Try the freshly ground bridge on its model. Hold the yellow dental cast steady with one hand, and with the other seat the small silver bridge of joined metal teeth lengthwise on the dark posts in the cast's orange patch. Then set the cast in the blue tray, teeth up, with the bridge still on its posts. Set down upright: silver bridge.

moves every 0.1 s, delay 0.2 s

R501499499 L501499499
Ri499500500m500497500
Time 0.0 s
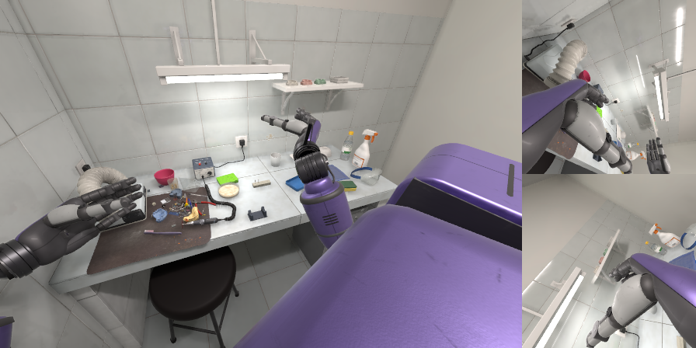C533 R522560463440483578578506562168t526482716i537682718m507683719r478684713l451681680e585670330 L392595373585484550544471415168t526518716i537318718m507317719r478316713l451319680e389663211

R501499499i496500500m500466497r500482502l500496502
Ri493500499m501423474r501428488l503461511
Ri491500499m503406433r503397448l510407492
Rm503432425r504413407l513394444
Rm503472447r504461420l509433421
Rr502493458l502481438
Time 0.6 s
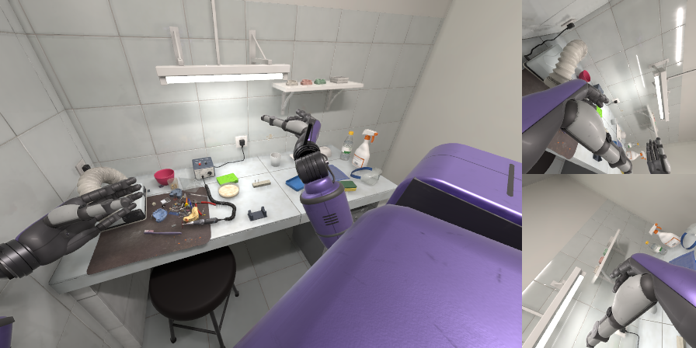C533 R522560463440483578578506562135t526481716i530682718m508604690r479610698l455634691e585670330 L392595373585484550544471415168t526518716i537318718m507317719r478316713l451319680e389663211

Rm501498489l500501476
Rm500500492r500500496l500503492
Rl501502495
Li499500500m500504500
Li496500500m500534495r500523502l501506503
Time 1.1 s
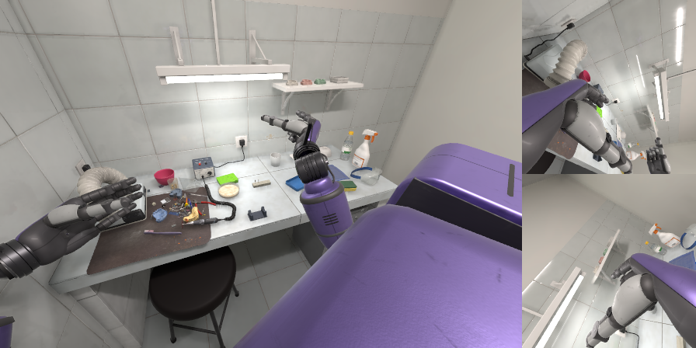C533 R522560463440483578578506562122t526481716i527682717m511576632r483570618l462567609e585670330 L392595373585484550544471415168t526518716i537318718m507317719r478316713l451319680e389663211

Li493500499m501583469r500568488l504547512
Li491500499m503596428r503605443l511597488
Lm504565421r505586413l512603438
Lm503523445r503540421l507559416
Lr502506459l503515443
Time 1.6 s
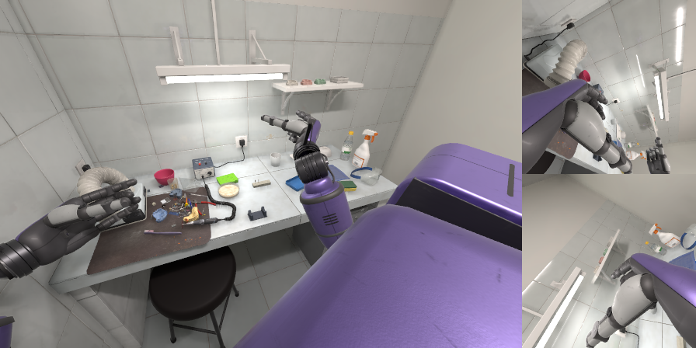C533 R522560463440483578578506562122t526481716i527682717m511576630r483570616l463569605e585670330 L392595373585484550544471415133t526519716i530318718m508401686r479390697l456372691e389663211

Lm500501494l500497477
Lr501500496l500498494
Ll500499495
Lr500500498
Ll501500499
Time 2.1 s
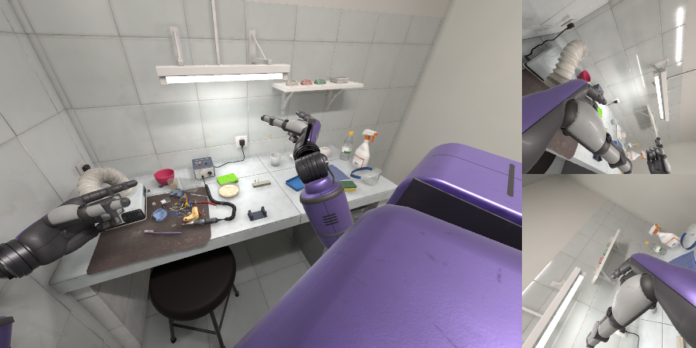C533 R522560463440483578579506562122t526481716i527682717m511576630r483570616l463569605e585670330 L392595373585484550544471415122t526519716i527318717m511424630r483430617l463432606e389663211

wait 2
R500500499t500505501i500487502 L502499500t500495501i500513502
R494505498t500512501i500481502 L506501502t500488501i500519502
R487511497t500512501i500483501 L511502506t500488501i500517501
R480518496500499499500t500513500i500488500 L517505510499500502500t500487500i500512500
R476521496501497498500t500513500i500488500 L520506512498500503500t500487500i500512500
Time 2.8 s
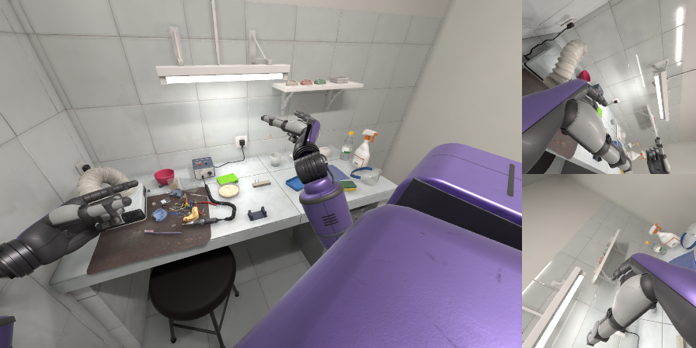C533 R520562463440483578578506562105t527490718i527666719m511576630r483570616l463569605e583671328 L393596374585484550544471415105t527510718i527334719m511424630r483430616l463432604e390663212

R475523496501496497500t500513500i500487500 L521506513498500505500t500487500i500513500
R475524496500494496500t500513500i500487500 L520506513497500506500t500487500i500513500
R475523495500493495500t500512500i500487500 L518506513496500508500t500487500i500512500
R476522496501492494500t500512500i500488500 L518506512495500509500t500488500i500512500
R477523496501491493500t500511500i500495500 L517506512495500509500t500489500i500512500
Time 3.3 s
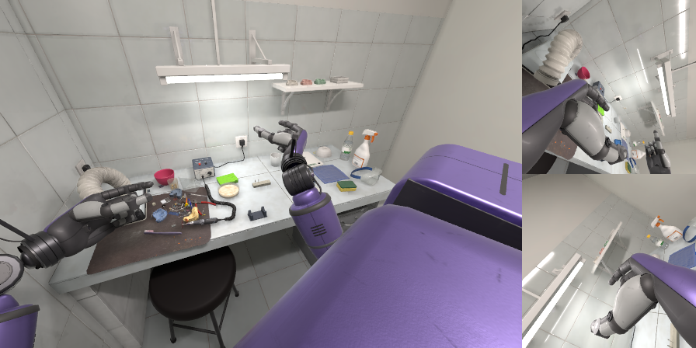C533 R506574461434486574575501566075t527510718i527647719m511576630r483570615l463569605e582674319 L403600381586493550546471416075t527490718i527353719m511424630r483430616l463432604e391661217

R478522497500490493500t500511500i500495500 L515505511496501508500t500489500i500512496
R479521497500489492500t500510500 L513505510496501508500t500489500i500512489
R480518497500489491500t500502500i500494500m500500499r500500499l501500498 L512505510496500509500t499490500i501512482
R483517497501489491500i499500500m501500500r500500501l500500499 L512505509496500509500t500490494i502511483
R485515497501489491500t500501500i500498500m500500499r500500501 L511504509496501509500t500490489i502510490
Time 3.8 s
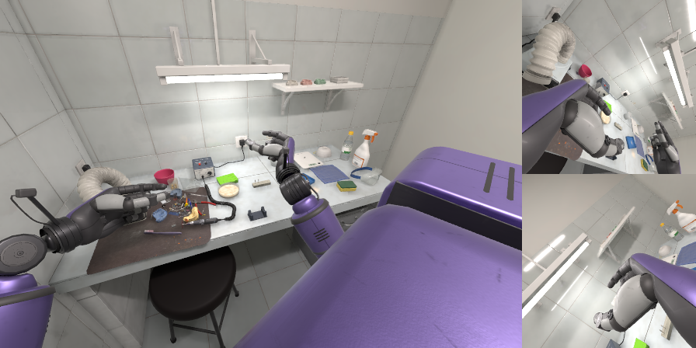C533 R493585459423493564564492577055t527526718i527636719m511576630r483570615l463569605e593672318 L411605387587508548549472417050t527474718i527372715m511424630r483430616l463432604e388657222

R485515498500489491500t500511499i500491499m500500496r500501497l500500497 L509505508496501509500t502490484i502510496
R486513498500489491500t500504500i500499500m499500500r500501500l501500500 L508505508496501509500t502492483i502511499
R487513498500489491500i500502500r500500501 L509505508496500508500t502489489i501506500
R487512498501489491500m500500503 L508504508496500508500t501491494i500505500
R488511498501490491500 L508505507495501509500t501492499i500504500
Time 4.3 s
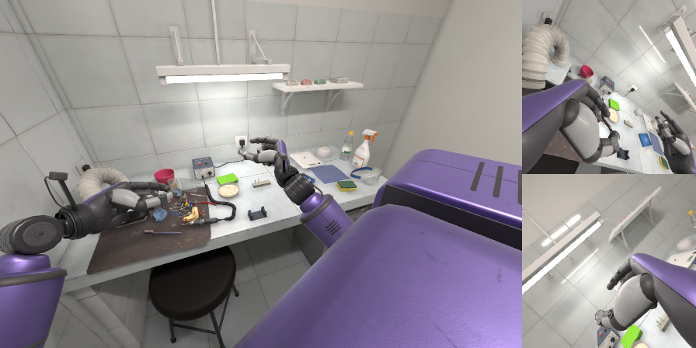C533 R483595457412505548546482587044t527532717i527629719m511576627r483571614l463569602e613663327 L416610392585526546552474418024t528457701i530389698m511424630r483430616l463432604e384651228

R489511499500490490500 L506505507496501509500t500495500
R489510499500490490500 L505506506496501509500t500496500
R489510499501490491500 L505506506496500508500t500493500
R489510499501490491500 L505505506496500508500t500497499i500502499m500499500
R489509499501490491500 L504505506496501509500t500501500i500501500
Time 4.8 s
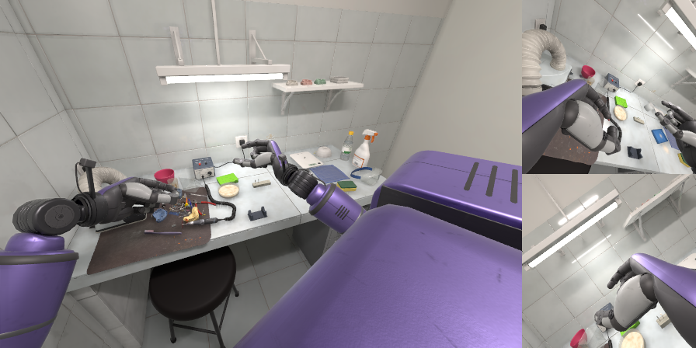C533 R474604456406520529524474594050t527529718i527634719m511576630r483570616l463569604e632643343 L419615397580543542555476420010t529446696i531395698m511424630r483430616l463432604e380644236

R490508499501490491500 L503505506496501509500t500501500r499500500
R490509499500490490500 L502506506496501509500t500495499i501505498m499500497r499499497l500500497
R490508498500490490500 L503506505496501508500t500496500i500501500m499500501r499500500l501500500
R491507499501490491500 L502506505496500508500t501496499i501504499m499500499r500500499l501500499
R491507499501490491500 L502506504496500509500t500500501i500498501m500500501l501500501
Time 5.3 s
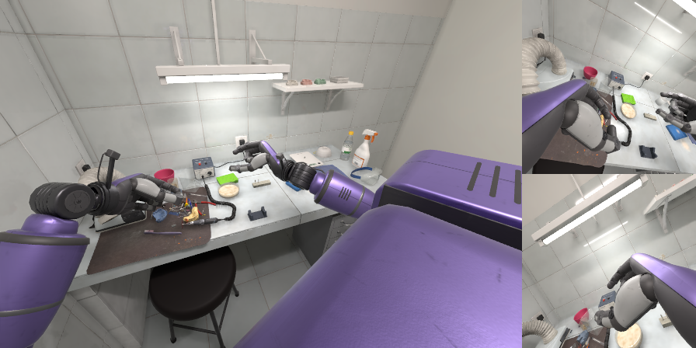C533 R466611454407534512501471596050t527529718i527634719m511576630r483570616l463569604e643618359 L420619400573558537557479421005t529441695i531397697m511424628r482430614l463431603e377636243

R492507499501490490500 L501506505496501509500m499500501r500500501l500500501
R493510498501491490500 L500507505496501508500
R498529494499491488500 L499507504496501508500
R506561484495491485500 L499508503496501509500
R515588476492491483500 L499507504496501509500
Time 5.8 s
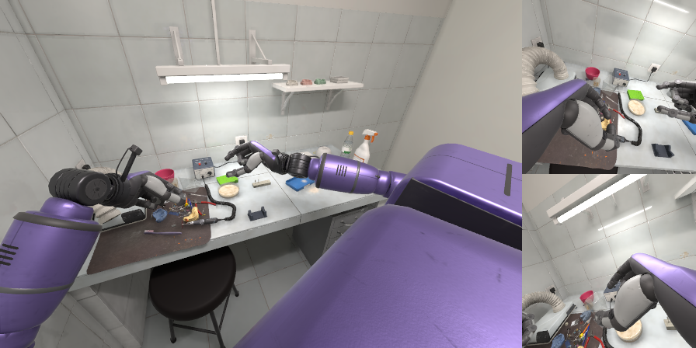C533 R460619452413548494477471593050t527529718i527634719m511576630r483570616l463569604e644590375 L419625403563571531560481422004t529440696i532396698m510424629r482430616l463432604e376629249

R518594472492490483500 L498508504496501508500i501500500
R511568480496489485500 L497508504496501508500m499500501
R493519496500488489500 L496508502496500508500
R475468512505488492500 L496508502496500509500i501500500
R459423525510486496500 L495510502497501509500i499500500m499500500
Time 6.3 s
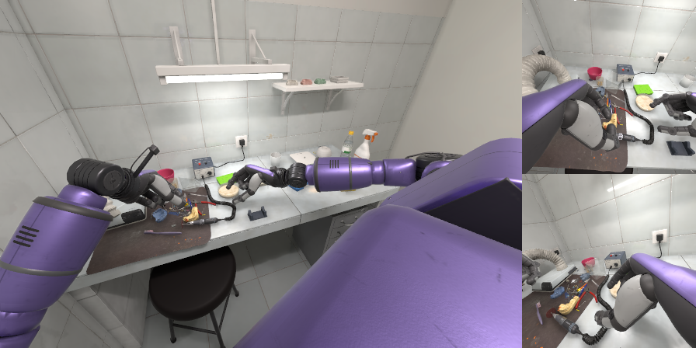C533 R463653442427564475458487590050t527529718i527634719m511576630r483570616l463569604e640579382 L417630405552582524561484422004t529440696i533396698m509424630r482430616l462432604e375622254

R454409526512485496500 L494511502496501509500
R463437515510485494500 L491512501496501508500i499500500
R480483501505488492500 L491512501496501508500i501500500
R490517497502492493500 L491514501496500508500
R488515499502493494500 L491515503497500509500i501500500
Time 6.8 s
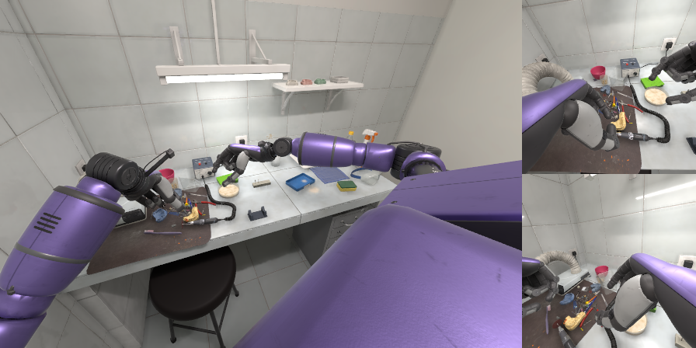C533 R449628450439572468438481577050t527530718i527634719m511576630r483570616l463569604e626578391 L413636406540590517562488422004t529440696i532396698m508424630r482430616l462432604e376617258

R486512496502493493500 L487516500497501508500
R485511494502492493500 L486517498497501507500
R486514495502491492500 L487518499497500506500
R484517495502491492500 L487520499498500505500
R481519493502492492500 L487520498499500504500
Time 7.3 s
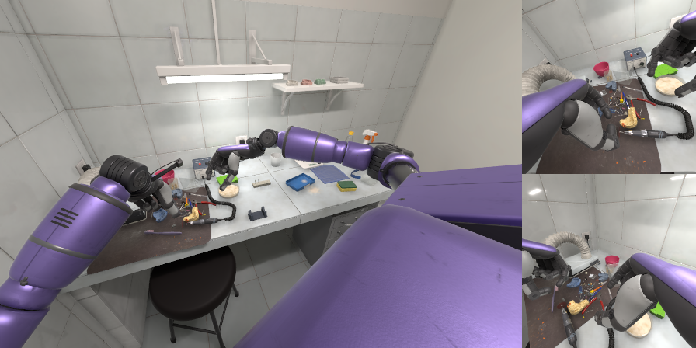C533 R442637447459582460422491563050t527529718i527634719m511576630r483570616l463569604e606583399 L404647406525596510562492422004t529440696i534396698m508424630r482430616l462432604e375614260

R480521490502493493500 L487521497499500503500
R481525489502495496500 L490522497
R483527489502498498500 L492522498
R487522490 L495518497
R492513492501501500500 L498511498i499500500
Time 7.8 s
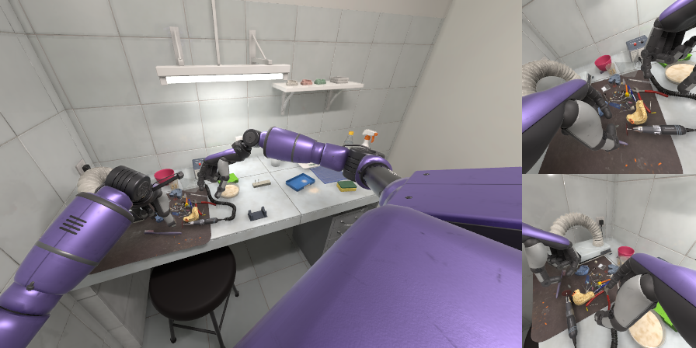C533 R433650443475586455414501550050t527529718i527634719m511576630r483570616l463569604e589588402 L397659405521598507562492422004t529440696i534396698m508424630r482430616l462432604e374618257

R498505496 L501504499
R501501499
hold
hold
R500499499500500500500
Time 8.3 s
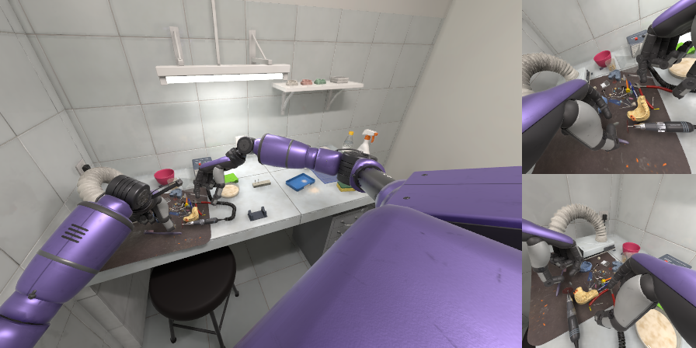C533 R429656441476587456414501551050t527529718i527634719m511576630r483570616l463569604e588590402 L396664405521598507562493422004t529440696i533396698m508424630r482430616l462432604e374619256

hold
hold
L501499499500499500500i501500500
L502501500500496500500
L502503501500492499500
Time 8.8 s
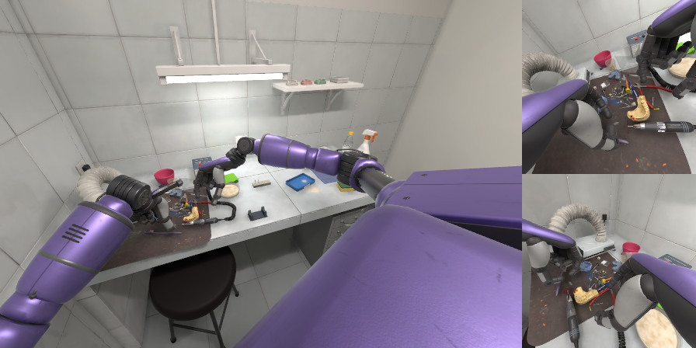C533 R429656441476587456414501550050t527529718i527634719m511576630r483570616l463569604e587590402 L396664405520598507563493422004t529440696i533396698m508424630r482430616l462432604e375619256

L502504501499488499500
L502504501499487500500i499500500
L503503501499489500500
L502505501499492500500
L500508501
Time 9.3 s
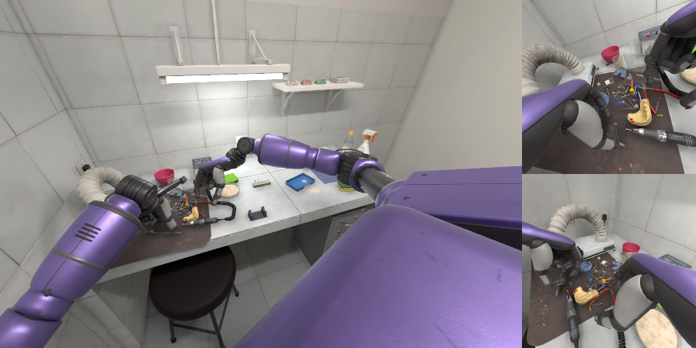C533 R429656441476587456414501550050t527529718i527634719m511576630r483570616l463569604e587590402 L397666406521597511575491435004t529440696i534396698m508424630r482430616l462432604e381620259

R501499499 L501510500
L501509499500500501500
L501506499
L501503499
hold
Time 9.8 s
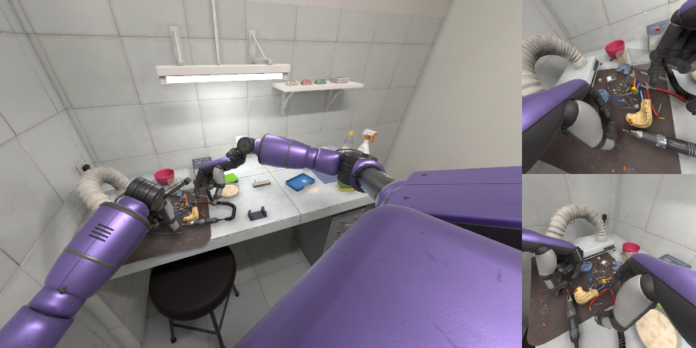C533 R429656440476587456414501551050t527529718i527634719m511576630r483570616l463569604e588590402 L397671407520597511579490439004t529440696i533396698m508424630r482430616l462432604e383622259

hold
L501500498
hold
L501501499i499500500
hold
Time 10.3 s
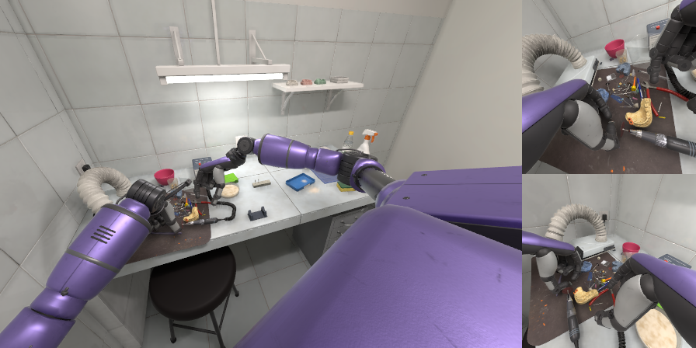C533 R429656441476587456414501551050t527529718i527634719m511576630r483570616l463569604e587590402 L397672407520597511579491439004t529440696i533396698m508424630r482430616l462432604e383622259

hold
Lt500498500i498500501m501499500
Lt500495500i500504501m500499500
Lt500495500
Lt500496500i502505500
Lt500497500i502505500
Lt500497500i501505500
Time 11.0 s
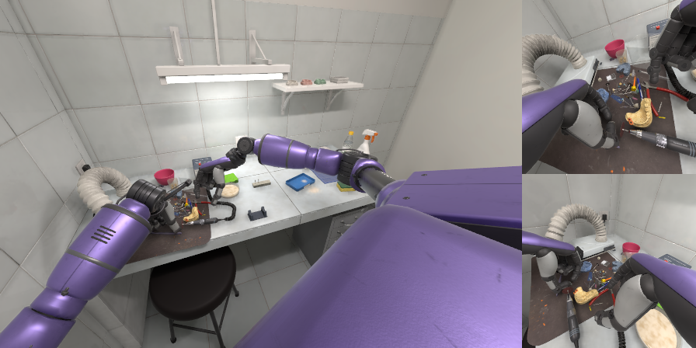C533 R429656441476587456414501551050t527529718i527634719m511576630r483570616l463569604e588590402 L397672407520597511579491439000t530435696i533400698m508424629r482430616l462432604e383622259

L501500499t500497500i500504501
Lt500496500i500504501
Lt500496500i500504501
Lt500495500m501500500
Lt500499499i499501499m501500498r500499498l501500499
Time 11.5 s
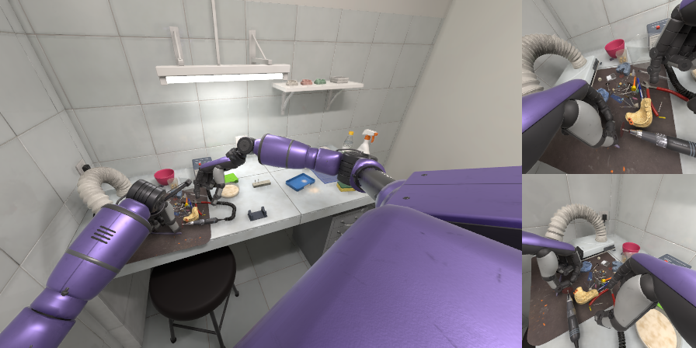C533 R429656441476587456414501551050t527529718i527634719m511576630r483570616l463569604e587590402 L397672407520597511579491439000t530431696i535406698m508424630r482430616l462432604e383622259

Lt500499498m501500495r500499495l501499496
Li499501498m501501494r500500495
Li499501499m501500494r500500495l501499496
Lm501500495r500499496l500499496
hold
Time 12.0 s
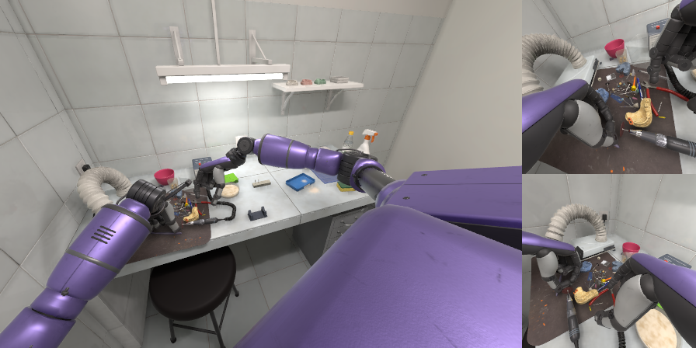C533 R429656441476587456414501551050t527529718i527634719m511576630r483570616l463569604e587590402 L397672407520597511579491439000t529432696i533406698m510424624r483430611l463430600e383622259

Li499501499m501500498r500498497
Rt500501500i500499500
Rt500498500i500502500 L500497499
L500494499
L501486499
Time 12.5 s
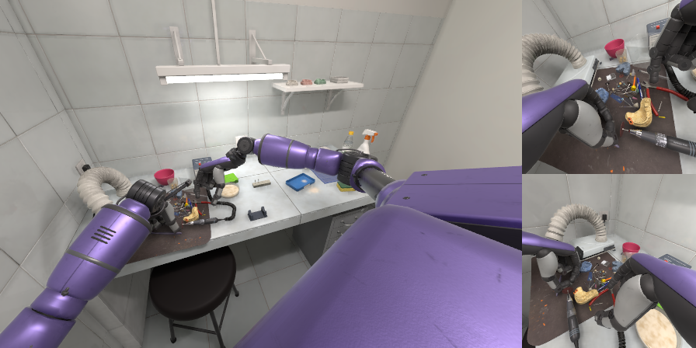C533 R429656441476587456414501551049t527530718i527634719m511576630r483570616l463569604e587590402 L397672407520597511579491439000t529432696i532406697m511424620r483428607l462430597e383622259

L503478500
L510468504500501500500
L518460507500503500500
L520465509500508501500
L518478508501514502500
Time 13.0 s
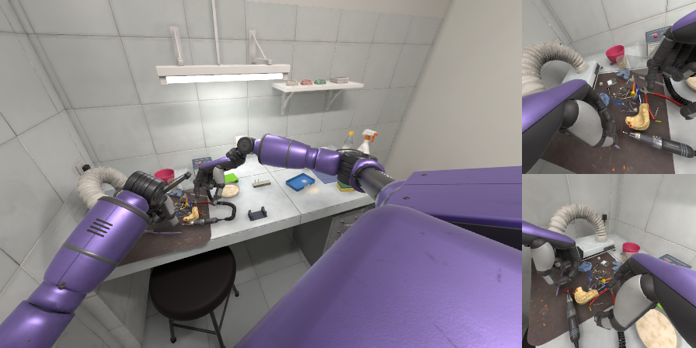C533 R429656441476587456414501550052t527528718i527636719m511576630r483570616l463569604e588590402 L400662408521597511578490439000t529432696i532406697m511424620r483428607l462430597e383619261

L513491506501517501500
L509495504502518500500
R502498493 L507496503503518500500
R504496484500501500500 L506497502503518500500
R506494473499505500500 L506498502503517500500
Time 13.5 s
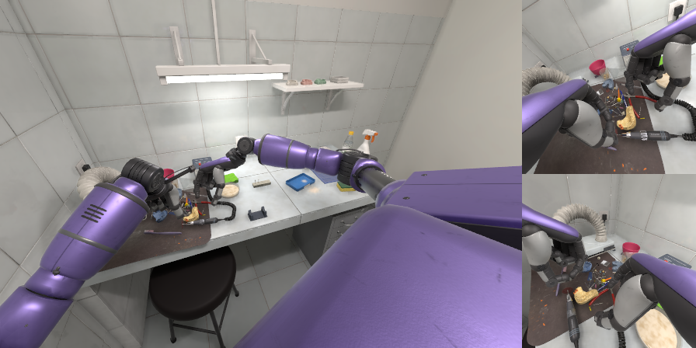C533 R429656440476587456414501551052t527528718i527636719m511576630r483570616l463569604e588590402 L407653411520598506559493419000t529432696i532406697m511424620r483428607l462430597e383614264

R509494465498510501500 L504498502504517500500
R509495465498513501500 L504499501504517500500
R508496470497513501500 L503500501504517500500
R506499476496513501500 L503501501503517500500
R506501480495513501500 L501502501503517500500
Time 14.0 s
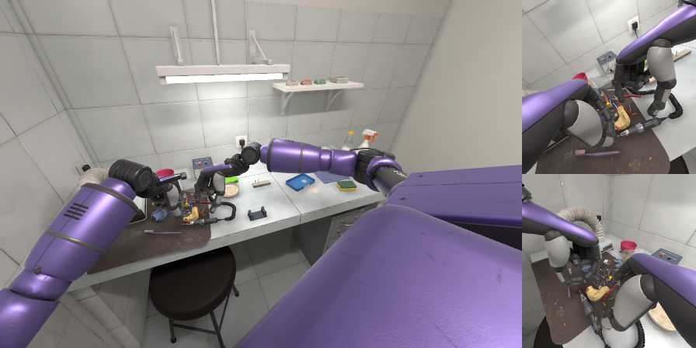C533 R432653424466585461426501567052t527528718i527636719m511576630r483570616l463569604e604587399 L410653413520598502525497403000t529432696i532406697m511424620r483428607l462430597e378612263

R506501482495512501500 L502500501504517500500
R506501483495512500500 L501500500504517500500
R504501484496513500500 L501501500503517500500
R504503486496513500500 L501502500503517500500
R504504486496513500500 L500503500503516500500
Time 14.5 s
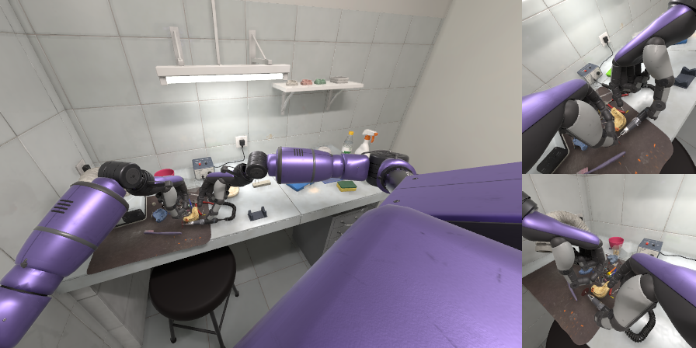C533 R435653415453582467446504584053t527528718i527636719m511576630r483570616l463569604e612588395 L411654414518598498491500400000t529432696i532406697m511424620r483428607l462430597e376608264

R503504487496513500500 L500503499503516500500
R503505488496513500500 L499503499503517500500
R503507489496513500500 L498504499503517500500
R502509491497511500500 L498506499502514500500
R501510493498508499500 L499507498502509501500
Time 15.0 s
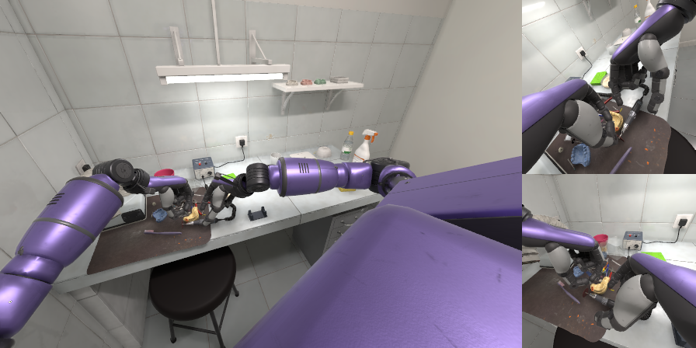C533 R436655410443579476471508595053t527528718i527636719m511576630r483570616l463569604e612595393 L411656414516599496458503409000t529432696i532406697m511424620r483428607l462430597e379602269

R500507497498504499500 L499505498501505501500
R500504499
hold
hold
R501507498
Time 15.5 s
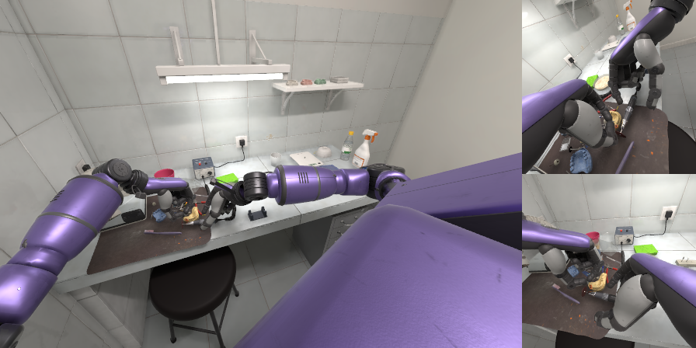C533 R436658408441578479479510597053t527528718i527636719m511576630r483570616l463569604e610598392 L410659414515599496449504414000t529432696i532406697m511424620r483428607l462430597e381600271

R502515497
R502517496
R503511495
R504505493 L501498498
R504501491
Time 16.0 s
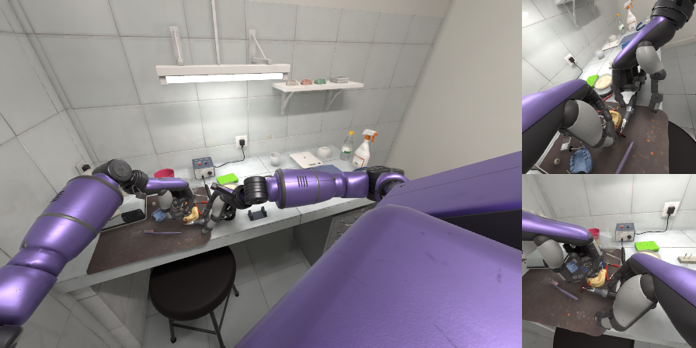C533 R436663407442578478478511597053t527528718i527636719m511576630r483570616l463569604e611600391 L410659414515599496449504414000t529432696i532406697m511424620r483428607l462430597e381600270

R504499491
R505500490
R505500491
R504499493
R502499496
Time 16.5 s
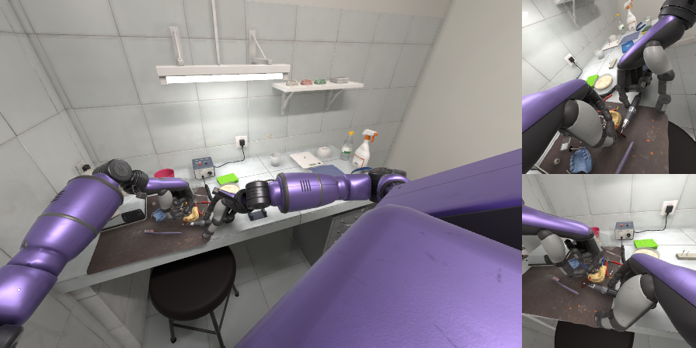C533 R438664403442578479479510597053t527528718i527637719m511576630r483570616l463569604e612601390 L410659414515599496449504414000t529432696i532406697m511424620r483428607l462430597e381600271

hold
R500498501
R498495505
R497489506501500500500e488498506
R495484506502500501500
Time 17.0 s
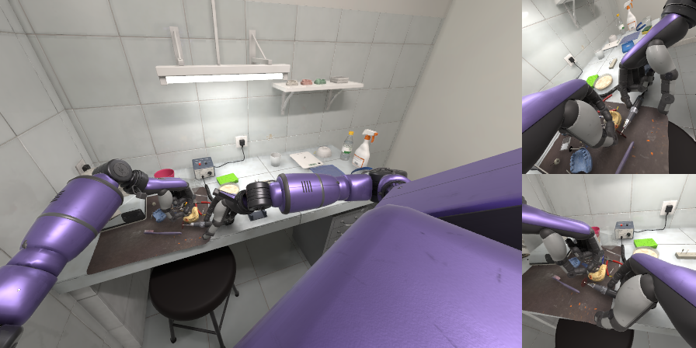C533 R438663403442578479479511597053t527528718i527637719m511576630r483570616l463569604e613601390 L410659414515599496449504414000t529432696i532406697m511424620r483428607l462430597e381600271

R488480512504501501500
R480481519506502502500
R474487524508502503500
R474494526509503503500e468517504
R474501526509503504500e468519502
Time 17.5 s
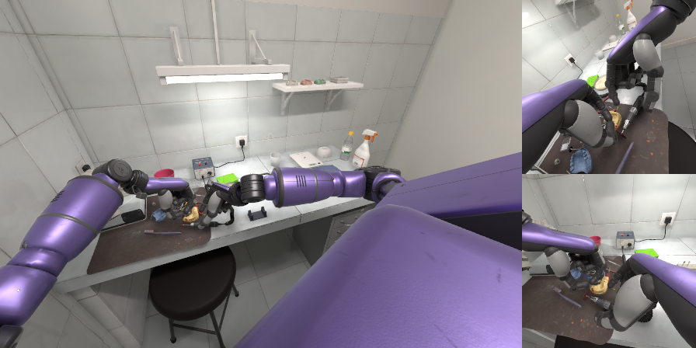C533 R430655412439578486480502598053t527528718i527636719m511576630r483570616l463569604e605602393 L410659414515599496449504414000t529432696i532406697m511424620r483428607l462430597e381601271

R475507524509503504500e470522499
R483514517507503503500
R492516509504503503500
R498515502
R501513500
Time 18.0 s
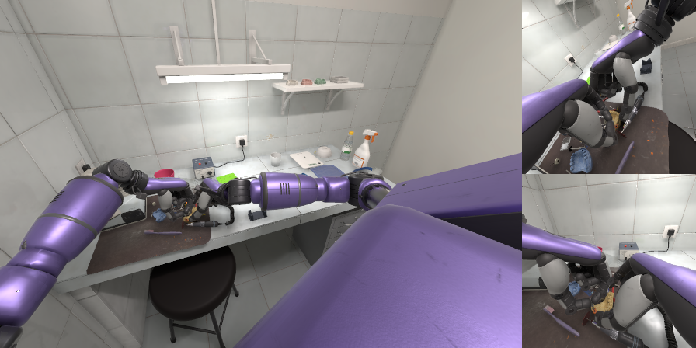C533 R419660423436577497483490598053t527528718i527636719m511576630r483570616l463569604e596609392 L410659414515599496449504414000t529432696i532406697m511424620r483428607l462430597e381601270

R501511499
R501507499
hold
hold
hold
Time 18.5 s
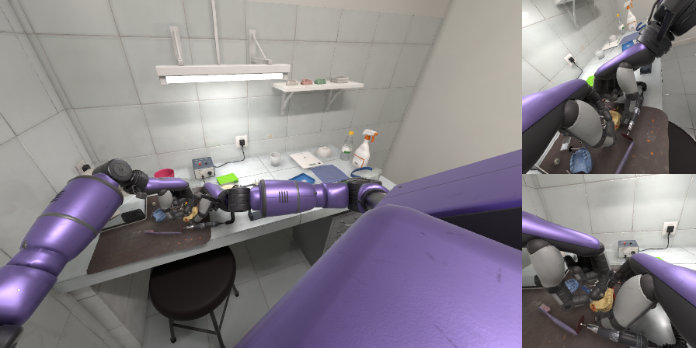C533 R419665424435576498484489598053t527528718i527636719m511576630r483570616l463569604e596612391 L410659414515599496449504414000t529432696i532406697m511424620r483428607l462430597e381600271

hold
hold
hold
R501499498
hold
hold
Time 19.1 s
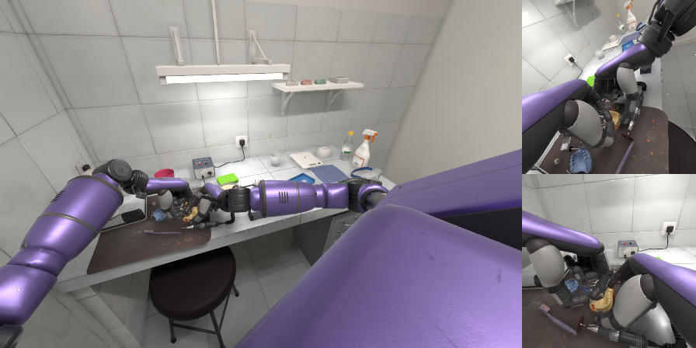C533 R419664424435576498484489598053t527528718i527636719m511576630r483570616l463569604e596612391 L410659414515599496449504414000t529432696i532406697m511424620r483428607l462430597e381600271

Rt499500500
hold
hold
Rt500505500i500496500
R501499499
Rt500505500i500495500
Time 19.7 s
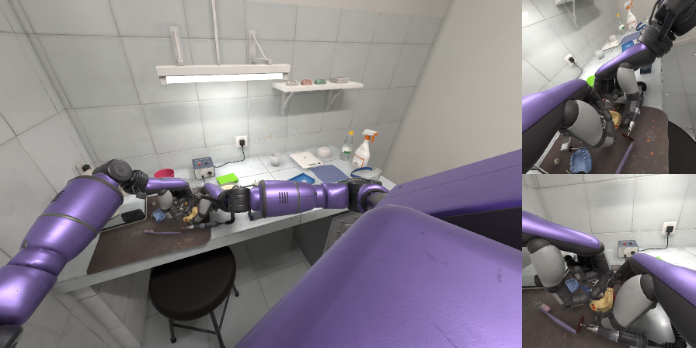C533 R419664424435576498484489598052t526528718i527636719m511576630r483570616l463569604e596612391 L410659414515599496449504414000t529432696i532406697m511424620r483428607l462430597e381600271

Rt499500500i500499500r500500499
Rt500505500i500495500m500500498r500500497l500500498
Rt501510499i501490499m500499494r500500495l500500495
Rt501513498i501487498r500500495l501501495
Rm500500494r500500495l501501496
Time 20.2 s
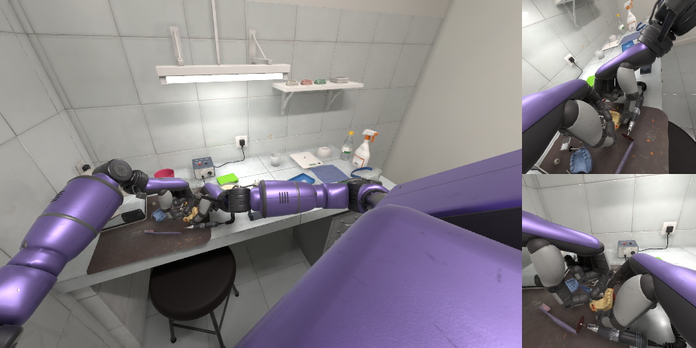C533 R419664423435576498484489598047t526531718i527633719m511576629r483570614l463569603e596612391 L410659414515599496449504414000t529432696i532406697m511424620r483428607l462430597e381600271

Rt500515498i501486498m500500494r500500495l501501496
Rm500500494r500501495l501501496
Rm500500495r500501495l501501496
Rm501500495r499501495l500501496
Rm501500495r499501495l500501496
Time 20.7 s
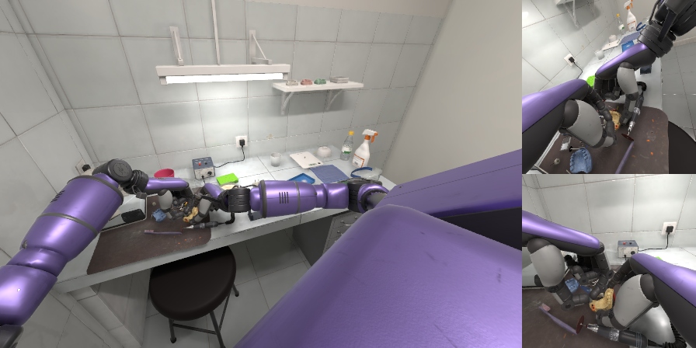C533 R419664423435576498484489598045t526532718i526631719m511576618r483571606l463571595e596612391 L410659414515599496449504414000t529432696i532406697m511424620r483428607l462430597e381600271

Rm500501495r499501495l500501496 L501500498501501500500
L501504498501502501500
Rm500502497r500502498l500502498 L501508497502504501500
L501508497502504501500
Rm500502498r499503499l500501499 L501507498501503500500
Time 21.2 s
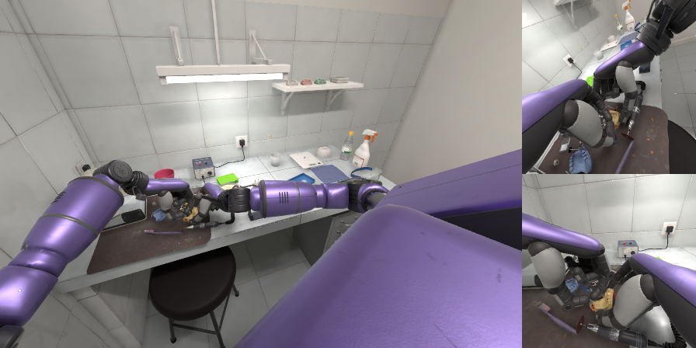C533 R419664423435576498485489598046t526532718i526631719m511577611r483572599l462572590e596612391 L410661414514599497446505416000t529432696i532406697m511424620r483428607l462430597e382601271

L500504499
Rr499503499 L501503499
hold
L501500498
hold
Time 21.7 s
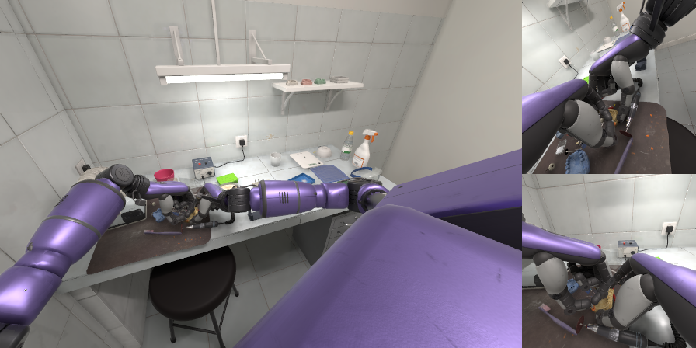C533 R419664423435576498484489598047t526532718i526631719m511579610r482575598l461574589e596612391 L411665414515599497444506417000t529432696i532406697m511424620r483428607l462430597e383601271

hold
L500498498
hold
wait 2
L500498498501501500500
L500499498501503499500
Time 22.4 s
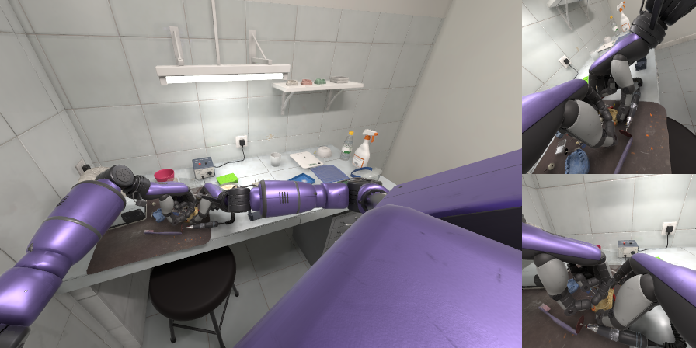C533 R419664423435576498484489598047t526532718i526631719m511579610r482576598l461574589e596612391 L410665414514599497444506417000t529432696i532406697m511424620r483428607l462430597e383602271

L500500498
L501500498500501499500
hold
hold
L501499498
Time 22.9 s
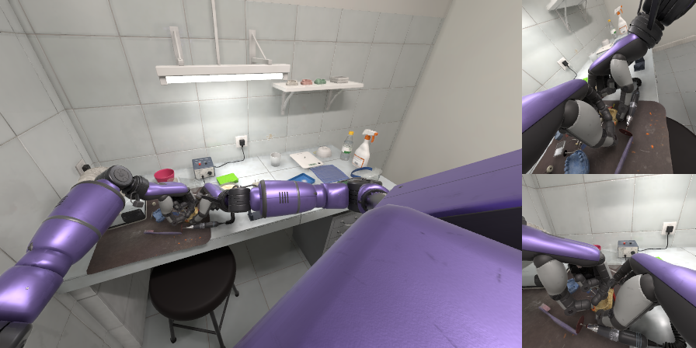C533 R419664423435576498484489598047t526532718i526631719m511579610r482576598l461574589e596612391 L410665414516599497442507419000t529432695i532406697m511424620r483428607l462430597e384601272

hold
L500499498
hold
hold
L501499497
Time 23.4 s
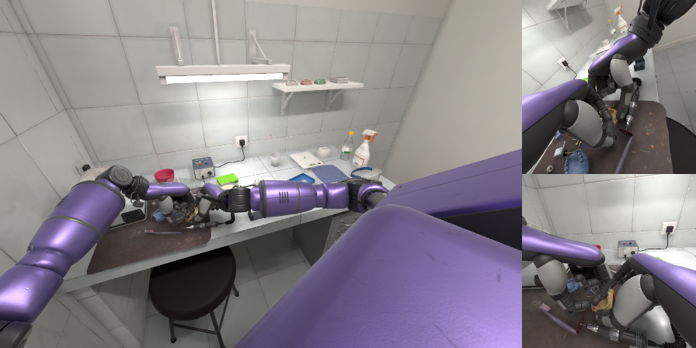C533 R419664424435576498484489598047t526532718i526631719m511579610r482576598l461574589e596612391 L410666414516599497442507419000t529432695i532406697m511424620r483428607l462430597e384601272

R501499499501500500500
L501499497
L501499498
L501499499
hold
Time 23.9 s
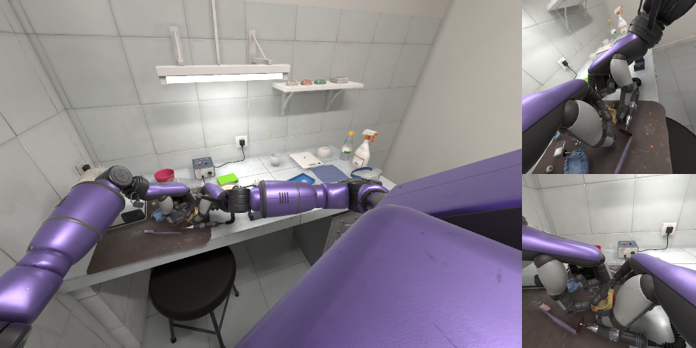C533 R419664423435576499484488598047t526532718i526631719m511579610r482576598l461574589e596612391 L410666414516599497442507419000t529432695i532406697m511424620r483428607l462430597e384601272

hold
R500499499 L500499498
hold
L500499497
hold
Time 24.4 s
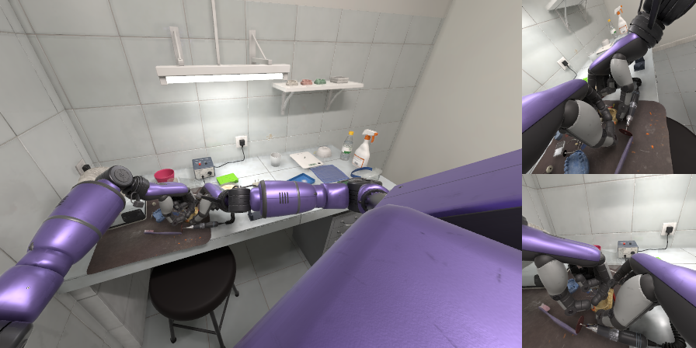C533 R419664424435576499485489598047t526532718i526631719m511579610r482576598l461574589e596612391 L410666414516599497442507419000t529431695i532406697m511424620r483428607l462430597e384601272

L501500497
L501500498
hold
hold
hold
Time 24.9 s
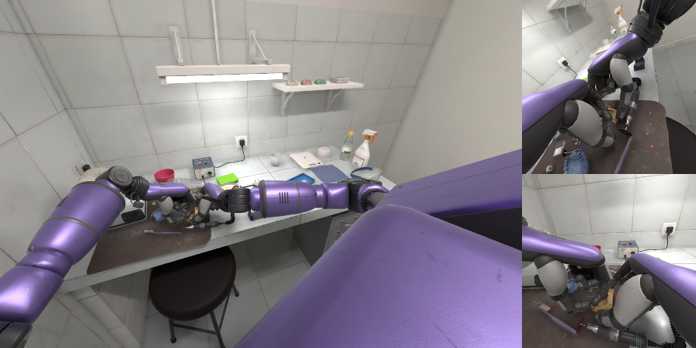C533 R419664424435576499484488598047t526532718i526631719m511579610r482576598l461574589e596612391 L410666414516599497442507419000t529431695i532406697m511424620r483428607l462430597e384601272

L501498498
L501496498
L501496498
L501496498
hold
hold
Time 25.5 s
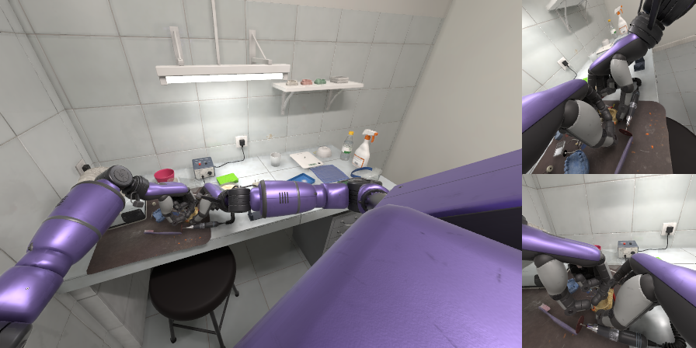C533 R419664423435576499484488598047t526532718i526631719m511579610r482576598l461574589e596612391 L410665414516599497442507419000t529431695i532406697m511424620r483428607l462430597e384601272

hold
L500498498498498499500
L500498498494494497500
L501498499493493497500
L502499498
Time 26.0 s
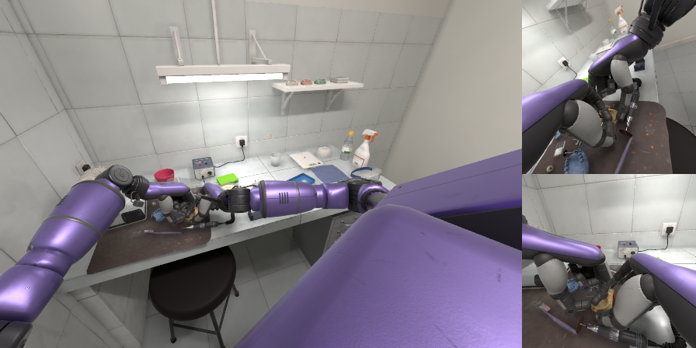C533 R419664424435576499484488598047t526532718i526631719m511579610r482576598l461574589e596613391 L410665414516599496443506418000t529431695i532406697m511424620r483428607l462430597e384600272

hold
L501499497
hold
hold
hold
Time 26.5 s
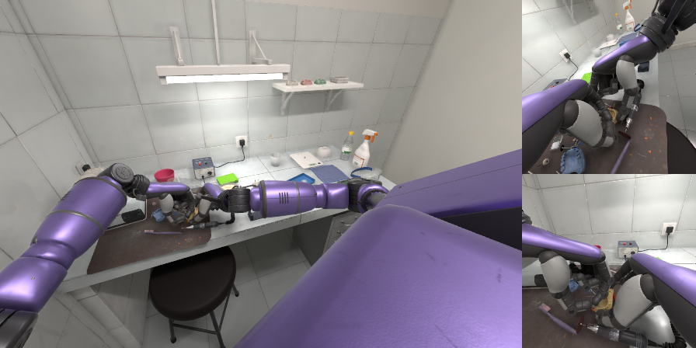C533 R419664424435576499485488598047t526532718i526631719m511579610r482576598l461574589e596613391 L411666414519598491448503415000t529431695i532406697m511424620r483428607l462430597e386597274

hold
hold
L500498497
hold
L500498497
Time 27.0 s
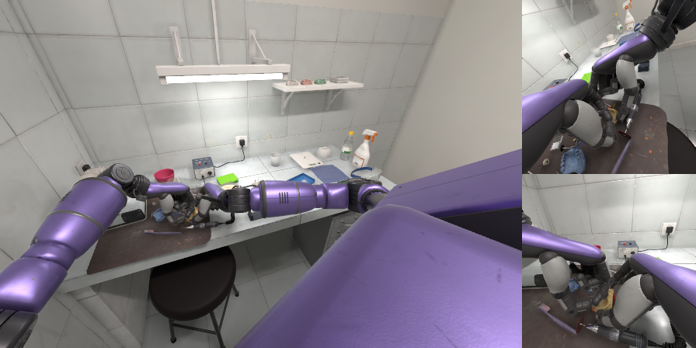C533 R419664424435576499484488598047t526532718i526631719m511579610r482576598l461574589e596613391 L411666414519598491448503415000t529431695i532406697m511424620r483428607l462430597e386597274

hold
hold
hold
L501499497
hold
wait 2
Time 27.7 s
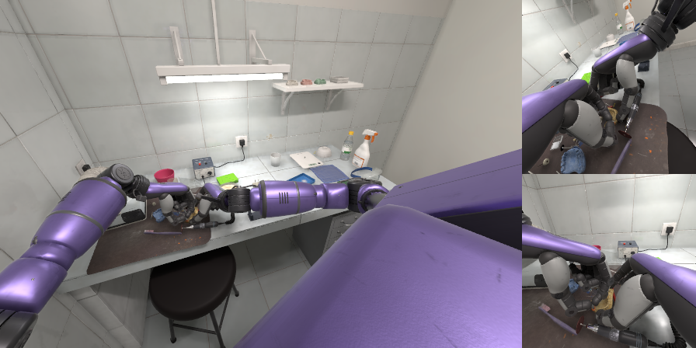C533 R419664424435576499485488598047t526532718i526631719m511579610r482576598l461574589e596613391 L411666414519598491448503415000t529431695i532406697m511424620r483428607l462430597e386597274

L500499497
hold
L501499497
hold
hold
hold
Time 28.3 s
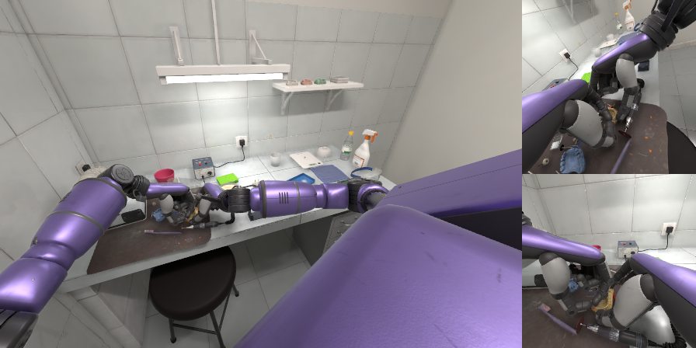C533 R419664424435576499485489598047t526532718i526631719m511579610r482576598l461574589e596613391 L411666414519598491448503415000t529431695i532406697m511424620r483428607l462430597e386597274

Lt500499500i500501500
Lt500500501i500500501
Lt500502500i500498500
Lt500503500i500497500
Lt500504499i499495499
Lt500505500i499494500m500500503r500501502l500501502
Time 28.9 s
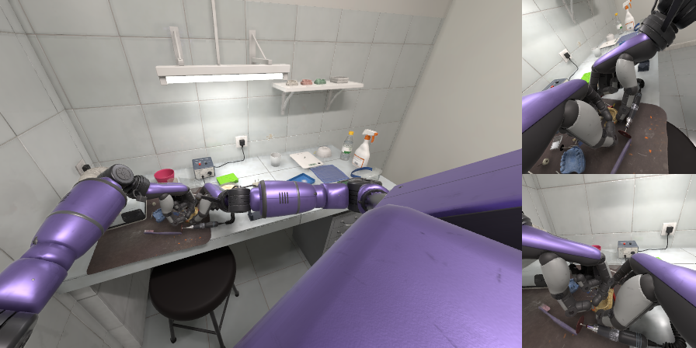C533 R419664424435576499485488598047t526532718i526631719m511579610r482576598l461574589e596613391 L411666414519598491448503415000t529432696i532405697m511424620r483428607l462430597e386597274

Lm500500504r500500503l501502504
Li499497501r500500503l501502505
Lm500500504r500500504l501501504
Lm499500504r500500504l501500503
Lm499500504
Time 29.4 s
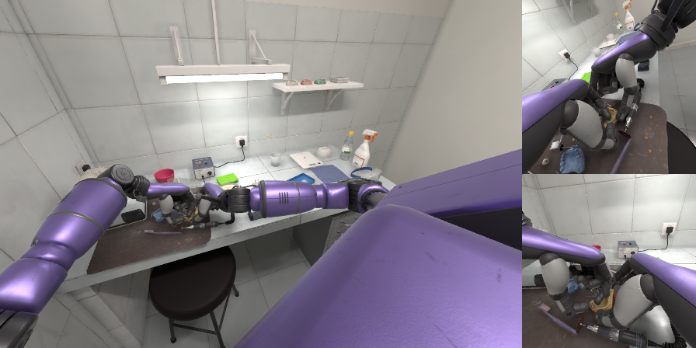C533 R419664423435576499484488598047t526532718i526631719m511579610r482576598l461574589e596612391 L411666414519598491448503415001t529438695i531398698m511424624r483428610l463432601e386597274

Lm499500504r500501503l500500502
Ll500500501
hold
Li501500500
Lm499499501
hold
L501497497i500501500
hold
Li500501500
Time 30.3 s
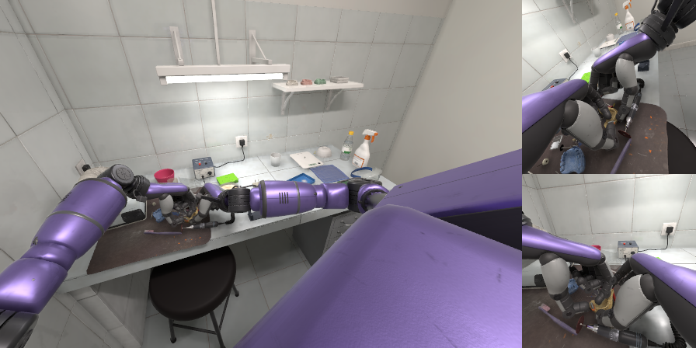C533 R419664423435576499484488598047t526532718i526631719m511579610r482576598l461574589e596613391 L411666414519598491448503415002t529438695i532397698m510424630r483429615l462432604e386597274

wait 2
L500497497
L501494497i501501499
L501492496m499500501
L501490496
L502491499
L505492505
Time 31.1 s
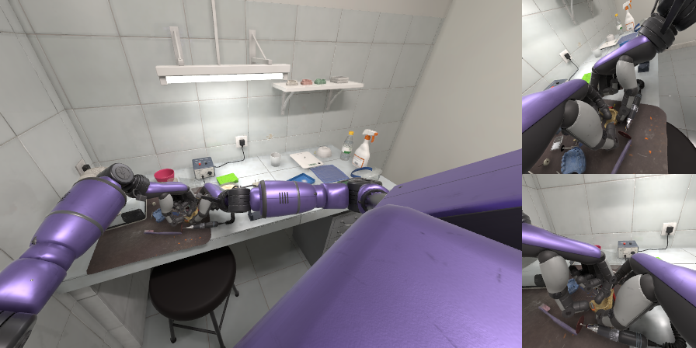C533 R419664423435576499484488598047t526532718i526631719m511579610r482576598l461574589e596612391 L411665414519598491448503415001t529438695i533397698m510424630r483429615l462432604e386598274

L506495506
L505498502m499499500
L502502498
L501503497m500499500
L502503496
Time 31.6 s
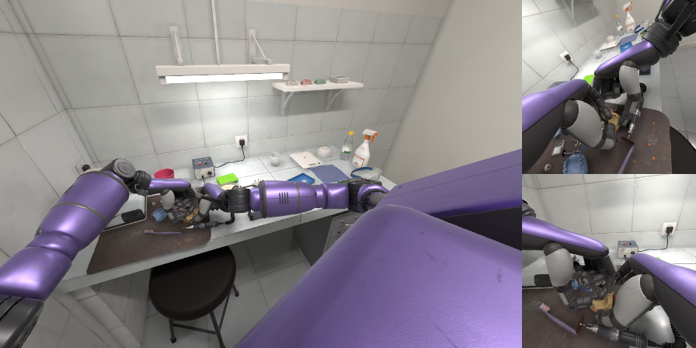C533 R419664423435576499484488598047t526532718i526631719m511579610r482576598l461574589e595613390 L412663417520598490447502415001t529438695i533398698m509424630r483429615l462432604e389592277

L502502496i501500500
Lt500501501
L501501496
L501502495
Li499500500
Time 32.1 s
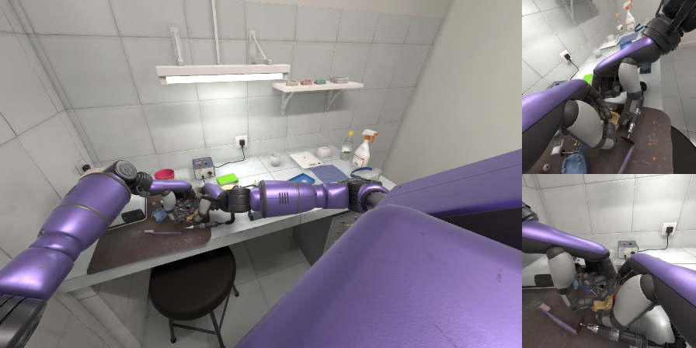C533 R419664424435576499484489598047t527532718i526631719m511579610r482576598l461574589e596613391 L412664417519598491448503415001t529437695i534397698m509423630r483429615l462432604e390593278

Lt500502502
Lt500503502
Lm501500500
Lt500504502
Lm500501500
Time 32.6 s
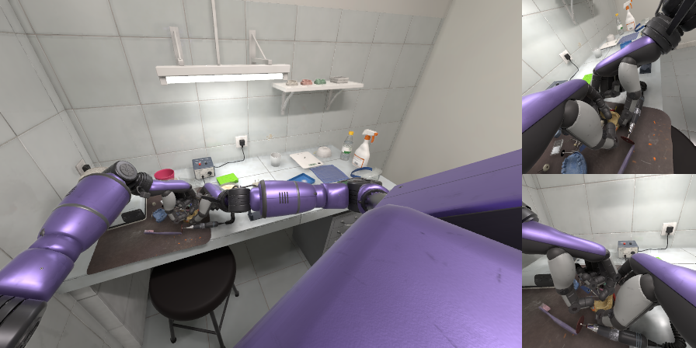C533 R419664424435576499484489598047t527532718i526631719m511579610r482576598l461574589e596612391 L412665417519598491448503415000t529437695i533397698m509423630r483429615l462432604e390593277

hold
L501501494t500504503i499500501m501500500
L501502494m501500500
L501503494t500505503
L502503494i499500500
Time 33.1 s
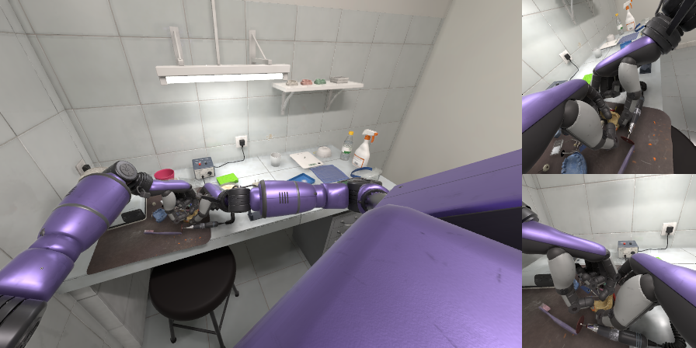C533 R419664423435576499484489598047t527532718i526631719m511579610r482576598l461574589e596612391 L412665417519598491448503415000t529437695i533397698m510424630r483429615l462432604e390593277

hold
hold
Lt501506503i499500499
hold
L501501495
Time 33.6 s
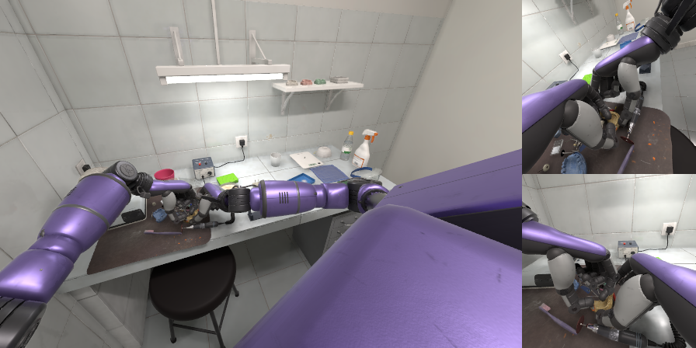C533 R419664424435576499484489598047t527532718i526631719m511579610r482576598l461574589e596612391 L412665417519598491448503415000t529437695i531397699m510424630r483429615l462432604e390594277

L501497495t501506504
L501491495t501506503
L500483495i500501500
R500498499 L498472495500498500500t500501500m499500500
R500495499 L495461495499497501500t500496498i501500500
R501491499 L491459493496494502500i501500500
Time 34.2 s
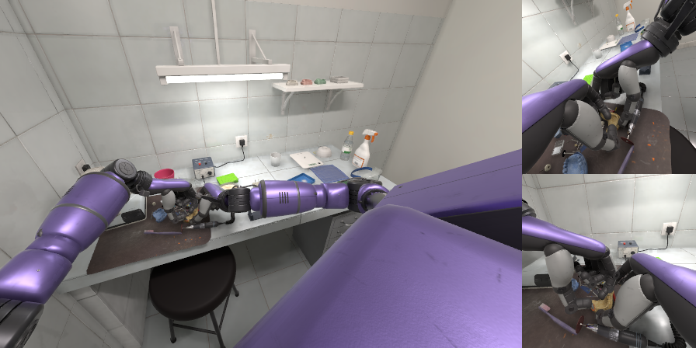C533 R419664423435576499484489598047t527532718i526631719m511579610r482576598l461574589e596612391 L413662416519598491448503415006t530443698i531397698m511424630r483429615l462432604e388594276

R501486499 L488461493494490502500t499496498
R502482500 L486467492493488502500
R504477501 L485473491493487503500
R513472505 L485477491493487504500
R525469511 L486479491493487504500m499500500
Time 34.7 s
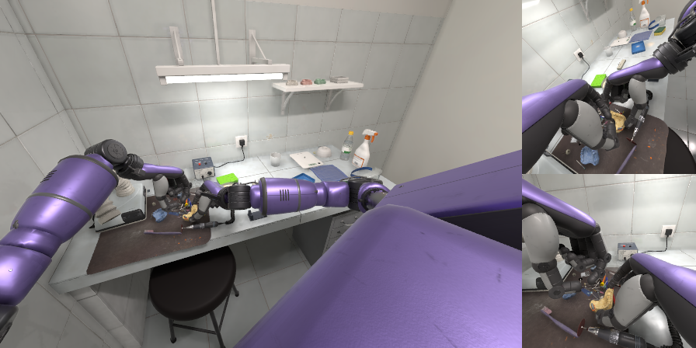C533 R419658424435576499485488598047t526532718i526631719m511579610r482576598l461574589e597610392 L407642413517598487464494407002t529439696i532397698m510424630r483429615l462432604e379590274

R536470517499501500500 L487481492494489503500
R542476520499504500500 L489485493495493502500i501500500
R545483520499506501500 L492490495497496502500m499500500
R546487520499508501500 L496495497
R547489521498509500500
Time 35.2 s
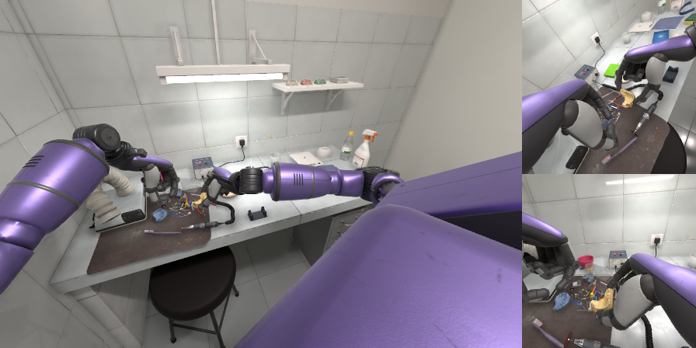C533 R433645430435576501488489599047t526532718i526631719m511579610r482576598l461574589e609601392 L400633410515597482484484403001t529438696i533397698m509424630r483429615l462432604e376586273

R547492521498510500500 L501498498i499500500
R547494521498511500500 L501498498500500500500
R548496520498511500500
R548495521499512500500
R548497522499513500500 L501499498i501500500
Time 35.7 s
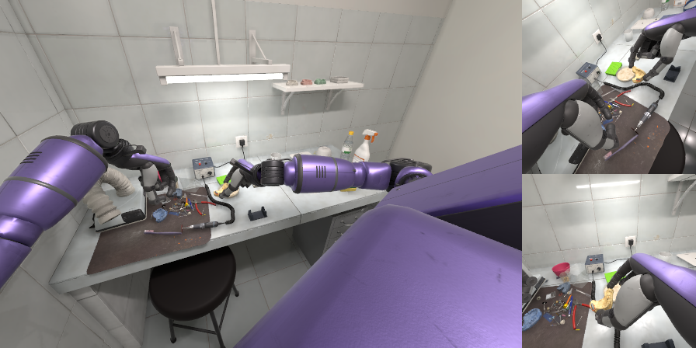C533 R457640442434575510506491599047t526532718i526631719m511579610r482576598l461574589e627590387 L398632409515597480485483403001t529438696i533397698m508424630r483429615l462432604e376584274

R548499521498513499500
R548499521498513499500
R548499521498513500500
R548500521498513500500
R548500521498514499500
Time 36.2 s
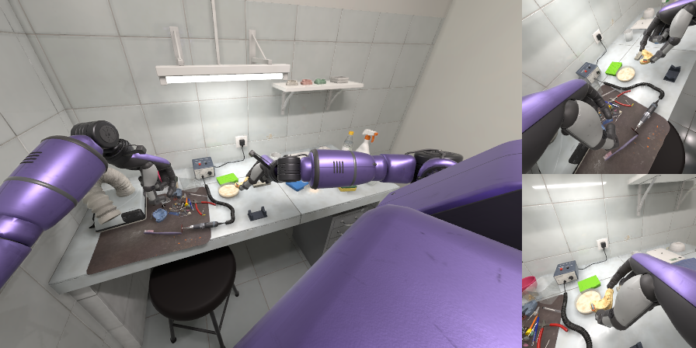C533 R482638454437574523528494596047t526532718i526631719m511579610r482576598l461574589e640578381 L398632409515597480485482403001t529438696i534397698m508424630r483429615l462432604e376584274

R548501521498514499500 Li499500500
R547502521498514499500
R548503521498514499500
R548504521498514500500
R548504522499514500500
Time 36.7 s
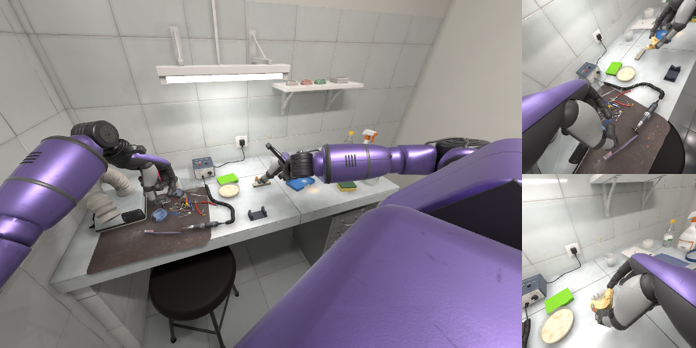C533 R507639466443574534550499587047t526532718i526631719m511579610r482576598l461574589e649567377 L398632409515597480485483403001t529438696i533397698m508424630r483429615l462432604e376584274

R547505521499514499500
R547506521498514499500
R547507522498514499500
R546509521499514499500 Li501500500
R545513520499513499500
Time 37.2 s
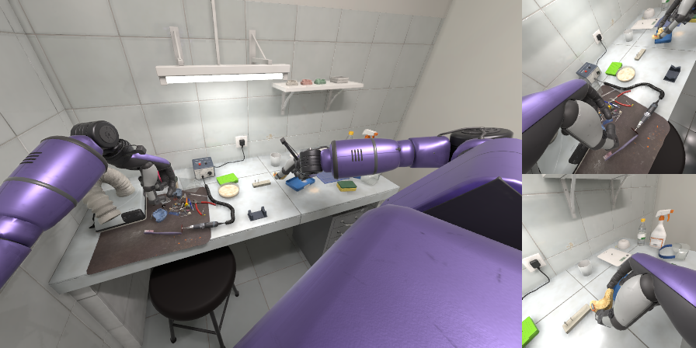C533 R532642478451575545570502572047t526532718i526631719m511579610r482576598l461574589e653558373 L398632409515597481485483403001t529438696i533397698m508424630r483429615l462432604e376584273

R544518519499511499500
R536520516499508500500
R524521510 Li499500500
R513517504
R505509500
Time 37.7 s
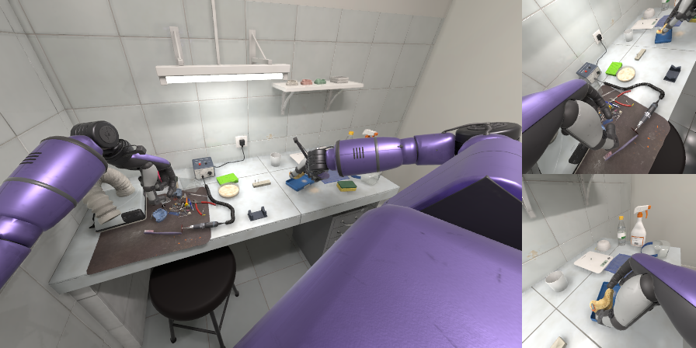C533 R555650490460576551582505557047t526532718i526631719m511579610r482576598l461574589e655554372 L398632409515597481485483403001t529438696i534397698m508424630r483429615l462432604e376585273

hold
hold
hold
hold
hold
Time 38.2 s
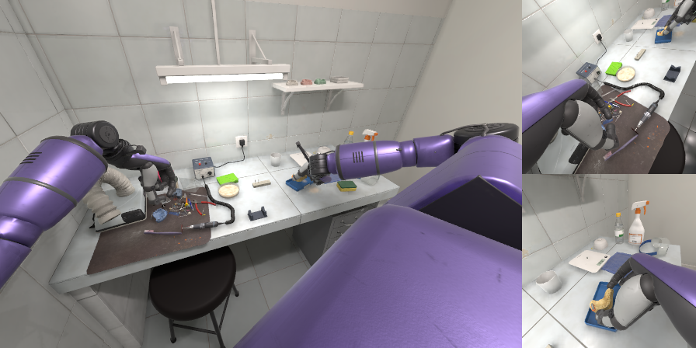C533 R558655491461576552583505556047t526532718i526631719m511579610r482576598l461574589e654556372 L398632409515597481485483403001t529438696i533397698m508424630r483429615l462432604e376584274

R504501501
R508504503501499500500
R509507504501498500500
R509507504500498500500
R506509502
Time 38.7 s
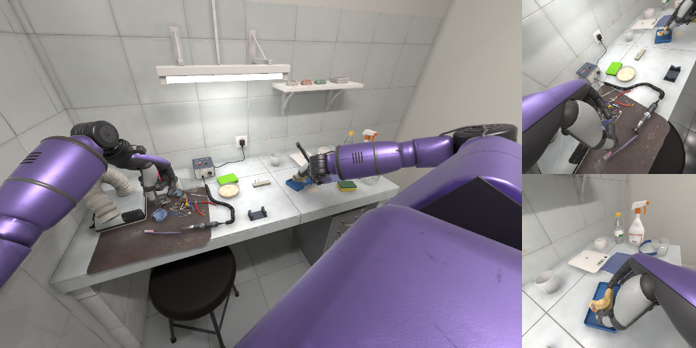C533 R559657492461576552583504556047t526532718i526631719m511579610r482576598l461574589e655555372 L398632409515597481485483403001t529438696i533397698m508424630r483429615l462432604e376584273

R503512499
R501513498
R501511499
R501506499
R501503499
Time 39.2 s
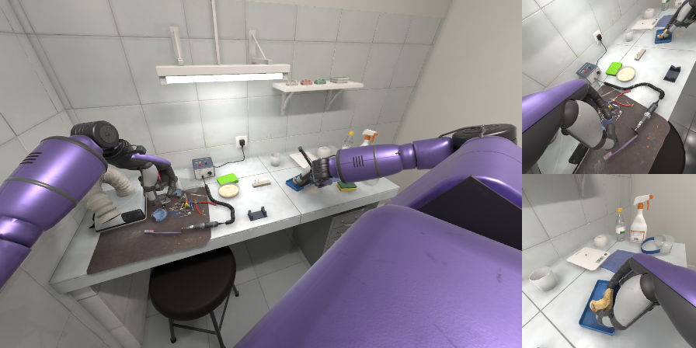C533 R561663493460576551582505558047t526532718i526631719m511579610r482576598l461574589e654558372 L398632409515597481485483403001t529438696i533397698m508424630r483429615l462432604e376584273

R501501499
R501501499 Li501500500m499500500
hold
hold
hold
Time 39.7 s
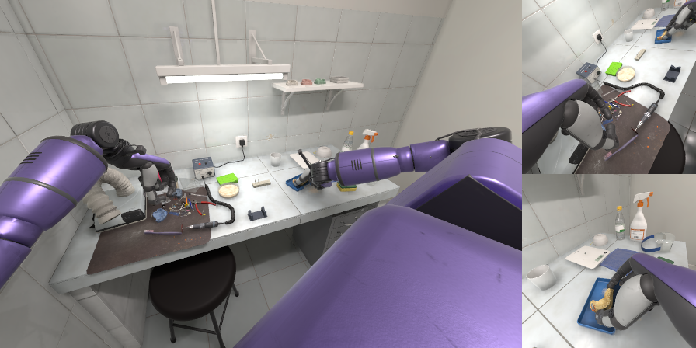C533 R561666493460576551582504557047t526532718i526631719m511579610r482576598l461574589e654559373 L398632409515597481485483403001t529438696i534397698m508424630r483429615l462432604e376584273

R501499499t501511499i501490499
Rt500504500i500497500 Li499500500
Rt500499500i500501500l500500501
Rt500498500i500502500l500500501
Rt500497500i500503500l501500500
Rt500496500i500504500l501500500
Rt500494499i500508500m500498509r501496505l501497506
Rt501496499i500508500m500496513r500498505l500498506
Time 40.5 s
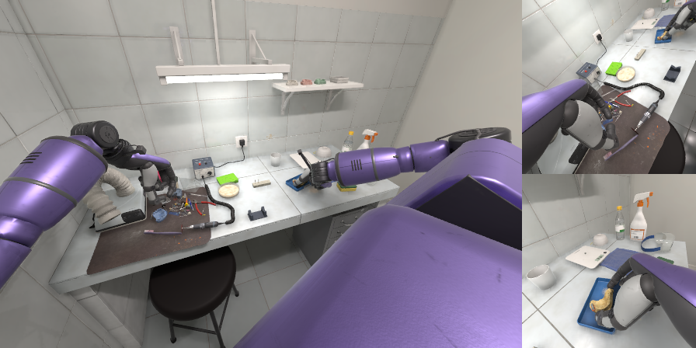C533 R561666493460576551582504557051t526529718i526634719m511579610r482576598l461574589e654559373 L398632409515597481485483403001t529438696i534397698m507424630r483429615l462432604e376584274

Ri500507500m500498514r500497511l501498506 Li501500500
Rt500501500i499505500m500500510r500499506l502496506
Rm500501507l502497506
Rr500500504l501499507
Ri500500501m500500503l501500503 Li499500500
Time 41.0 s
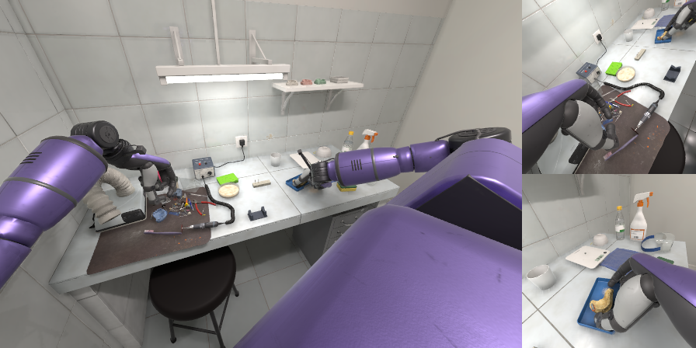C533 R561666493460576551582504557058t526525717i526643719m511576626r483572609l462568598e654559373 L398632409515597481485483403001t529438696i535397698m507424630r483429615l462432604e376584274

R501499499r500500504l501500503
R501497499r500499503
R501494499i500499500r500499503
R501490500i500497499
R501484499i500495499
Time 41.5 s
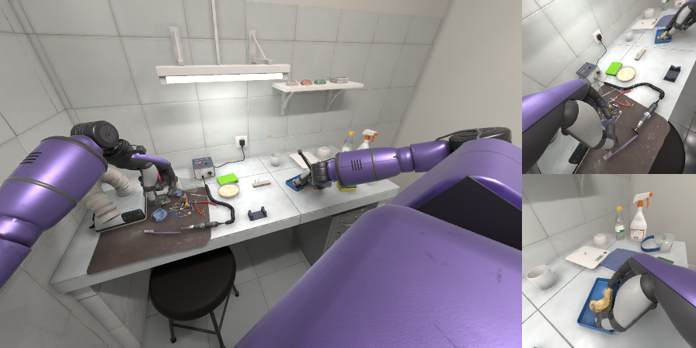C533 R561665493460576551582504557058t526526717i526643720m511576630r483571614l463568604e654558372 L398632409515597481485483403001t529438696i534397698m507424630r483429615l462432604e376584273

R501479499
R501470500i500498500
R501463500
R501458499
R501458499
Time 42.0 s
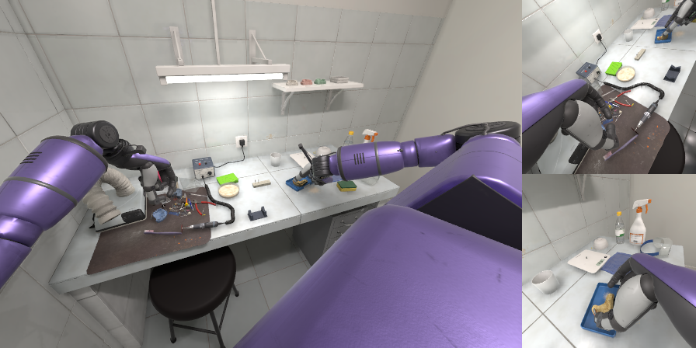C533 R561656493460576551582504557055t526526717i526638719m511576630r483571615l463568604e655553371 L398632409515597480485483403001t529438696i534397698m507424630r483429615l462432604e376584274

R501467499
R501476500
R501487500
hold
R501500499 Li501500500
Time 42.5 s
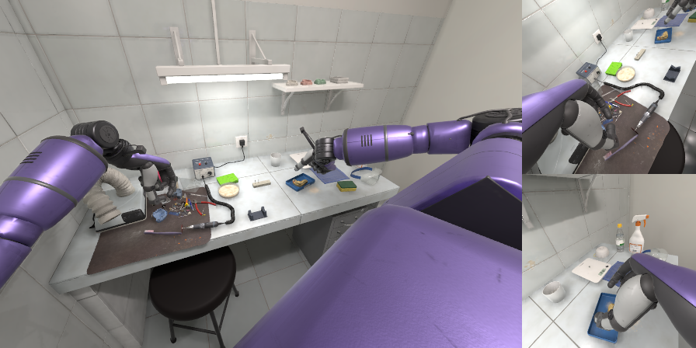C533 R561638493461577551582504557055t526526717i526638719m511576630r483571615l463568604e657544368 L398632409515597480485483403001t529438696i534397698m507424630r483429615l462432604e376584274

hold
hold
hold
Li499500500
hold
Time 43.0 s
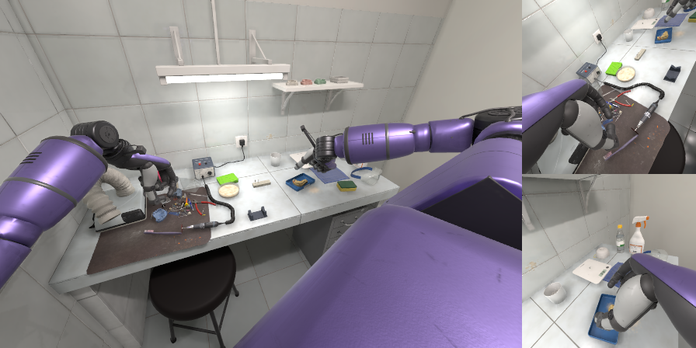C533 R561637493460576551582504557055t526526717i526638719m511576630r483571615l463568604e658543368 L398632409515597481485483403001t529438696i535397698m507424630r483429615l462432604e376584273

hold
hold
hold
hold
hold
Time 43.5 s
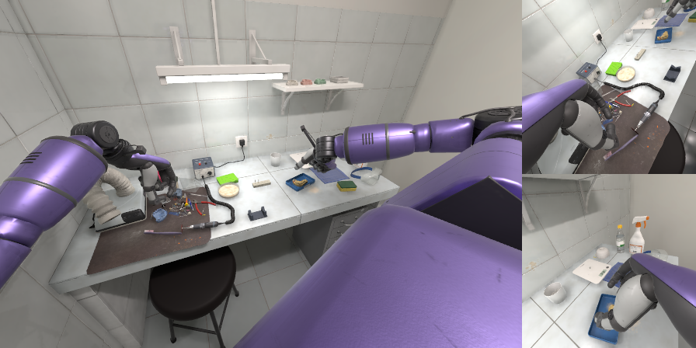C533 R561637493460576551582504557055t526526717i526638719m511576630r483571615l463568604e658543368 L398632409515597481485483403001t529438696i534397698m507424630r483429615l462432604e376584273

hold
hold
hold
hold
hold
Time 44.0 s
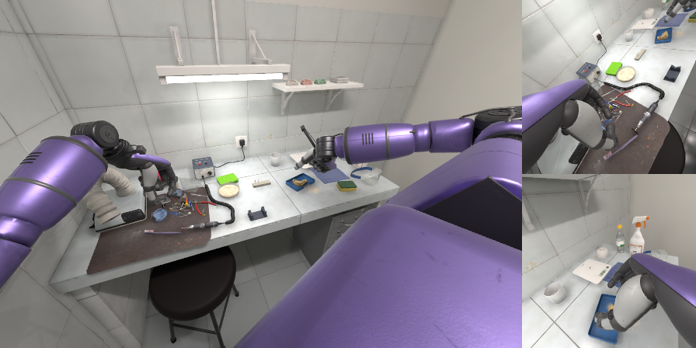C533 R561637493460576551582504557055t526526717i526638719m511576630r483571615l463568604e658543368 L398632409515597481485483403001t529438696i534397698m507424630r483429615l462432604e376584273

done
